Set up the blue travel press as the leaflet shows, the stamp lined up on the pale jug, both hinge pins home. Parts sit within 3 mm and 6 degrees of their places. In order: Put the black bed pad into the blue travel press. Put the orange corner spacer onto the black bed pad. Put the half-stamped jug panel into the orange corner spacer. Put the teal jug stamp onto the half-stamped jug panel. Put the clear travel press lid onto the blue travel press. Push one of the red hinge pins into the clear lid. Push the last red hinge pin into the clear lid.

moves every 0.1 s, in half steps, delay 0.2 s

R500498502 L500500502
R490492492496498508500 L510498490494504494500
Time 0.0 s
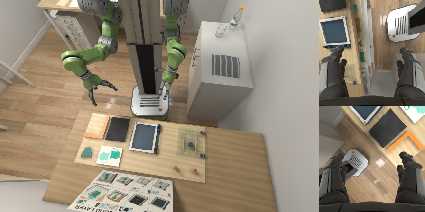C564 R417684360529594482424511435126t518426647i518574647m482574647r482426647e419659437 L507684372478597487523518596126t518574647i518426647m482426647r482574647e519655450

R472484476490494522500 L526494470488508482500
R452472460484490538500 L544492450480512472500
R440464448480488550500 L556490434474516464500
R434454446478488554500 L560484428470518460500
R434444448478488556500 L560472426470516458500
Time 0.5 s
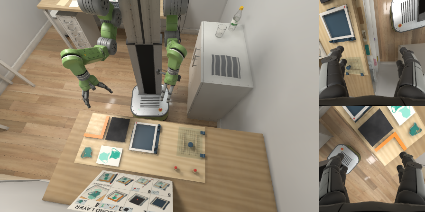C564 R406679352506596473429485431126t518426647i518574647m482574647r482426647e418658433 L516683361494597475536525590126t518574647i518426647m482426647r482574647e519657446

R436434452478490556500 L560462428470514458500
R438428456478492556500 L558456430470512458500
R442422462480492556500e504498484 L556448432470512460500e500508476
R446414470482494554500e506494488 L554438436472510462500e500502478
R452410476484496554500e506494488 L552432440474506462500
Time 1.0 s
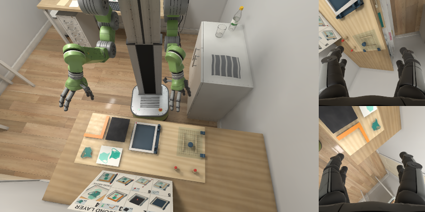C564 R388661338463581455455442432126t518426647i518574647m482574647r482426647e418658426 L532673341524583450558529576126t518574647i518426647m482426647r482574647e519660438

R454408478486496556500 L552430442474506462500
R462404482486496556500 L550428448474506464500
R470400490488498554500 L548422454474504464500
R476398496490500554500 L548418460476502464500
R482396500490500554500 L548414464476500464500
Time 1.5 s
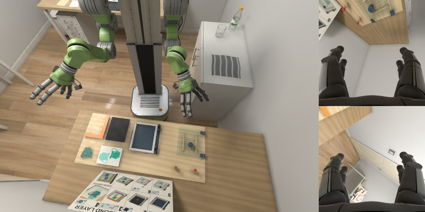C564 R375635332432548445493421439126t518426647i518574647m482574647r482426647e420657423 L547653324544558432571524566126t518574647i518426647m482426647r482574647e519661430

R490396502492500554500e506500498 L548414468478498464500
R498396506492502554500e506498500 L548410474480498464500
R506396512494502556500 L548410482480498464500
R516398514496502556500 L546410488480496464500e506496480
R526400516496504556500 L546406490480494464500e506492480
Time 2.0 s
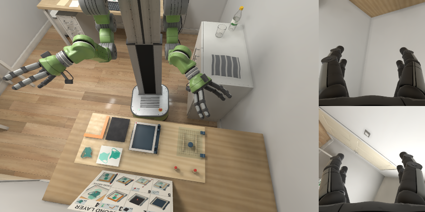C564 R373606333417506444533424444126t518426647i518574647m482574647r482426647e422657421 L560629315559526424577511563126t518574647i518426647m482426647r482574647e520661423

R532404518496504556500 L546406494482494462500
R542408518498504556500 L546408500484492460500
R552412520500506556500 L544406506486490458500
R560418520500506558500 L542406510486490458500
R566422520500506558500 L542406514486490456500
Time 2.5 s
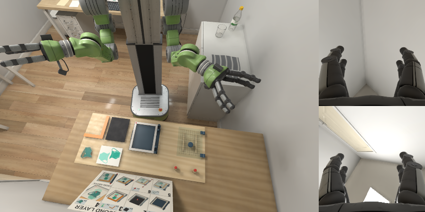C564 R383578337424463447564450442126t518426647i518574647m482574647r482426647e424658421 L573602314567492426573494568126t518574647i518426647m482426647r482574647e523659416

R574430520502506558500 L540404518488488452500
R580438520502506556500 L536406522492484446500
R588448516502506556500 L530410526494482442500
R592456514504506558500 L524416528496482440500
R596466514506506558500 L518424526500482438500
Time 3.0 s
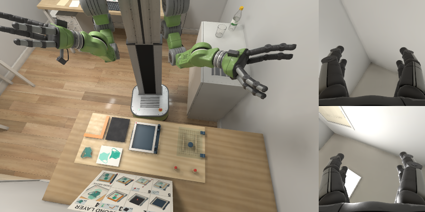C564 R405559341449430450577490437126t518426647i518574647m482574647r482426647e425660423 L583576318563454437555469577126t518574647i518426647m482426647r482574647e528658411

R600474514504508558500e500504516 L514432524504480436500
R602486512504508558500 L506444522506480436500
R602498508506506558500 L500454518508480436500
R602510506508506556500 L496468512512482436500
R600516506506506556500 L494480508516482436500
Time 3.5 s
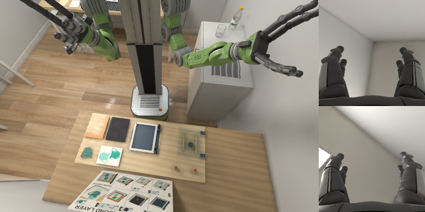C564 R434553344488416447566533432126t518426647i518574647m482574647r482426647e425661427 L586558324537426444514445582126t518574647i518426647m482426647r482574647e536657409

R598526506506506558500 L492490506518482438500
R594536504508506556500 L492502502520484440500
R590546504508506556500 L496516498522484440500
R586554504508506556500 L502530494526484440500
R582562504508506556500 L506542494530486442500
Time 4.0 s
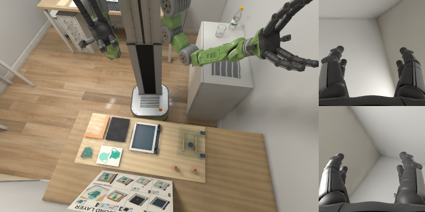C564 R462562344526424441535565432126t518426647i518574647m482574647r482426647e424662433 L584558323503425434465437569126t518574647i518426647m482426647r482574647e544654410

R574570502508506556500 L514556496534486444500
R566578502510504556500 L522568500536486446500
R556586502510504556500 L530576504538486448500
R548590502510506556500 L536582510540488450500
R542594502512506556500e490496518 L542586514542490454500
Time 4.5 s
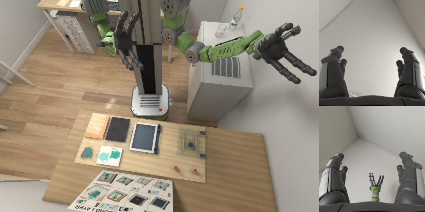C564 R483582343556451433493578438126t518426647i518574647m482574647r482426647e422661440 L589575321481454413426448543126t518574647i518426647m482426647r482574647e553652413

R530596504512506556500e490494518 L546586522540490458500
R518600504512506554500 L548584528540490462500
R508602506512508554500 L548580536538492468500
R500604506514508554500 L548578542536494472500
R490598510514508554500e492498510 L548572548536494472500
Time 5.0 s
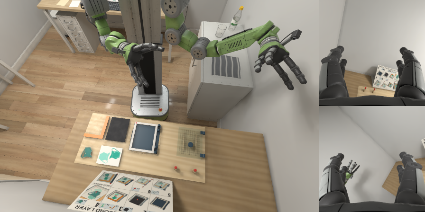C564 R491611343566492425449569448126t518426647i518574647m482574647r482426647e418659446 L602600327480496402407468520126t518574647i518426647m482426647r482574647e560649418

R476598512514510556500e494506508 L548572550536494474500
R464594512514512554500e494508508 L548568554536494478500
R456592512514512554500e492504508 L548566560536494478500
R448584514514512554500e494504506 L544560564534496480500
R438574518512514552500e494504506 L542556566532496484500
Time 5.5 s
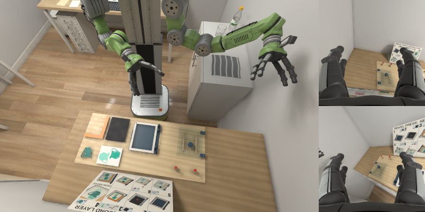C564 R484639346552533421417540462126t518426647i518574647m482574647r482426647e416660450 L617621341489532406401487507126t518574647i518426647m482426647r482574647e566647423

R436560518512514548500e494508504 L536548562528496486500
R442548516510512540500 L530540552524498488500
R454536512508510530500 L524530540520498490500
R466526510506508524500 L516522530514498492500
R480516506504504514500 L508514518508498496500
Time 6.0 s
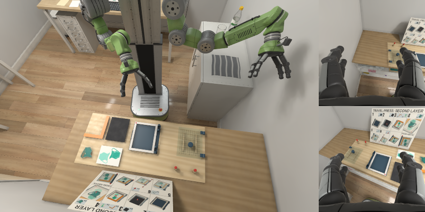C564 R468655350525556421404506474126t518426647i518574647m482574647r482426647e414661452 L627635356497554416400498503126t518574647i518426647m482426647r482574647e569645426

R490506502 L502504508
L498498502502500500500
hold
hold
L498498502
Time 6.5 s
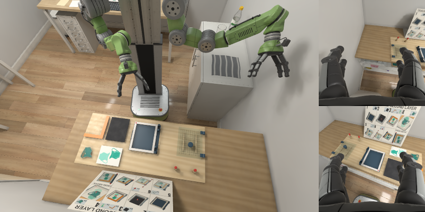C564 R466657350520559422403500476126t518426647i518574647m482574647r482426647e413660452 L628637358498557418400500502126t518574647i518426647m482426647r482574647e569645427

hold
R498498504 L496496504
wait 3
B503501495
B509503483
R498500498500500502500 B518507466
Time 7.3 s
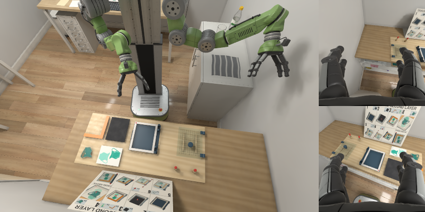C564 R466657351520559422403501476126t518426647i518574647m482574647r482426647e413660452 L628636359498557418400500502126t518574647i518426647m482426647r482574647e569645426

B526509451
R498504490500500500500 B533511440
B536512435
B537512432
R496500502 B534511436
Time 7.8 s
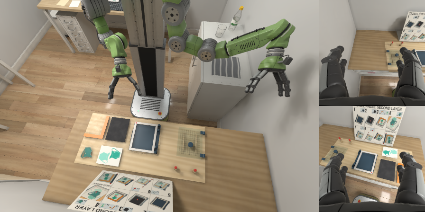C564 R451657340506559419400500492126t518426647i518574647m482574647r482426647e416660448 L613636321485557419402500519126t518574647i518426647m482426647r482574647e564645394

B529509445
B523508457
B515505471
B506502488
R502498506
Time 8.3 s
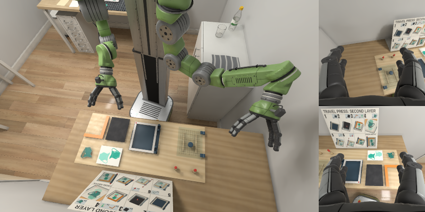C564 R430658330489559420401500513126t518426647i518574647m482574647r482426647e418660444 L584636278469558425408500538126t518574647i518426647m482426647r482574647e554645363

hold
hold
hold
hold
hold
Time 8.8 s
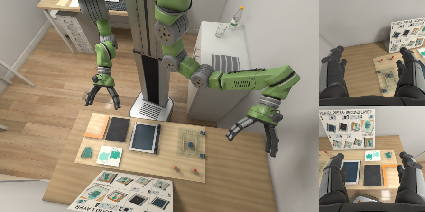C564 R430657331489559420401500514126t518426647i518574647m482574647r482426647e419660444 L583636278468557425408500539126t518574647i518426647m482426647r482574647e554645362

hold
hold
hold
hold
R498504502 L498504502
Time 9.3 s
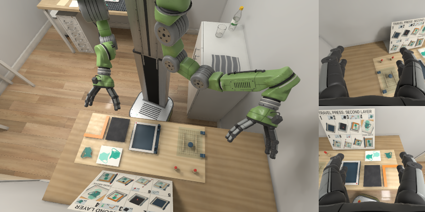C564 R429657330489559420401500514126t518426647i518574647m482574647r482426647e419660444 L583637276468558425408500539126t518574647i518426647m482426647r482574647e553645362

R498514500e500514498 L498514500e500514500
R498524502e500528498 L498522502e502526500
R498532502e500536498 L498532502e502534498
R500540502e500538500 L498538502e500540500
R500548502e498542504 L498548502e498546502
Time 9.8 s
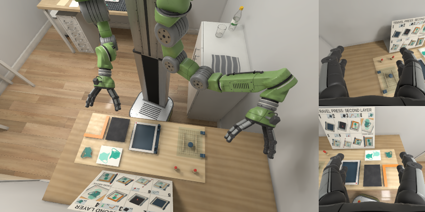C564 R429662330489559420401500514126t518426647i518574647m482574647r482426647e419665444 L583641277468557425408500539126t518574647i518426647m482426647r482574647e553650362

R498548504e500544502 L500546504e498546502
R498544502e500544500 L500542504e500544500
R498544502e500544500 L498544502e500544500
R498544502e500544500 L498544502e500544500
R498542502e500544500 L498540502e500542500
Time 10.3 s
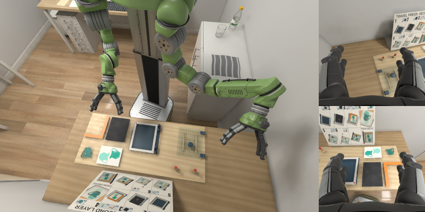C564 R429674330489559420401500514126t518426647i518574647m482574647r482426647e418677445 L583653277468557425408500539126t518574647i518426647m482426647r482574647e553662362

R500540502e500542498 L498536502e502540500
R500540502e500540500 L498538502e502542500
R498542502e500542500 L498540502e500542500
R498540504e500542500 L498538502e500540500
R498538504e500542500 L498538504e500540500
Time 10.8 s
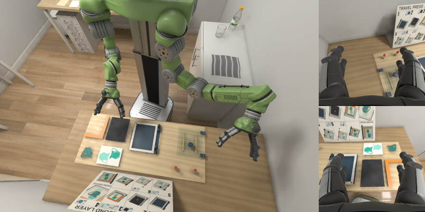C564 R429686330489559420401500514126t518426647i518574647m482574647r482426647e418689445 L583665277468557425408500539126t518574647i518426647m482426647r482574647e553674362

R500540502e500540500 L500540504e502542500
R500542502e500540498 L500540502e502542500
R498540502e500542498 L498538502e500540500
R498538502e500540498 L498538502e500540500
R498538502e500540500 L498538502e500540500
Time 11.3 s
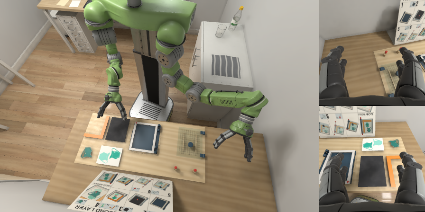C564 R429698330489559420401500514126t518426647i518574647m482574647r482426647e418700445 L583676277468557425408500539126t518574647i518426647m482426647r482574647e553685362

R498538502e500540500 L498536502e502540500
R498538502e500540498 L498538502e502540500
R500538502e500540498 L500538502e502540500
R500536502e500540498 L500534502e502536500
R498530502e502536496 L500526502e502532498
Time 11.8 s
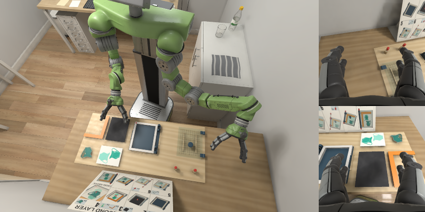C564 R429708330489559420401500514126t518426647i518574647m482574647r482426647e418711445 L583687277468557425408500539126t518574647i518426647m482426647r482574647e553696362

R498518502e502528494 L498518502e504526498
R498508502
hold
hold
hold
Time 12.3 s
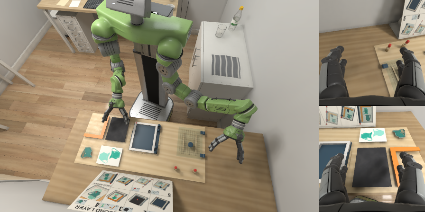C564 R429714330489559420401500514126t518426647i518574647m482574647r482426647e419717444 L583693276468557425408500539126t518574647i518426647m482426647r482574647e554701362

hold
R500516486e504512488
R500532470
R498536466
R498532470 L498498502
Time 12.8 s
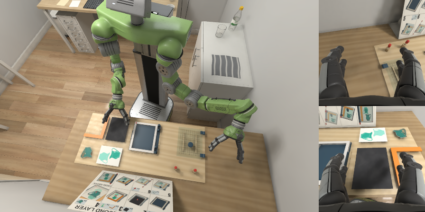C564 R429717327488559420401500514126t518426647i518574647m482574647r482426647e419719441 L583693277468557425408500539126t518574647i518426647m482426647r482574647e554702362

R500528480
R500520490
R498516498
R498516502
R498516502
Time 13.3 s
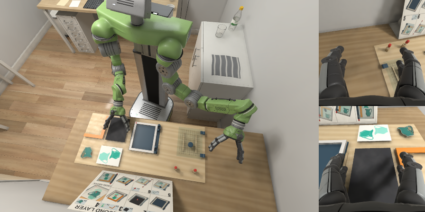C564 R429724321489559420401500514126t518426647i518574647m482574647r482426647e420720439 L583693277468557425408500539126t518574647i518426647m482426647r482574647e554702362

R500514502
R500510502
R498508502
R496506502
R496506502
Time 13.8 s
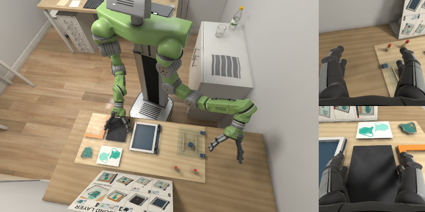C564 R429728321489559420401500514126t518426647i518574647m482574647r482426647e420721440 L583693277468557425408500539126t518574647i518426647m482426647r482574647e554702362

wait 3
Rm500498500r500502500
Rm500490503r500510503
Rm500490503r500510503
Rm500486504r500514504
Rm500485504r500515504
Rm500485504r500515504
hold
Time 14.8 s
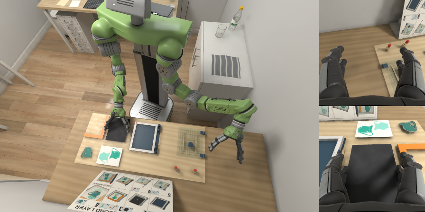C564 R429729321489559420401500514126t518426647i518574647m482571647r482429647e420721441 L583693277468557425408500539126t518574647i518426647m482426647r482574647e554702362

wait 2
R502478502e502506488 Le500498500
R510458502
R540458500506500500500
R572468498514500502500
R594480496516500504500
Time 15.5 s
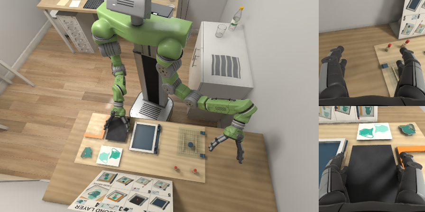C564 R431723321489559420401500514126t518426647i518574647m482571647r482429647e421721436 L583693277468557425408500539126t518574647i518426647m482426647r482574647e554702362

R600488496516500504500
R590494498516500502500
R576496498512500500500
R558496500510500500500
R540496500
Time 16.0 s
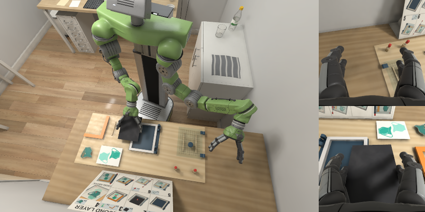C564 R455720320486570430401495514126t518426647i518574647m482571647r482429647e430715420 L583693276468558425408500539126t518574647i518426647m482426647r482574647e554702362

R520496500504498500500
R506500502
hold
hold
R514500484
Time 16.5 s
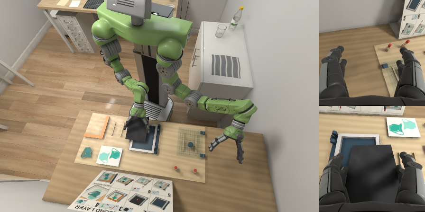C564 R463720319486573433401493514126t518426647i518574647m482571647r482429647e433713416 L583693277468558425408500539126t518574647i518426647m482426647r482574647e554702362

R530500466498500500500
R538502458
R536502460496500500500
R528504470
R518506482
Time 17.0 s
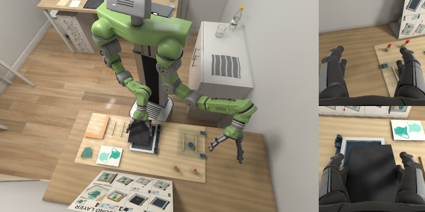C564 R469720312485572432401493514126t518426647i518574647m482571647r482429647e439711409 L583693276468558425408500539126t518574647i518426647m482426647r482574647e554702362

R508508492
R502510498
R500510500
R502508500
R504504502
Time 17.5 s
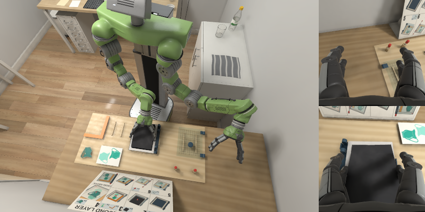C564 R473723308486571432401493514126t518426647i518574647m482571647r482429647e440711407 L583693277468557425408500539126t518574647i518426647m482426647r482574647e553702362

hold
R500500502498500496500
R498502502498500494500
R498502502500500494500
R496500500500500496500
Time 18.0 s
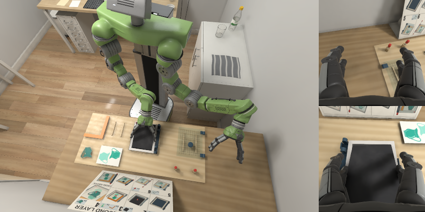C564 R473724307487571431401495514126t518426647i518574647m482571647r482430647e440711408 L583693277468557425408500539126t518574647i518426647m482426647r482574647e554702362

R496500498
R496500496
hold
hold
hold
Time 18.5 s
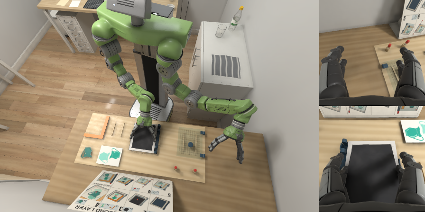C564 R473725306488571431401497514126t518426647i518574647m482571647r482430647e439712407 L583693277468557425408500539126t518574647i518426647m482426647r482574647e554702362

Rm500502500r500499501
Rr500501502
Rm500501501r500503502
Rm500500501r500500501
Rm500501500r500497499
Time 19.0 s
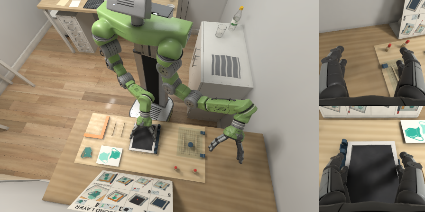C564 R473724306488571431401497514126t518426647i518574647m482573647r482430649e439712407 L583693277468557425408500539126t518574647i518426647m482426647r482574647e554702362

Rr500497498
Rm500501499r500496498
Rr500498499
Rr500499499
hold
hold
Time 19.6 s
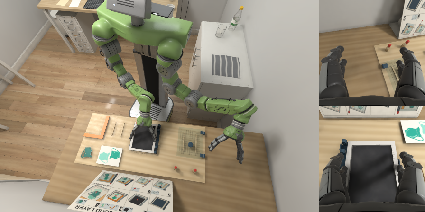C564 R473724306488571431401497514126t518426647i518574647m482574647r482426647e439712407 L583693277468557425408500539126t518574647i518426647m482426647r482574647e554702362

R486480506t500506500i500495500m500495500r500505500
R468464512498500500500t500512500i500489500m500489500r500511500
R440468522494500500500t500512500i500489500m500489500r500511500
R418482528494500500500t500509499i500489499m500490499r500510499
R404488530494500500500t500506499i500489499m500490499r500510499
R400488530492502500500t500505500i500489500m500490500r500511500
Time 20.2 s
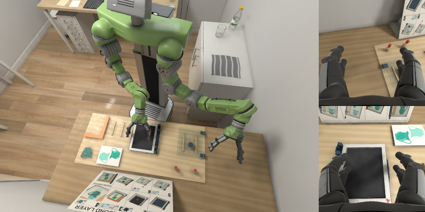C564 R461719310489569429401498514105t518440647i518561647m482561647r482439647e433713413 L583693277468557425408500539126t518574647i518426647m482426647r482574647e554702362

R402490532492502500500t500505500i500488500m500489500r500512500
R402490532492502500500t500506500i500487500m500488500r500512500
R402490532494500502500t500508500i500488500m500489500r500512500
R400490532494500502500t500509500i500488500m500488500r500512500
R402492530492502500500t500509500i500488500m500488500r500512500
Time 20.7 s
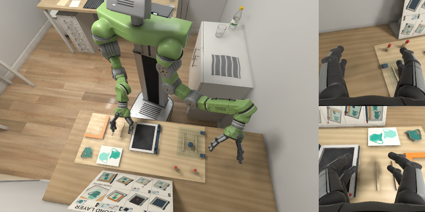C564 R434716318489564424401499514077t518449646i518542646m482544647r482456647e423717429 L583693277468557425408500539126t518574647i518426647m482426647r482574647e554702362

R408492530492502500500t500509500i500495500m500489500r500510500
R418492526494502502500t500508500i500495500m500495500r500505500
R430494522496502502500t500511500i500497500m500496500r500503500
R446496518496500500500t500503500i500495499m500495499r500505499
R460496514t500510499i500482496m500481496r500518496
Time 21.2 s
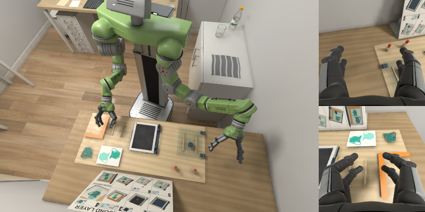C564 R411714325489560421401500514052t518463646i518532647m482532647r482469647e422718440 L583693277468557425408500539126t518574647i518426647m482426647r482574647e554702362

R476496508t500503500i500499500m500499500r500501500
Rt500506499i500495499m500495499r500504499
Rt500500501i500508502m500509502r500491502
Rm500506501e498512496
hold
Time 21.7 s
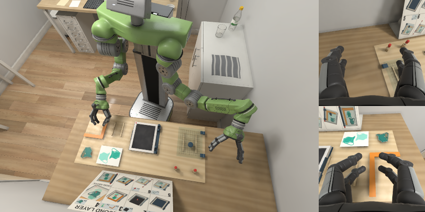C564 R406713327489559420401500514037t518471646i518524645m482524646r482476645e423718441 L583693277468557425408500539126t518574647i518426647m482426647r482574647e554702362

hold
hold
hold
R496520488
R494540472
R494544470498502502500
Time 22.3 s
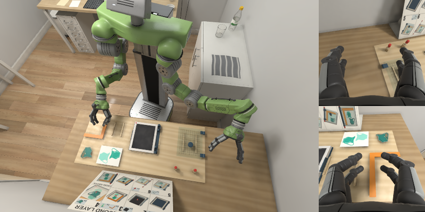C564 R405715326489559420401500514043t518470647i518529647m482529647r482470647e423719440 L583693277468557425408500539126t518574647i518426647m482426647r482574647e554702362

R496540476
R498530486
R498522496
R498518502
R500516502
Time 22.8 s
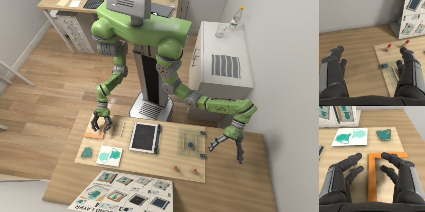C564 R404725320488558420401499515043t518470647i518529647m482529647r482470647e423722439 L583693277468558425408500539126t518574647i518426647m482426647r482574647e554702362

R500510502
hold
hold
Rt500479500i500514501m500493502r500507502
Ri500515501m500486496r500514496
Rt500486501i500515501m500486497r500514497
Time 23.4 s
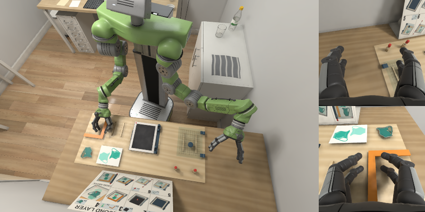C564 R405727320488558420401500515045t518469647i518530647m482529647r482470647e423722440 L583693277468557425408500539126t518574647i518426647m482426647r482574647e554702362

Rt500494502i500513500m500486496r500514496
Rt500496502i500511500m500487495r500513495
Rt500494501i500509500m500487495r500513495
Rt500492500i500507500m500487494r500513494
Rt500492500i500506500m500487494r500513494
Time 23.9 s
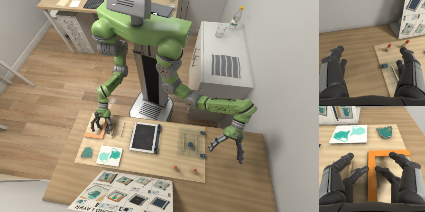C564 R405727320488558420401500515088t518447649i518552648m482513643r482486644e423722440 L583693277468557425408500539126t518574647i518426647m482426647r482574647e554702362

Rt500493500i500505500
Rt500493499i500505500
Rt500493499i500505500
hold
R498500502
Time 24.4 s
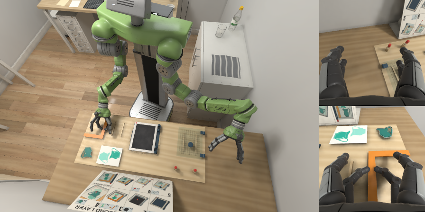C564 R405726320488558420401500515109t518436649i518560648m482513643r482487643e423722440 L583693277468557425408500539126t518574647i518426647m482426647r482574647e554702362

R500482502
R508462502
R540460500500500498500
R574470496
R596482494502498498500
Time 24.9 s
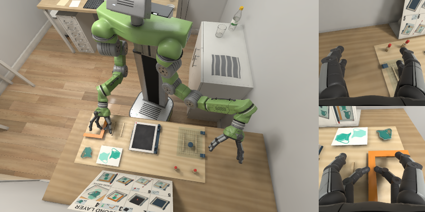C564 R406722320488558420401500515115t518432648i518563648m482513643r482487643e422721438 L583693277468557425408500539126t518574647i518426647m482426647r482574647e554702362

R606492492502498498500
R608498492
R610498492500500496500
R610498492502500496500
R608498492
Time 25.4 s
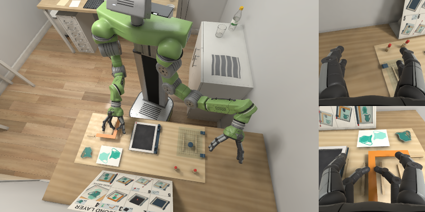C564 R434719317489560420401501515115t518432648i518563648m482513643r482487643e422719431 L583693277468558425408500539126t518574647i518426647m482426647r482574647e554702362

R606498494502498496500
R602496494
R588496496
R574498496
R556498498500498498500
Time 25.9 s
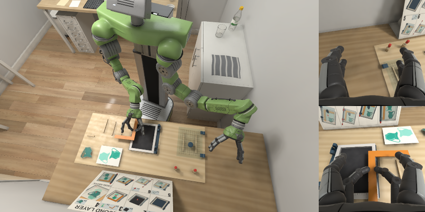C564 R463718315490561421401503515115t518432648i518563648m482513643r482487643e431716419 L583693277468558425408500539126t518574647i518426647m482426647r482574647e554702362

R538498500
R518498500
hold
R500498502500500498500
hold
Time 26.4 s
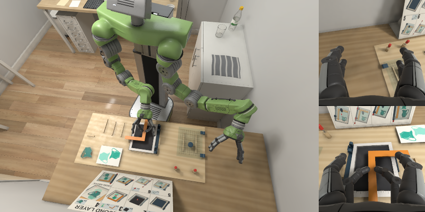C564 R474718314491561421401503514115t518432648i518563648m482513643r482487643e436715416 L583693277468558425408500539126t518574647i518426647m482426647r482574647e553702362

hold
R516504484504500502500
R532508466506500504500
R542508456506500504500
R542508456506500502500
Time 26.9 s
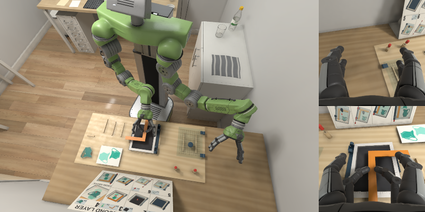C564 R477719311490563423401503515115t518432648i518563648m482513643r482487643e439713411 L583693277468557425408500539126t518574647i518426647m482426647r482574647e554702362

R534508464504500502500
R522508476502500502500
R512508490
R504510498
R500512500
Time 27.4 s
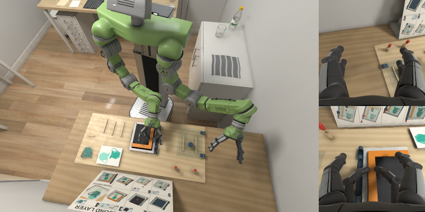C564 R485722301488566426401499516115t518432648i518563648m482513643r482487643e447709403 L583693276468558425408500539126t518574647i518426647m482426647r482574647e553702362

R496510500
R494504502
R494500504
R498500502500500500500
R498500500500500502500
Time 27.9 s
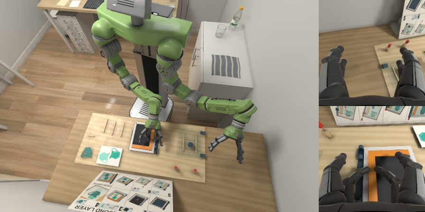C564 R485725301488566425401500515115t518432648i518563648m482512643r482487643e446710403 L583693276468558425408500539126t518574647i518426647m482426647r482574647e553702362

R498500498
R498498498
R498500500496500502500
R498502504492500502500
hold
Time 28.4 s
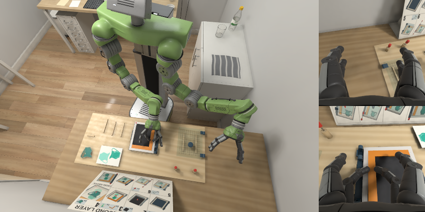C564 R485725300488565425401499515115t518432648i518563648m482512643r482487643e446710403 L583693277468557425408500539126t518574647i518426647m482426647r482574647e553702362

hold
hold
R500500500500502500500
hold
hold
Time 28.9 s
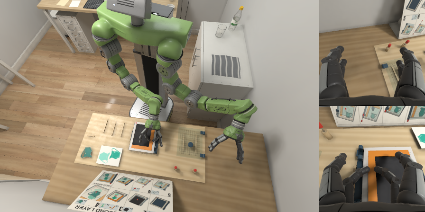C564 R485725300487563423401499516115t518432648i518563648m482512643r482487643e446711404 L583693277468557425408500539126t518574647i518426647m482426647r482574647e553702362

hold
Rt500493499i500505500m500506499r500494499
hold
Rt500492497i500505499m500506498r500494498
Rt500496498i500506499m500510501r500490501
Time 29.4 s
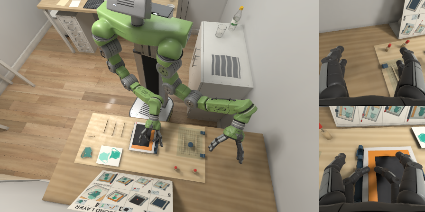C564 R485725300487563424401499516125t518426647i518567648m482515642r482485642e446711403 L583693277468557425408500539126t518574647i518426647m482426647r482574647e553702362

Rm500513504r500487504
Ri500504499m500509503r500492503
Rm500505503r500494503
Rm500502502r500495503
Rr500494502
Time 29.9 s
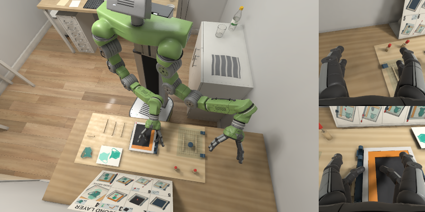C564 R485725300487563423401499516126t518422646i518573647m482528645r482474644e446711403 L583693277468557425408500539126t518574647i518426647m482426647r482574647e553702362

Rr500496502
Rt500501500r500500501
Rr500502500
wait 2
R490480500500498500500t500514501i500490500m500534500r500467500
R480464496500492500500t500508501i500495500m500538500r500462500
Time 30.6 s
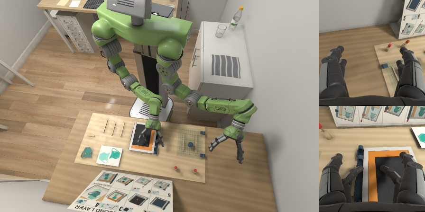C564 R485725300487563424401499516126t518423646i518574647m482529647r482470647e446711403 L583693277468557425408500539126t518574647i518426647m482426647r482574647e553702362

R460468492500476498500t500503501i500499500m500534499r500466499
R438482488498460498500t500497500m500516498r500484498
R420488482498450498500
R408492478498444498500
R406492476498442498500
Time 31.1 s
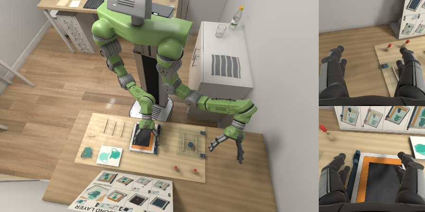C564 R475720297504563422400499494124t518430647i518570647m482569647r482431647e435713407 L583693277468557425408500539126t518574647i518426647m482426647r482574647e553702362

R406492476496440498500
R408494476498440498500
R406492476498440498500
R406490474498440496500
R406490474498440496500
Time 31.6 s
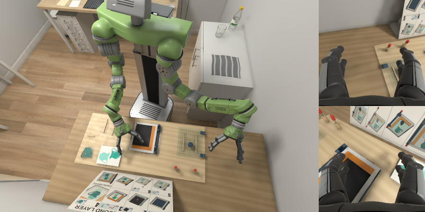C564 R451718290545561435418501443124t518430647i518570647m482570647r482430647e420711399 L583693277468557425408500539126t518574647i518426647m482426647r482574647e554702362

R408492474496442498500
R410490476496442498500
R418490478498448498500
R428488480498456498500
R444490484498464500500
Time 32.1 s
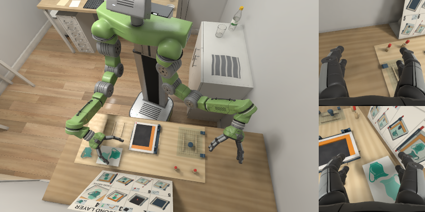C564 R426716284575558468460500408124t518430647i518570647m482570647r482430647e401693374 L583693276468558425408500539126t518574647i518426647m482426647r482574647e554702362

R456490488498472500500
R474492494498484500500
hold
R498498502500500502500
hold
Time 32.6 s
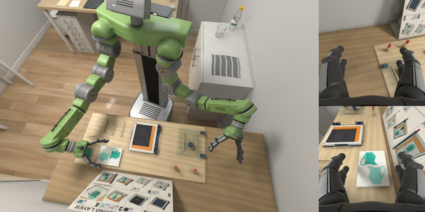C564 R415715281582556488486500401124t518430647i518570647m482570647r482430647e393676360 L583693276468558425408500539126t518574647i518426647m482426647r482574647e554702362

hold
R516518500
R530538498
R532544498
R526538500500500502500
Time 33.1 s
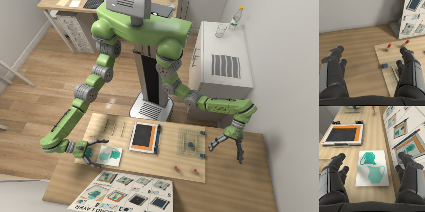C564 R417718280581557488486500401124t518430647i518570647m482570647r482430647e394679360 L583693277468557425408500539126t518574647i518426647m482426647r482574647e554702362

R516528502
R506522504
R500516502
R500514502
R500508504
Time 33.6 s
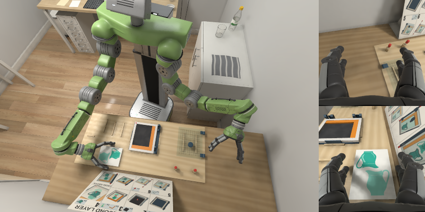C564 R422727280581558489486500401124t518430647i518570647m482570647r482430647e396683360 L583693277468557425408500539126t518574647i518426647m482426647r482574647e554702362

hold
hold
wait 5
Rt500496500i500503500m500493501r500506501
Rm500485504r500515504
Ri500503500m500485504r500515504
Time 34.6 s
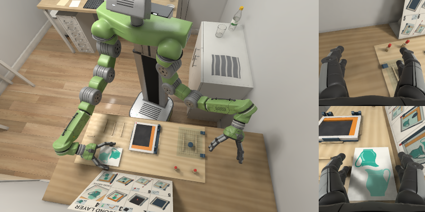C564 R422728280581558488486500401126t518429647i518571647m482568647r482431647e396684360 L583693277468557425408500539126t518574647i518426647m482426647r482574647e554702362

Rm500485503r500515503
Rm500484502r500516502
R500500504
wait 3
R500480504
R502464506500502500500
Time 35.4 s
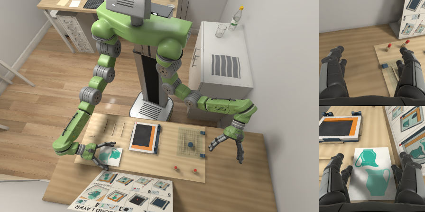C564 R422728280581558488486500401126t518426647i518574647m482559649r482440649e396684360 L583693277468557425408500539126t518574647i518426647m482426647r482574647e554702362

R510460514502510500500
R518470524502520502500
R526480534502532504500
R532488542504540504500
R538494548504542504500
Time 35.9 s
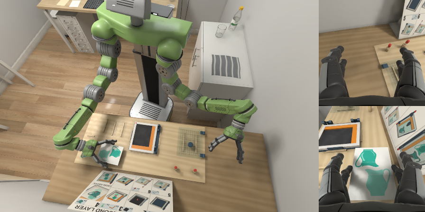C564 R425721284577560477471501404126t518426647i518574647m482559649r482440649e401691371 L583693276468558425408500539126t518574647i518426647m482426647r482574647e554702362

R542498550504544504500
R542498550504546504500
R542498548504544504500
R540500548504544504500
R540500548504544504500
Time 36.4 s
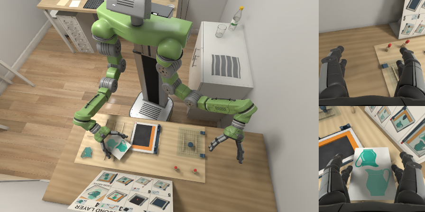C564 R436719295558565450434501425126t518426647i518574647m482559649r482440649e414705398 L583693277468557425408500539126t518574647i518426647m482426647r482574647e554702362

R542500548504544504500
R542498548504546506500
R540498548504546506500
R540498546504546506500
R540498544506546506500
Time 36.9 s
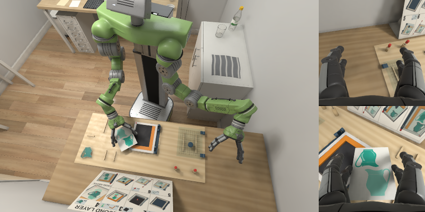C564 R447719307529569433408500460126t518426647i518574647m482559649r482440649e423710418 L583693277468557425408500539126t518574647i518426647m482426647r482574647e554702362

R540498544504546506500
R540498544504546504500
R538498542504544504500
R532496534504536504500
R522498526502526504500
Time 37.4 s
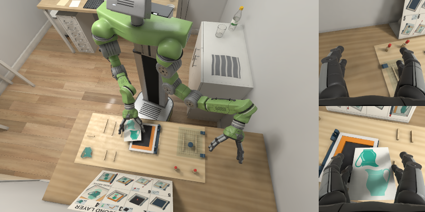C564 R457719319496572431400496502126t518426647i518574647m482559649r482440649e427708423 L583693277468557425408500539126t518574647i518426647m482426647r482574647e554702362

R512498516502516502500
hold
Re518558474
hold
hold
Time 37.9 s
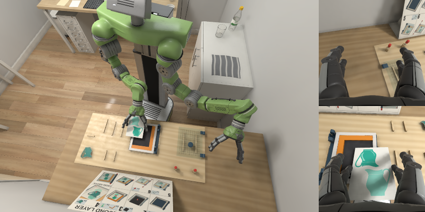C564 R460719322485573433401494515126t518426647i518574647m482559649r482440649e429706421 L583693277468557425408500539126t518574647i518426647m482426647r482574647e554702362

hold
hold
R498500502
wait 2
R500500502
hold
R506500494
R520500478e520508474 Le500498500
R532502466498500500500
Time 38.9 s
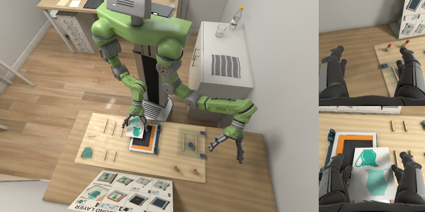C564 R461719321485573433401494515126t518426647i518574647m482559649r482440649e430706421 L583693277468557425408500539126t518574647i518426647m482426647r482574647e554702362

R538504460
R534504462
R526504474
R516506486
R506508494
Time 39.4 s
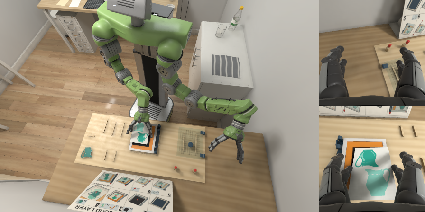C564 R469721311485573433401493515126t518426647i518574647m482559649r482440649e437705411 L583693276468558425408500539126t518574647i518426647m482426647r482574647e553702362

R502512500
R500512500
R502508502
R504502502
R504500502500498498500
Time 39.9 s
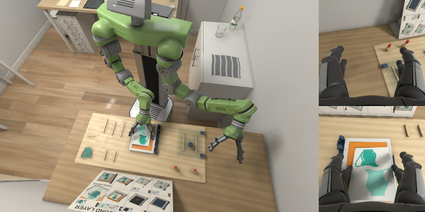C564 R471723310485573433401494515126t518426647i518574647m482559649r482440649e438706410 L583693277468557425408500539126t518574647i518426647m482426647r482574647e553702362

R500500502498498494500
R498500502498500494500
R496500500500500496500
R496500498500500496500
R498500498
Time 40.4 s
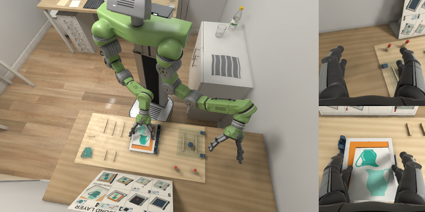C564 R471724310488573432401497514126t518426647i518574647m482560649r482441650e437707411 L583693277468557425408500539126t518574647i518426647m482426647r482574647e553702362

R498500498
hold
hold
hold
R498500502
hold
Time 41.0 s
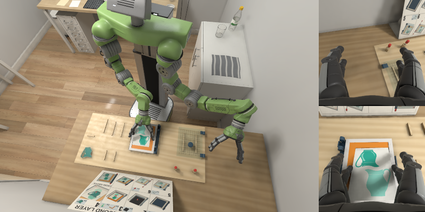C564 R471724309489573432401498514126t518426647i518574647m482560649r482441650e437707411 L583693277468557425408500539126t518574647i518426647m482426647r482574647e553702362

R498498502
hold
hold
hold
R496500504
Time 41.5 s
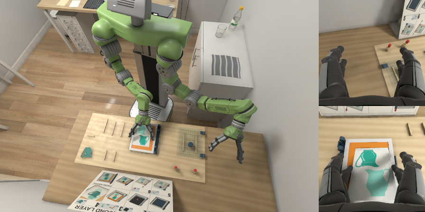C564 R471724309489573432401498514126t518426647i518574647m482560649r482441650e437707411 L583693277468557425408500539126t518574647i518426647m482426647r482574647e553702362

hold
R498498502
hold
hold
Rm500504500r500496500
Rm500503501r500497501
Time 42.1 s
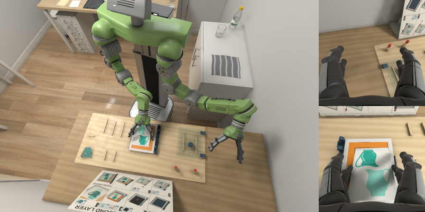C564 R470724309489573432401498514126t518426647i518574647m482560649r482441650e436707411 L583693277468557425408500539126t518574647i518426647m482426647r482574647e553702362

hold
Rm500505499r500495499
Rm500506498r500494498
Rm500505497r500495497
Rr500497498
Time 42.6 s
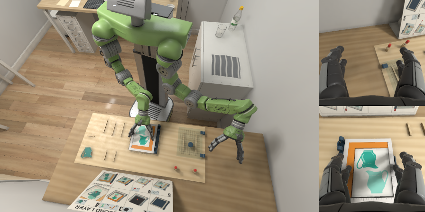C564 R470724309489573432401498514126t518426647i518574647m482566649r482434649e436707411 L583693277468557425408500539126t518574647i518426647m482426647r482574647e553702362

hold
Rm500501499r500499499
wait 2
R486482500498496500500t500506500i500495500m500495500r500504500
R466466496498492500500t500512500i500489500m500490500r500509500
R438470488498484498500t500511500i500489500m500489500r500511500
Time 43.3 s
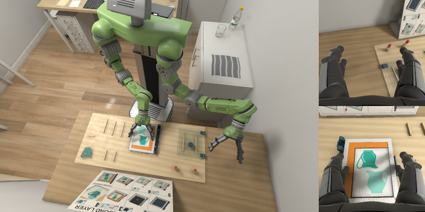C564 R470724309489573432401498514126t518426647i518574647m482568647r482432647e436707411 L583693277468557425408500539126t518574647i518426647m482426647r482574647e553702362

R412486482496476498500t500510499i500490499m500491499r500510499
R398492480494472498500t500507499i500490499m500496499r500503499
R396492480496470498500t500506500i500496500m500497500r500503500
R396492480496472498500
R396492478494472500500t500502501i500489501m500488501r500513501
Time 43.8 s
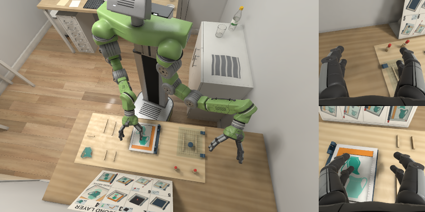C564 R450718305504570429400500494098t518443646i518556647m482555646r482444646e426709415 L583693277468557425408500539126t518574647i518426647m482426647r482574647e553702362

R396492478494472500500t500498500i500498500m500499500r500501500
R396492478496470498500t500500499i500498500m500498500r500502500
R396494478496470498500t500502499i500503499m500505499r500495499
R394492478494472498500m500504500
R396492478494472498500m500503500
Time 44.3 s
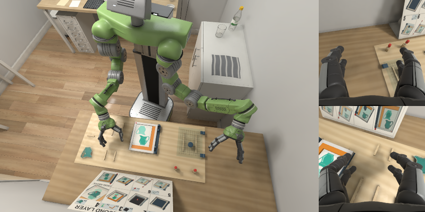C564 R422716298525567431406501467092t518444647i518552647m482551647r482449647e417707409 L583693277468557425408500539126t518574647i518426647m482426647r482574647e553702362

R398492478494472498500
R400492480496472498500
R402492480496474500500
R414492482496478500500
R426492486496480498500
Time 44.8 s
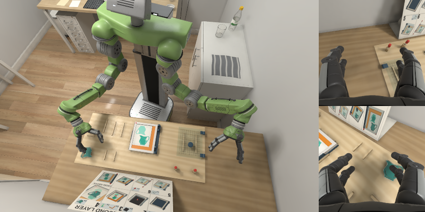C564 R395715292545564437418501443091t518446646i518554646m482554647r482446646e400699394 L583693277468557425408500539126t518574647i518426647m482426647r482574647e554702362

R444492490496484500500
R458494492496490500500
R478496498498496500500
hold
hold
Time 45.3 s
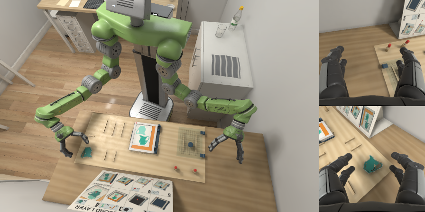C564 R379714289555561443428500431091t518446646i518554646m482554647r482446646e388691386 L583693277468557425408500539126t518574647i518426647m482426647r482574647e554702362

hold
R508516492
R518532484
R522540480
R520536482
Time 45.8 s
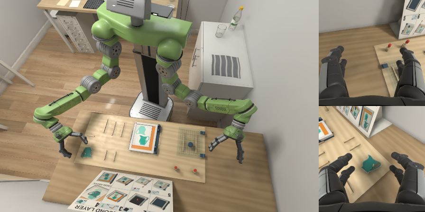C564 R380716287555561443428500431091t518446646i518554646m482554647r482446646e389693385 L583693277468557425408500539126t518574647i518426647m482426647r482574647e554702362

R516530488
R508524494
R504518498
R500516502
R500514502
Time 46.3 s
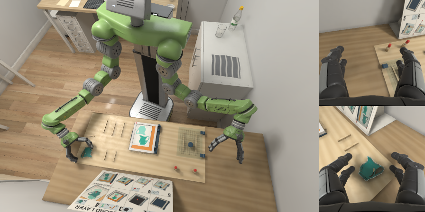C564 R384725283555561443428500431091t518446646i518554646m482554647r482446646e391696384 L583693277468557425408500539126t518574647i518426647m482426647r482574647e554702362

R500512502
hold
hold
hold
Rt500501502i500502501m500485500r500515500
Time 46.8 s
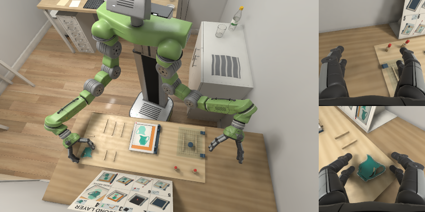C564 R384728283554561443428500431091t518446646i518554646m482554647r482446646e391698384 L583693277468557425408500539126t518574647i518426647m482426647r482574647e554702362

Rt500501503r500514501
Rt500500502i500502501m500486500r500513501
Rt500497501i500503501m500489501r500510501
Rt500494501i500503501m500489501r500511501
Rt500494500i500503501r500511500
Rt500493500i500504501
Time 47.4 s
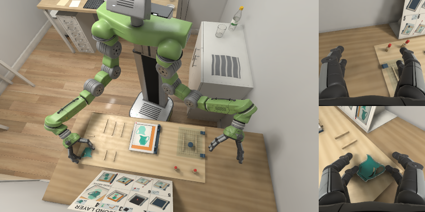C564 R384728283554561443428500431099t518443649i518558648m482542648r482457648e391697384 L583693277468557425408500539126t518574647i518426647m482426647r482574647e554702362

Rt500493499i500505500
Rt500493499i500505499
Rt500493499i500506499
hold
hold
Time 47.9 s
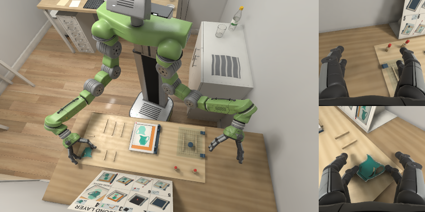C564 R384728283554561443428500431117t518432648i518565648m482542648r482457648e391697384 L583693277468557425408500539126t518574647i518426647m482426647r482574647e554702362

R500480504
R506462506502500500500
R532458520502502502500
R560468538504506504500
R578482550504506506500
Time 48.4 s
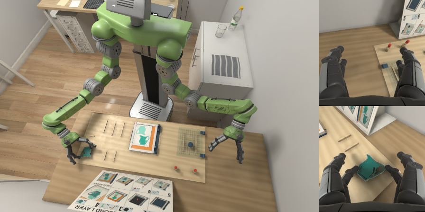C564 R387722285554562443427500431122t518430648i518568648m482542648r482457648e393696385 L583693276468558425408500539126t518574647i518426647m482426647r482574647e554702362

R590490554504506506500
R592496556506506504500
R592498556506506504500
R592500554506506506500
R592498554506506506500
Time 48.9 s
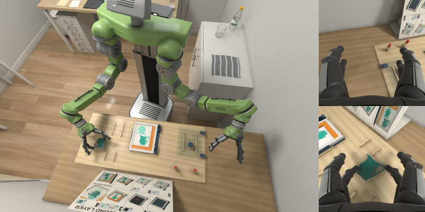C564 R411719298546568443423498437122t518430648i518568648m482542648r482457648e409703402 L583693277468557425408500539126t518574647i518426647m482426647r482574647e554702362

R592498556506506504500
R592498556506506504500
R592498556506506504500
R592498556506506506500
R588498554506506506500
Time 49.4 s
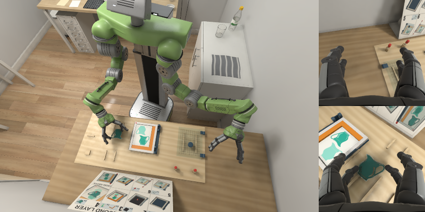C564 R436719313538573443418497442122t518430648i518568648m482542648r482457648e420706418 L583693277468557425408500539126t518574647i518426647m482426647r482574647e553702362

R584498550506504504500
R572498544506504502500
R558498536504504502500
R544498528502502502500
R532500522502502502500
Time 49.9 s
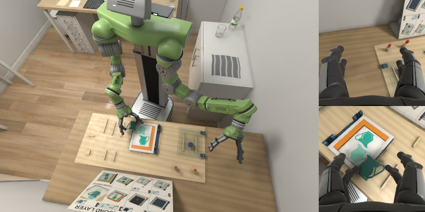C564 R457719325531577445415496447122t518430648i518568648m482542648r482457648e423707426 L583693277468557425408500539126t518574647i518426647m482426647r482574647e553702362

R518500512502500500500
hold
hold
R498498502
R500498500500500500500
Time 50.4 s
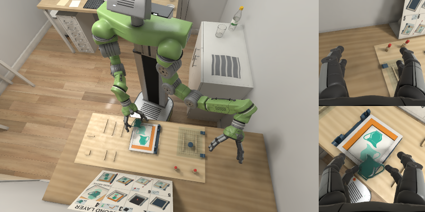C564 R461719327530578446415496447122t518430648i518568648m482542648r482457648e423707426 L583693277468557425408500539126t518574647i518426647m482426647r482574647e553702362

R514502482502502502500
R528508464504502504500
R532512458506502504500
R526512462506502504500
R516512476
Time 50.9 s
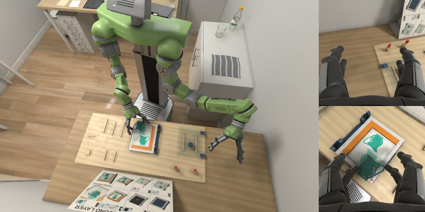C564 R466721321528581448415496448122t518430648i518568648m482542648r482457648e427706418 L583693277468557425408500539126t518574647i518426647m482426647r482574647e553702362

R506512492
R502512500
R500512502
hold
hold
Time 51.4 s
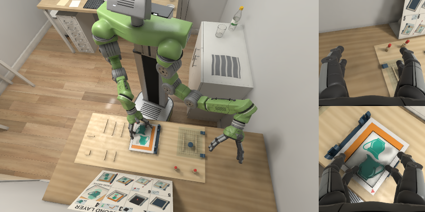C564 R469725317527582449414495448122t518430648i518568648m482542648r482457648e428706415 L583693277468557425408500539126t518574647i518426647m482426647r482574647e553702362

hold
hold
Rt500494498i500504499m500506500r500494500
Rm500510500r500490500
R500498502500502500500i500504499m500514499r500486499
Ri500503500m500507499r500493499
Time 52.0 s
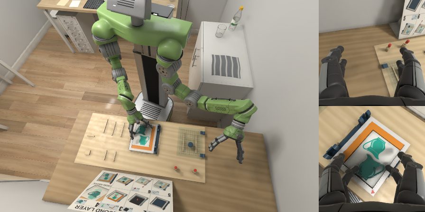C564 R469725317527582449415495448126t518425647i518571647m482546649r482453648e428706415 L583693277468557425408500539126t518574647i518426647m482426647r482574647e553702362

Rm500499499r500501499
Rt500501500i500501500r500505499
Rm500496499
Rt500502501
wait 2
R508480500498498500500t500504500i500497500m500498500r500503500
R522462496498496498500t500510500i500492500m500492500r500508500
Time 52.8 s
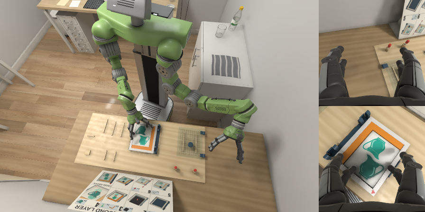C564 R469725317526582449414495449126t518426647i518574647m482549647r482451647e428706415 L583693277468557425408500539126t518574647i518426647m482426647r482574647e553702362

R550464490498490496500t500513500i500488500m500495500r500505500
R576474482496486494500t500514500i500489500m500495500r500505500
R590482480494484492500t500513500i500489500m500495500r500505500
R592484478492482492500t500511500i500489500
R592484478492482490500t500510500i500489500
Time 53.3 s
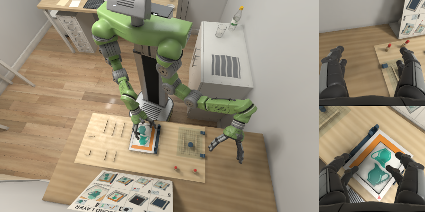C564 R482718314533580449418497442102t518442647i518560647m482543647r482457647e433702407 L583693277468558425408500539126t518574647i518426647m482426647r482574647e553702362

R592484480494482490500t500509500i500489500
R592484480494482490500t500509500i500489500
R594484478492482490500t500499500i500498500m500496500r500504500
R592486478492484492500t500508499i500485499m500484498r500517498
R592486478494484492500t500503499i500496500m500501500r500499500
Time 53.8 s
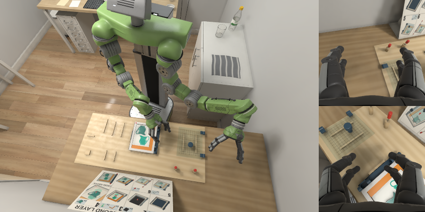C564 R508714307547574452429499430070t518458647i518544647m482539647r482461647e443699397 L583693277468558425408500539126t518574647i518426647m482426647r482574647e553702362

R590484478494482490500t500504499i500497499m500505500r500495500
R586484480492482490500i500502500
R576486484494486492500
R562488486494488492500
R548492488496490494500
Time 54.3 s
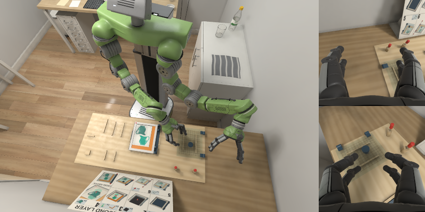C564 R533710300559568456440500420062t518461646i518539646m482538647r482462646e454692387 L583693276468558425408500539126t518574647i518426647m482426647r482574647e553702362

R536494492496494496500
R518496498
R504498502
hold
hold
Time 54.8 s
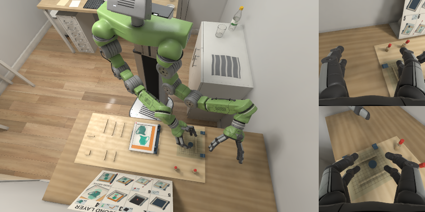C564 R543709298563565458445499416062t518461646i518539647m482539646r482461646e458690384 L583693276468558425408500539126t518574647i518426647m482426647r482574647e553702362

hold
hold
R510520494500498498500
R520540484
R522546482
R518540488
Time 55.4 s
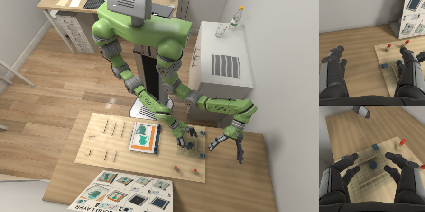C564 R545713296564564459446500416062t518461646i518539647m482539646r482461646e459690382 L583693277468557425408500539126t518574647i518426647m482426647r482574647e553702362

R510530496
R504522500
R500516502
R498514502
R498508502
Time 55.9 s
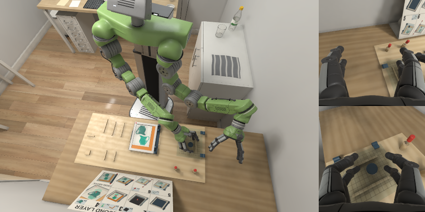C564 R548722294564564458446500416062t518461646i518539647m482539646r482461646e461692381 L583693277468557425408500539126t518574647i518426647m482426647r482574647e553702362

hold
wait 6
Rt500485500i500515500m500490501r500509501
Rt500493502i500511501m500487499r500512499
Rt500494502i500509501m500486498r500514498
R498498504t500497502i500506501m500486497r500514497
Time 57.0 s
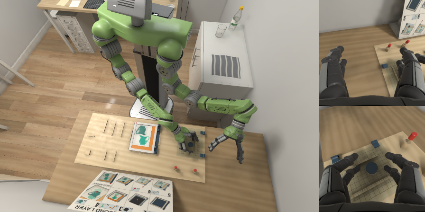C564 R548723293564564458446500416076t518454647i518546647m482535647r482465647e461692381 L583693277468557425408500539126t518574647i518426647m482426647r482574647e553702362

Rt500494501i500506500m500486496r500514496
Rt500493501i500506501m500486496r500514496
Rt500493500i500506500m500487495r500513495
Rt500493500i500505500m500487495r500513495
Rt500493500i500505500
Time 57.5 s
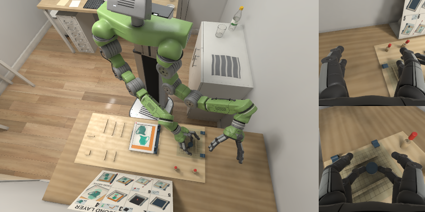C564 R548723294564564458446500416095t518445649i518557648m482521644r482479644e461693381 L583693277468557425408500539126t518574647i518426647m482426647r482574647e553702362

Rt500494500i500505500
Rt500494500i500505500
Rt500493499i500505500
R500494504
R498476504
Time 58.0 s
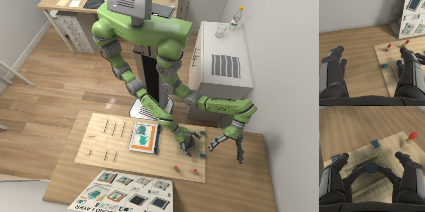C564 R548723294564564458446500416114t518435649i518565648m482521644r482479644e461693381 L583693277468557425408500539126t518574647i518426647m482426647r482574647e553702362

R492458502
R466448506
R438454510502500500500
R414470512
R398488514
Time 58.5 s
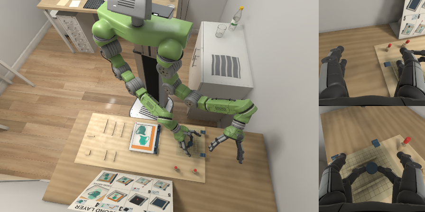C564 R543715294564564458446500416121t518431648i518568648m482520644r482479644e457691382 L583693276468557425408500539126t518574647i518426647m482426647r482574647e553702362

R394498514500500502500
R394498514
R394498516
R392500516502500502500
R392500514
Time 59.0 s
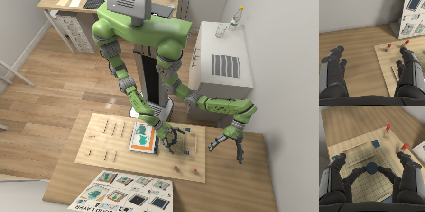C564 R516712298564564458445500416121t518431648i518568648m482520644r482479644e442698390 L583693276468557425408500539126t518574647i518426647m482426647r482574647e553702362

R392500514
R396502514
R404504514502500502500
R418506512
R432508512500500502500
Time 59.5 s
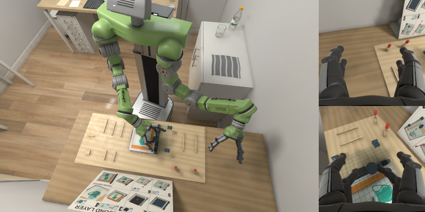C564 R488713301563565458445500416121t518431648i518568648m482520644r482479644e430701397 L583693277468557425408500539126t518574647i518426647m482426647r482574647e553702362

R448508510500500502500
R464504508
R482500504
hold
hold
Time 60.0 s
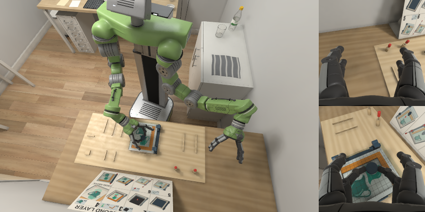C564 R474715303563566458445499416121t518431648i518568648m482520644r482479644e426702400 L583693277468557425408500539126t518574647i518426647m482426647r482574647e553702362

hold
R498498504
R498498504502500502500
R498502502502498504500
R500508500504496506500
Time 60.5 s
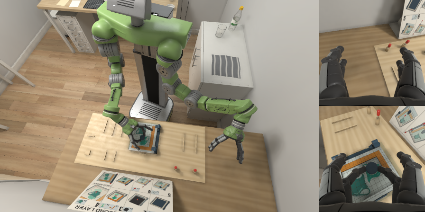C564 R474715303562566459445499416121t518431648i518568648m482520644r482479644e426702400 L583693277468557425408500539126t518574647i518426647m482426647r482574647e553702362

R500508500
R498502500
R498500502
hold
R500500506
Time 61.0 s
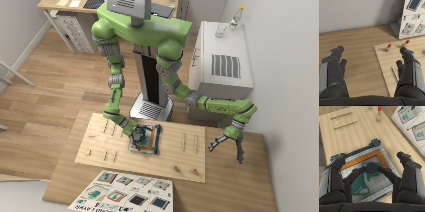C564 R474717303561569461447500415121t518431648i518568648m482520644r482479644e426701399 L583693276468558425408500539126t518574647i518426647m482426647r482574647e553702362

R500502506
R500504504
R498504502
R498506502
R500506502
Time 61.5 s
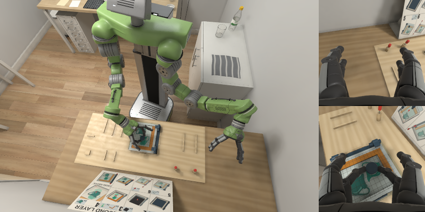C564 R474718303561569461447500415121t518431648i518568648m482520644r482479644e426702399 L583693277468557425408500539126t518574647i518426647m482426647r482574647e553702362

R502506502
R500506502500500498500
R498506502500500496500
R496504504500500494500
hold
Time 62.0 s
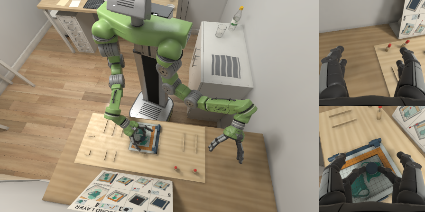C564 R474721303562569461447500415121t518431648i518568648m482520644r482479644e426703400 L583693277468557425408500539126t518574647i518426647m482426647r482574647e553702362

hold
hold
R498490502
R498484502
R498480502498500498500
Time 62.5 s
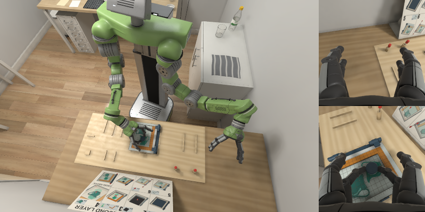C564 R474721303563567461447501415121t518431648i518568648m482520644r482479644e426704400 L583693277468557425408500539126t518574647i518426647m482426647r482574647e553702362

R498480502
R496480502
R494482502500500498500
hold
R498496504500500498500
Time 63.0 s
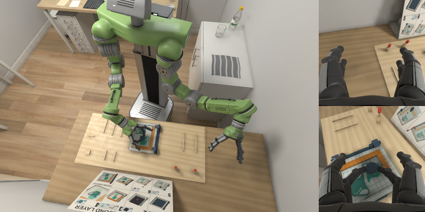C564 R473716303564566461447501415121t518431648i518568648m482520644r482479644e425702399 L583693277468557425408500539126t518574647i518426647m482426647r482574647e553702362

hold
hold
R502500502500500504500
R504502500500502508500
R504502500e506510492 Le500498500
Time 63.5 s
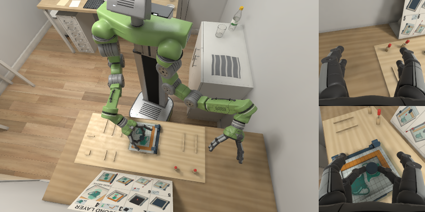C564 R473716303564566461447502415121t518431648i518568648m482520644r482479644e425702399 L583693277468557425408500539126t518574647i518426647m482426647r482574647e553702362

R500502502500500502500e502514492 Le500496500
R498502504
R498498504
R500500506
R500502506
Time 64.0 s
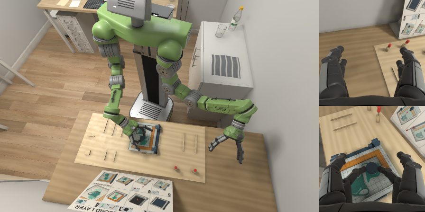C564 R474717303562568460446500416121t518431648i518568648m482520644r482479644e426704398 L583693276468558425408500539126t518574647i518426647m482426647r482574647e553701362

R500504504
R500506502
R500506500
R500506502
R500506502
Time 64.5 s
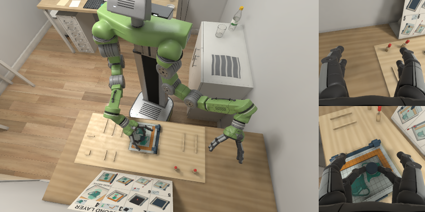C564 R474719303562568460446500416121t518431648i518568648m482520644r482479644e426704399 L583693277468557425408500539126t518574647i518426647m482426647r482574647e553701362

R500506502500500498500
R498504504500500496500
R496504504498500494500
hold
hold
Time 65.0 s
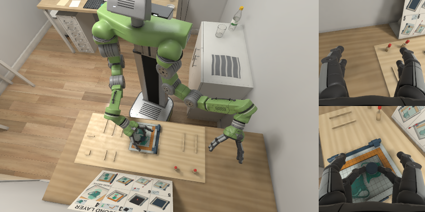C564 R474721303563567460446501416121t518431648i518568648m482520644r482479644e426706400 L583693277468557425408500539126t518574647i518426647m482426647r482574647e553701362

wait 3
Rt500493498i500506498m500510500r500490500
Rm500510501r500489501
Rt500493498m500511501r500488501
Rm500513501r500487501
Rm500513501r500488501
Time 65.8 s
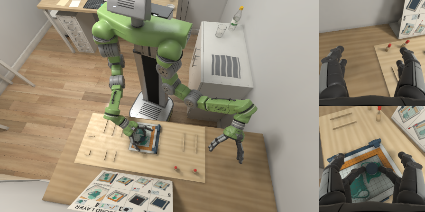C564 R474721303564566460446501416126t518425646i518572647m482528644r482471644e425706400 L583693277468557425408500539126t518574647i518426647m482426647r482574647e553701362

Ri500501500m500509501r500492501
Rr500497501
Rt500501500m500501501
hold
Rt500502500
hold
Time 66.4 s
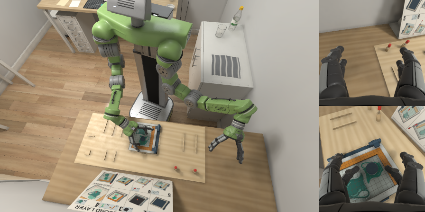C564 R474721303564566460446501416126t518424646i518574646m482541646r482459646e425706400 L583693277468557425408500539126t518574647i518426647m482426647r482574647e553701362

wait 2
R500490502e500490500 L500490502e502492498
R500476502e500478498 L500474502e502480498
R498462502e500470496 L498460504e504468498
R498460502e500470496 L498460504e502468498
R498468502e500472498 L498468504e502472498
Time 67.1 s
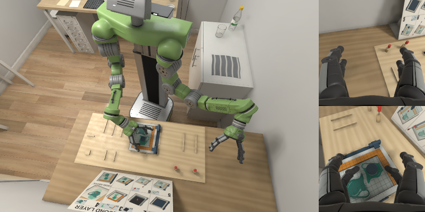C564 R474718303564566460446501416126t518425646i518574646m482541647r482459646e425702400 L583690276468557425408500539126t518574647i518426647m482426647r482574647e554697362

R500476502e500474500 L500474502e500476500
R500472502e500474500 L500472502e500472500
R500472504e500472500 L498470502e500472500
R498470504e500472500 L498470504e500472500
R498470504e500472500 L498468504e500472500
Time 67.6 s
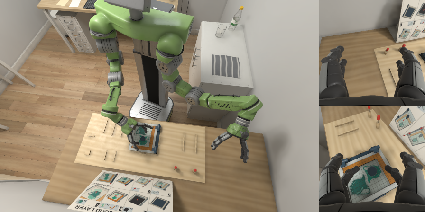C564 R474709303564566460446501416126t518425646i518574646m482541647r482459646e426695400 L583681276468557425408500539126t518574647i518426647m482426647r482574647e554690362

R498470502e500472498 L498470502e502472500
R500472502e500472498 L500472502e502474498
R500472502e500474498 L500472502e502474500
R500474502e500474500 L498472504e500474500
R498476502e500474500 L498474504e500476500
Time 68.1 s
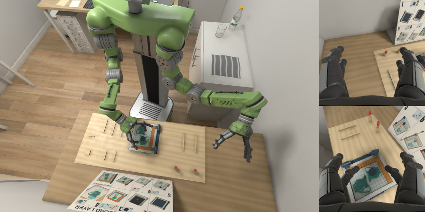C564 R474702303564566460446501416126t518425646i518574646m482541647r482459646e426687400 L583674276468558425408500539126t518574647i518426647m482426647r482574647e554682362

R498484504e498480502 Le498482502
Re500490502 Le498492502
L498498502
hold
hold
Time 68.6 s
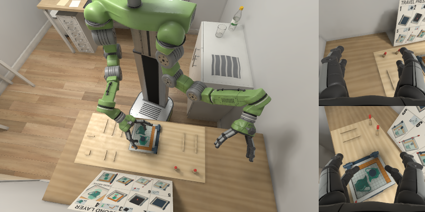C564 R474698303564566460446501416126t518425646i518574646m482541647r482459646e425683400 L583670277468557425408500539126t518574647i518426647m482426647r482574647e553678362

R516502488496502494500t500504501i500498500m500498500r500502500
R534508472492504488500t500514500i500492500m500493500r500507500 L500496504
R550514460488506484500t500519500i500488500m500488500r500512500
R562518452484506482500t500517500i500488500m500488500r500512501
R568522446484508480500t500513500i500488500m500495500r500505500
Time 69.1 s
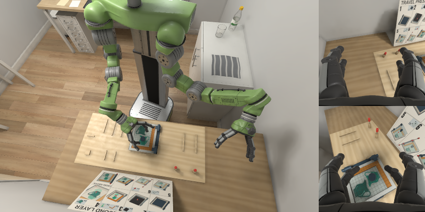C564 R479699298567561457445501417118t518434647i518568647m482537647r482463646e427685398 L583670277468557425408500539126t518574647i518426647m482426647r482574647e553678362

R570522444482508478500t500511500i500488500m500495500r500505500
R572520444482508478500t500511500i500488500
R570522444482510478500t500511500i500488500
R568520446482510478500t500511500i500488500
R564520450484508480500t500512500i500488500
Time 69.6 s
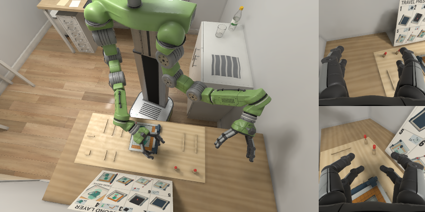C564 R498704282573540445440500420078t518456647i518550647m482527647r482473646e433690390 L583670276468558425408500539126t518574647i518426647m482426647r482574647e553678362

R556516456486506482500t500512500i500488500
R546514464488506484500t500505500i500488500
R534510474490506488500t500505500i500489500
R524508482492504492500t500505499i500494499m500493499r500508499
R514502492t500502500i500498500m500499500r500501500
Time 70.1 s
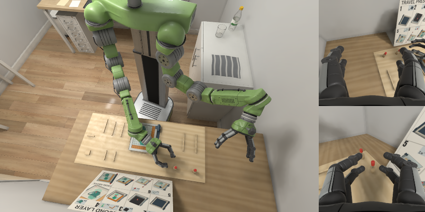C564 R513709269574521437435501424045t518471647i518532647m482526647r482474646e441691381 L583670276468558425408500539126t518574647i518426647m482426647r482574647e553678362

Rt500501500i500498500m500501500r500499500
hold
hold
R506506494
R514516488
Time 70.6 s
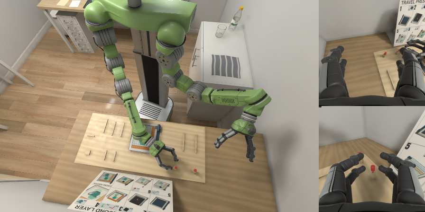C564 R516710267574518435434500425036t518474647i518527646m482525646r482475646e442691380 L583670277468557425408500539126t518574647i518426647m482426647r482574647e553678362

R516520484
R516522486
R514516488
R510512492
hold
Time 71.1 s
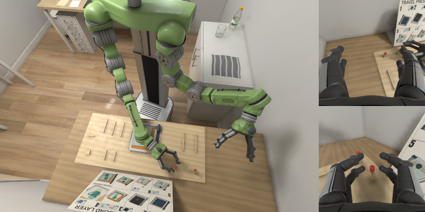C564 R520715263574518435434500425036t518474647i518526646m482526646r482474646e445689374 L583670276468558425408500539126t518574647i518426647m482426647r482574647e553678362

R500500502500502500500
hold
hold
Rt500488500i500510500m500492500r500508500
Rt500477501i500515502m500486496r500514496
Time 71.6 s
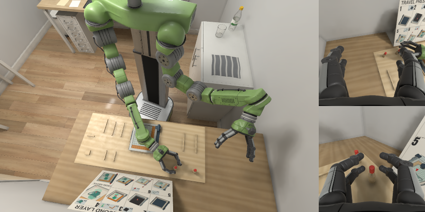C564 R521716262574518435433500425036t518474647i518526646m482526646r482474646e446688373 L583670277468557425408500539126t518574647i518426647m482426647r482574647e553678362

Rt500482502i500515502m500486496r500514496
Rt500489501i500515500m500486495r500514495
Rt500492501i500515499m500487494r500513494
Rt500492501i500512500m500487494r500513494
Rt500493500i500508500
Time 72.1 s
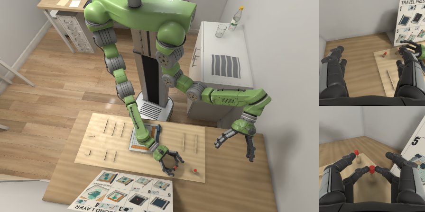C564 R521716262573518435433500425076t518453648i518545648m482513644r482487643e446688373 L583670276468557425408500539126t518574647i518426647m482426647r482574647e553678362

Rt500493500i500506500
Rt500493500i500506500
hold
Rt500494500i500504500
hold
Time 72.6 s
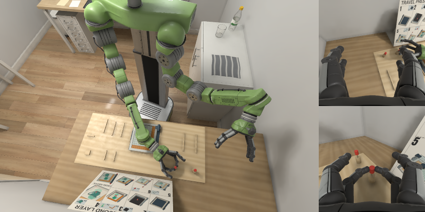C564 R521716262573518435433500425101t518440649i518558648m482513643r482487643e446688373 L583670276468557425408500539126t518574647i518426647m482426647r482574647e553678362

R500494504 Lt500497500i500503500m500503500r500497500
R498480504 L494504502498500500500t500492500i500509500m500509500r500491500
R498464504 L490510500496502502500t500488500i500512500m500512500r500488500
R498452502 L488514500494502504500t500490500i500511500m500511500r500489500
R498448504 L486516500492502504500t500492500i500511500m500511500r500489500
R498448512498496502500 L484518498492502504500t500494500i500511500m500511500r500489500
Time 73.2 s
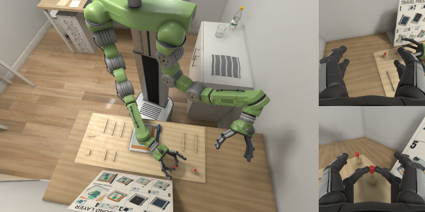C564 R521711262573518435433500425109t518435649i518560648m482513643r482487643e446687374 L582671276467556424408500540111t518564647i518437647m482437647r482563647e552681363

R494454522496490508500 L484522496492502504500t500495500i500511500m500511500r500489500
R490474538492480520500 L482524496490502504500t500494500i500511500m500511500r500489500
R486494554488472530500 L480526496490502504500t500493500i500511500m500511500r500489500
R482506564486466536500 L478526496490502506500t500492500i500511500m500511500r500489500
R482508570484462540500 L478528496488502506500t500491500i500512500m500512500r500488500
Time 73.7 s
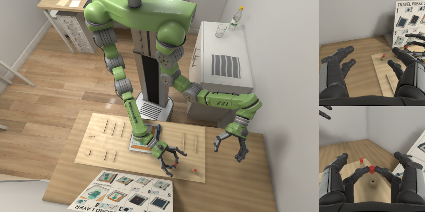C564 R520702268578523442442490419109t518436649i518561648m482513643r482487643e442686378 L577678274463548420409499542085t518553647i518453647m482453647r482547647e548688366

R482510572484460540500 L478530496488502506500t500491500i500512500m500512500r500488500
R484510572486460540500 L478530494488502506500t500491500i500512500m500512500r500488500
R484510572486460542500 L478528494488504506500t500491500i500505500m500505500r500495500
R484508572484460542500 L478530494490504506500t500488500i500505500m500505500r500495500
R484510574486460540500 L478530496488502504500t500488500
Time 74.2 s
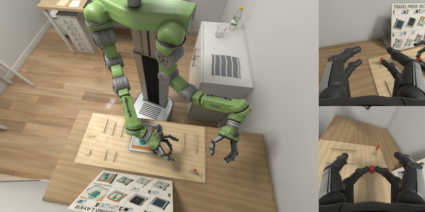C564 R515705287581546464481463409109t518436649i518561648m482513643r482487643e439686382 L572686272459538417410499544054t518540647i518470647m482470647r482530647e543695369

R486510574486460540500 L478530496488502504500t500494498i500512497m500512497r500488497
R486510576486460542500 L478530496488502506500t500498500i500502500m500502500r500498500
R486510576486460542500 L478530494488502506500t500498500i500499500m500499500r500501500
R488512574486460542500 L478528494490502506500
R488510574486460542500 L478528494490504506500
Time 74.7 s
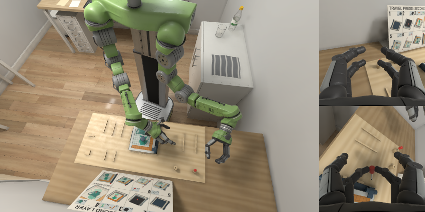C564 R510709307567572482529453417109t518436649i518561648m482513643r482487643e441684387 L566694270456527415411499546035t518528646i518477646m482477646r482523646e537701372

R488510576486460542500 L480528496490504504500
R488512576486460540500 L480526496490502504500
R488512576486460540500 L480522496490502504500
R488512578486460542500 L482522496492502504500
R488512578486460542500 L484520498492500504500
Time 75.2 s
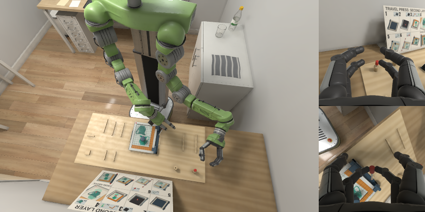C564 R506713326540591490571462441109t518436649i518561648m482513643r482487643e444683396 L560702268452517414412499548036t518526647i518474646m482474646r482526646e534705374

R488512576486460542500 L486518498492500504500
R490514568488462540500 L488516498492502504500
R492518560490466536500 L488514498494502502500
R496522546492474528500 L488514498496502502500
R496524530494482520500 L488512498496502502500
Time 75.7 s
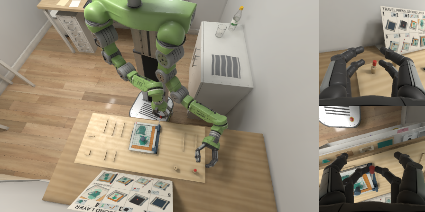C564 R502717345508599486596488475109t518436649i518561648m482513643r482487643e448684406 L556707267450509414413500550036t518526647i518474646m482474646r482526646e532707375

R496538520498490510500 L490508498494500502500
R496550516 L492508500496500502500
R496548510 L494508500
R498534504 L496504500498500502500
R498518502
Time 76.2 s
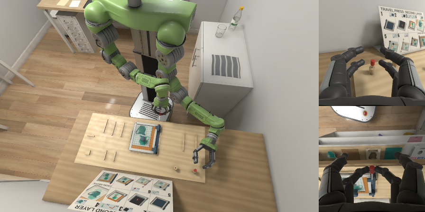C564 R501727351498599483599500486109t518436649i518561648m482513643r482487643e447689410 L554710266450505414414500550036t518526647i518474646m482474646r482526646e531708375

L498500502498500500500
R500500502
hold
R500498502498498500500
R500498498494498502500
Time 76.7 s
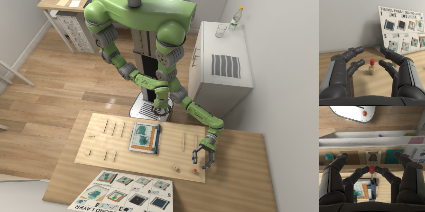C564 R501730351498599483599500486109t518436649i518561648m482513643r482487643e447690411 L554711265450503414414500550036t518526647i518474646m482474646r482526646e531708375

R500498496492498504500
R500498494492498502500
R500500492492498502500
R498502492
R498500494
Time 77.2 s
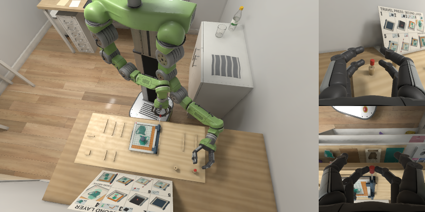C564 R501730349496597478599501488109t518436649i518561648m482513643r482487643e447692411 L554711265450503414414500550036t518526647i518474646m482474646r482526646e531708375

R498500494
R498500494
R498500494
R498498494
R498498496
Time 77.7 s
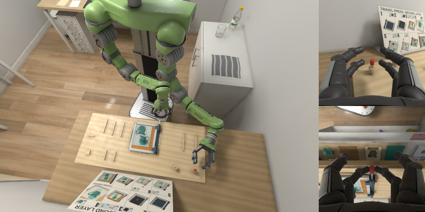C564 R501730347496597476599501488109t518436649i518561648m482513643r482487643e447692410 L554711265450503414414500550036t518526647i518474646m482474646r482526646e531708375

hold
hold
hold
R498498494
R496498482
R494498478e506506484 Le502498500
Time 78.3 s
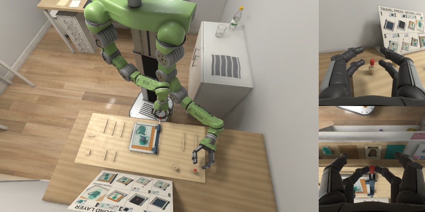C564 R501730346496597476599501488109t518436649i518561648m482513643r482487643e448691409 L554711265450503414414500550036t518526647i518474646m482474646r482526646e531708375

R494500478500500498500
R494500478
R494500480
R496498486
R498498492
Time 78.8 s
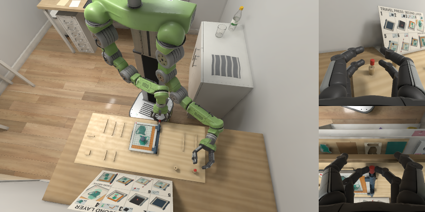C564 R499731339497597477599501488109t518436649i518561648m482513643r482487643e449692405 L554711265450503414414500550036t518526647i518474646m482474646r482526646e531708375

R498498492
R498498492
hold
hold
Rt500495499i500503500m500491496r500509496
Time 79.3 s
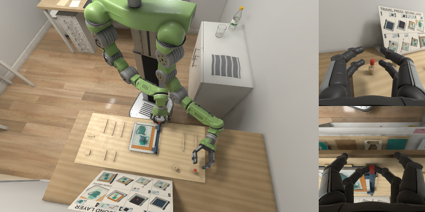C564 R499731336497597477599501488109t518436649i518561648m482513643r482487643e449692404 L554711265450503414414500550036t518526647i518474646m482474646r482526646e531708375

Rt500498500i500501500m500497499r500503499
Rt500501500m500501500r500499500
Rt500501500m500501500r500499500
Rt500499500i500501500m500502500r500498500
Rt500497500i500503500m500502500r500498500
Rt500496499i500507500m500508501r500492501
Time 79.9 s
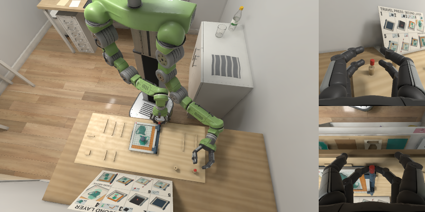C564 R499730336497597477599501488112t518434649i518562648m482515643r482485643e449692404 L554711265450503414414500550036t518526647i518474646m482474646r482526646e531708375

Rt500493498i500509499m500521502r500479502
Rt500493498i500508499m500532503r500468503
Rm500539502r500462502
Rt500499499m500533501r500467501
Rt500501500m500524500r500476500
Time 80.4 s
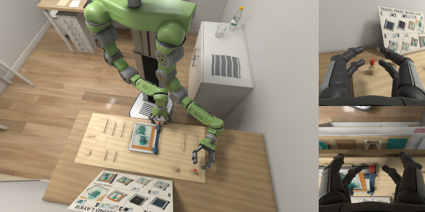C564 R499730336497597477599501488126t518425647i518573647m482546647r482454647e449692404 L554711265450503414414500550036t518526647i518474646m482474646r482526646e531708375

Rm500516499r500481499
Rr500486498
Rr500490498
Rr500495498
Rr500500499
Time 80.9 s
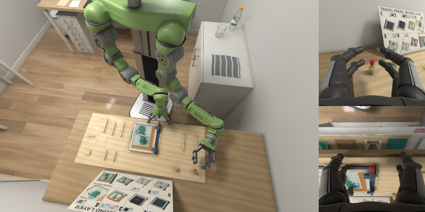C564 R499731336497597477599501488126t518426646i518574647m482574646r482421645e449692404 L554711265450503414414500550036t518526647i518474646m482474646r482526646e531708375

Rr500504501
R498494502r500504501
R500480504r500504501
R498464504
R492452504502502498500
R484448502504508494500
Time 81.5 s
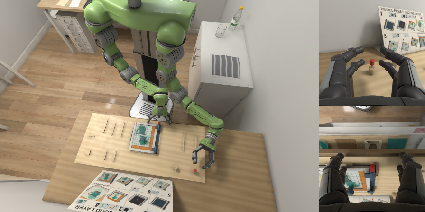C564 R499728336497597477599500488126t518426646i518574647m482574646r482426646e450690404 L554711265450503414414500550036t518526647i518474646m482474646r482526646e531708375

R472458496510522486500
R462472490516534478500
R452480486520540474500
R446482482522544472500
R442482482522546470500 L496500498
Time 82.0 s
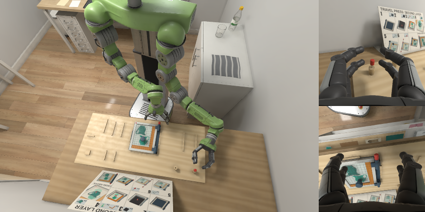C564 R492717335506599485595490469126t518426646i518574647m482574646r482426646e444683401 L554711265450503414414500550036t518526647i518474646m482474646r482526646e531708375

R442482484522546470500 L494502496
R442484484522546470500 L492504494
R442484484522546470500e460498492 L492506494e500498498
R442484484522546470500e462504492 L492506494e502502494
R442484484522546470500 L494504492e502504494
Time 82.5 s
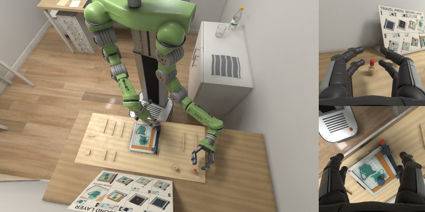C564 R478713330530595498567477429126t518426646i518574647m482574646r482426646e433679400 L552712264449503414414500551036t518526647i518474646m482474646r482526646e531708374

R442484484522546470500e464508496 L494504492e502500496
R442484484522546470500e464512498 L492504494e502500494
R442484484522546470500 L492506494e500502494
R444484486522544470500 L492504494e502502494
R446486488520542472500e472512508 L494504494e500498498
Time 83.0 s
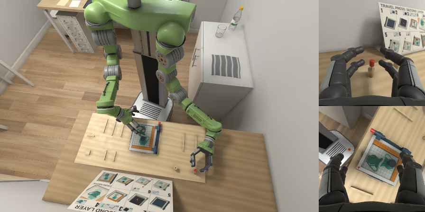C564 R463708325556583498523482404126t518426646i518574647m482574646r482426646e423681400 L551714261449503414414500551036t518526647i518474646m482474646r482526646e531709373

R450488490518540474500 L494504496502500500500
R462490492514532480500 L496502498
R472492494510522486500 L498500498
R486496498506512492500e494508500 L498500500e502498498
hold
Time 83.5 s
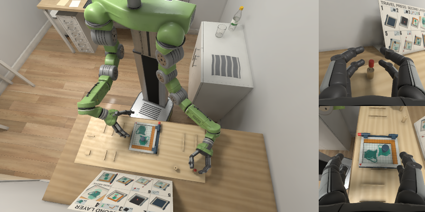C564 R450704321571569488485497401126t518426646i518574647m482574646r482426646e417683403 L549716259449504414414499551036t518526647i518474646m482474646r482526646e531708372

hold
hold
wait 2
Lt500521500i500487501m500507501r500493501
Lt500523501i500485502m500514496r500486496
Lt500517501i500485501m500514496r500486496
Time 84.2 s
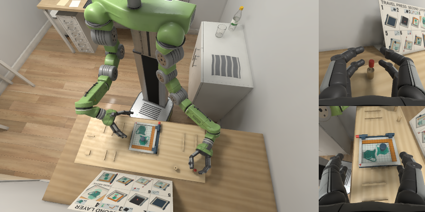C564 R450704321573567486482500402126t518426646i518574647m482574646r482426646e417684403 L549716259449504414414499551037t518527647i518474646m482474646r482526646e531708372

Lt500508501i500485500m500514495r500486495
Lt500506501i500486499m500513494r500487494
Lt500506501i500489500m500513494r500487494
Lt500506501i500492500
Lt500506501i500494501
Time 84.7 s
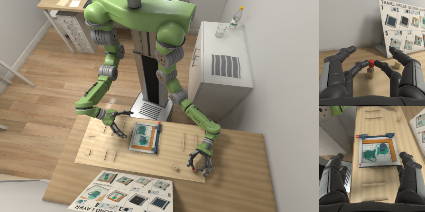C564 R450704321573567486482500402126t518426646i518574647m482574646r482426646e417684403 L549716259449504414414499551085t518551648i518450648m482487643r482513643e531708372

Lt500506500i500495500
Lt500507500i500495500
Lt500507500i500495500
hold
L500494502
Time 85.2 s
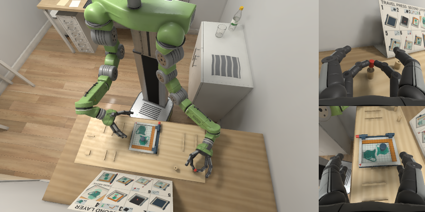C564 R450704321573567486482500402126t518426646i518574647m482574646r482426646e417684403 L549716259449504414414499551105t518562649i518441648m482487643r482512643e531708372

L498480502
L498464502
L498452504
L498446504
L492450502504500498500
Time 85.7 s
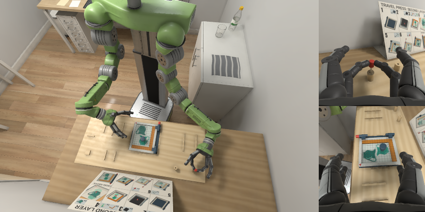C564 R450704321573567486482500402126t518426646i518574647m482574646r482426646e417684403 L549711259449504414414499551112t518565649i518438648m482488643r482512643e531707372

R498498502 L480458502512498494500
L464476502528496490500
L452494502542492486500
L444502502550490482500
L440506502552490482500
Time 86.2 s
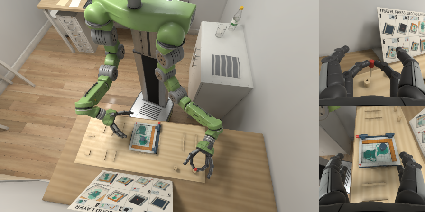C564 R449704321573567486482500402126t518426646i518574647m482574646r482426646e417684402 L544702259452520414412497548112t518565649i518438648m482488643r482512643e527704373

L440508500554488482500
L440510500554488480500
L440510500554488480500
L438510498554488482500
L432510498554490482500
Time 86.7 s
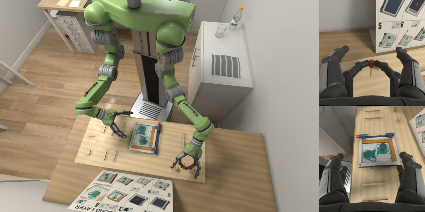C564 R449704321573567486482500402126t518426646i518574647m482574646r482426646e417684402 L528706259469566432407492536112t518565649i518438648m482488643r482512643e522694367

L424514498554490482500
L408518498554488482500
L398520498552488482500
L400522500548490484500
L410524500544490486500
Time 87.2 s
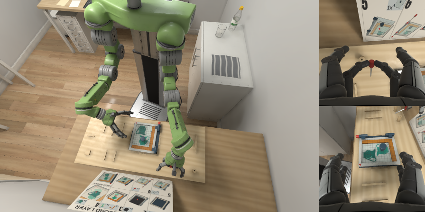C564 R449704321572568486482500402126t518426646i518574647m482574646r482426646e417684403 L507712259488595471403495522112t518565649i518438648m482488643r482512643e512678347

L434526502534492488500
L456528502524494492500
L474540506512498496500
L484550506504500500500
L492548506
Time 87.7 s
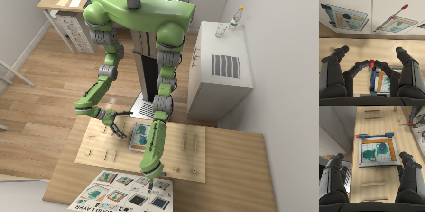C564 R449704321573567486482500402126t518426646i518574647m482574646r482426646e417684403 L489720260501600503401501514112t518565649i518438648m482488643r482512643e502667334

L498534504
L500518504
hold
hold
hold
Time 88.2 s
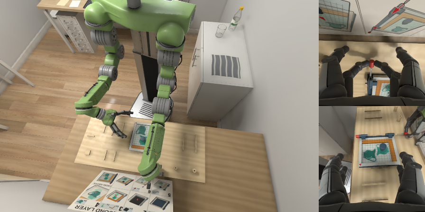C564 R449704321573567486482500402126t518426646i518574647m482574646r482426646e417684403 L488729261501600504401500514112t518565649i518438648m482488643r482512643e501671334

hold
Re500490502 L502496508502496500500
L504496512504494500500
L504498512504496500500
L502502514
L500500512
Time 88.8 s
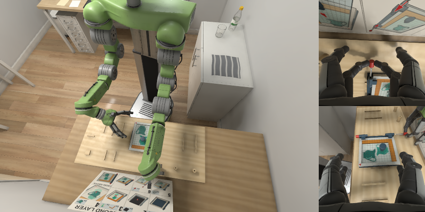C564 R449704321573567486482500402126t518426646i518574647m482574646r482426646e417682403 L488729262501600506401500511112t518565649i518438648m482488643r482512643e502669334

L500500512
L500498512
L500498512
L500498510
hold
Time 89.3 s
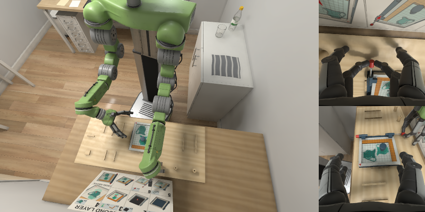C564 R449704321573567486482500402126t518426646i518574647m482574646r482426646e417682403 L489729265501600507401500511112t518565649i518438648m482488643r482512643e502670337

L500498502
hold
L500498504
L502498512
L502496522
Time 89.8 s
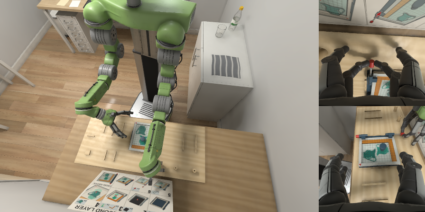C564 R449704321573567486482500402126t518426646i518574647m482574646r482426646e417682403 L489729265501600507401500511112t518565649i518438648m482488643r482512643e502670337

L504496526
L504498526
L504500524502498500500
L502500522
L502498518
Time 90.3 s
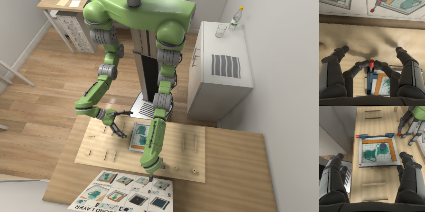C564 R449704321573567486482500402126t518426646i518574647m482574646r482426646e417682403 L490729270501600506401500511112t518565649i518438648m482488643r482512643e503672343

L502498516
L500498514
L500498512
hold
hold
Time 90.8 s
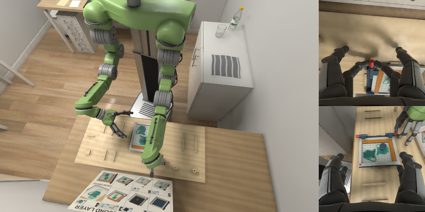C564 R449704321573567486482500402126t518426646i518574647m482574646r482426646e417682403 L490729274501600507401500510112t518565649i518438648m482488643r482512643e504673346

Lt500507498i500496500m500509496r500491496
Lt500502500i500499500m500503499r500497499
Lt500499500m500499500r500501500
Lt500498501i500501500m500499500r500501500
Li500499500m500498500r500502500
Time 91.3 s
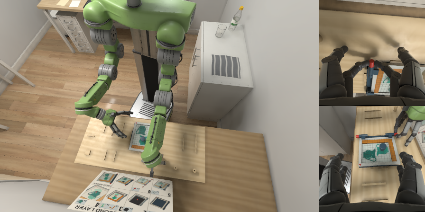C564 R449704321573567486482500402126t518426646i518574647m482574646r482426646e417682403 L490729275501600507401500510116t518568649i518436648m482487643r482513643e504672346

Lt500502500i500497500m500498500r500502500
Lt500504499i500493500m500491501r500509501
Lt500508497i500493499m500478502r500522502
Lt500508498i500494499m500467503r500533503
Lt500503499m500462502r500539502
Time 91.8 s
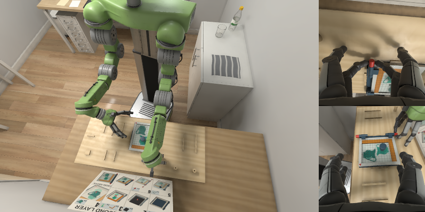C564 R449704321573567486482500402126t518426646i518574647m482574646r482426646e417682403 L490729275501600507401500510126t518571648i518430648m482477645r482523645e504673346

Lt500500499m500465501r500535501
Lm500474500r500526500
Li500499499m500484499r500515499
hold
Lt500499500
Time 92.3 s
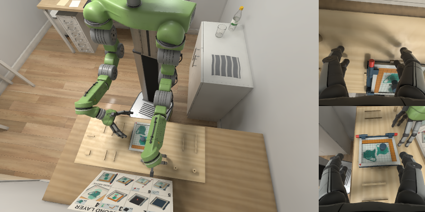C564 R449704321573567486482500402126t518426646i518574647m482574646r482426646e417682403 L490729275501600507401500510126t518575646i518427647m482428647r482572647e504673346

Lr500501500
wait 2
L500494502
L500480500
L500462498
L502446496496502500500
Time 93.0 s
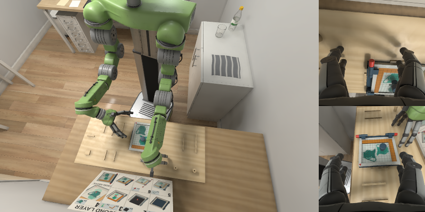C564 R449704321573567486482500402126t518426646i518574647m482574646r482426646e417682403 L490728275501600507401500510126t518574646i518426646m482426647r482574647e504672346

L506438492490504500500
L512442488478510504500
L518448484464514508500
L524450482456516510500
L526452480454518510500
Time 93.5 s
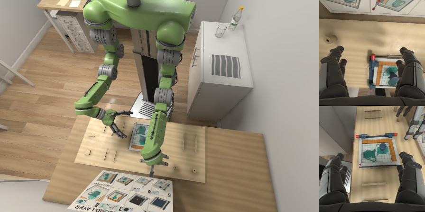C564 R449704321573567486482500402126t518426646i518574647m482574646r482426646e417682403 L492714271498600495401499516126t518574646i518426646m482426647r482574647e506670351

L522460484460516506500
L516470488470510504500
L508484492484506504500
hold
hold
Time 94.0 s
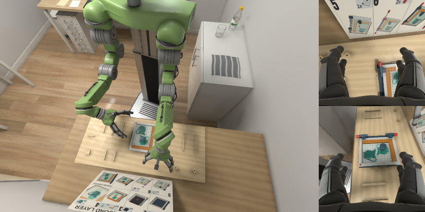C564 R449704321573567486482500402126t518426646i518574647m482574646r482426646e417682403 L497704266489592462404500529126t518574646i518426646m482426647r482574647e510677360

hold
hold
hold
hold
hold
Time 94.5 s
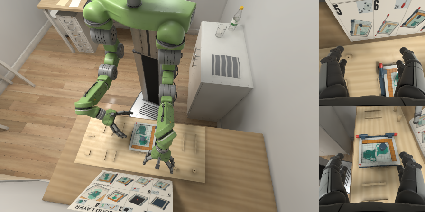C564 R449704321573567486482500402126t518426646i518574647m482574646r482426646e417682403 L497704265488591461404500529126t518574646i518426646m482426647r482574647e510677360

hold
hold
hold
hold
hold
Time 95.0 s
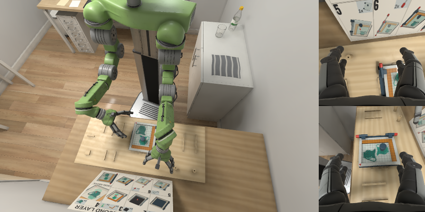C564 R449704321573567486482500402126t518426646i518574647m482574646r482426646e417682403 L497704265488592462404500529126t518574646i518426646m482426647r482574647e510677360

done
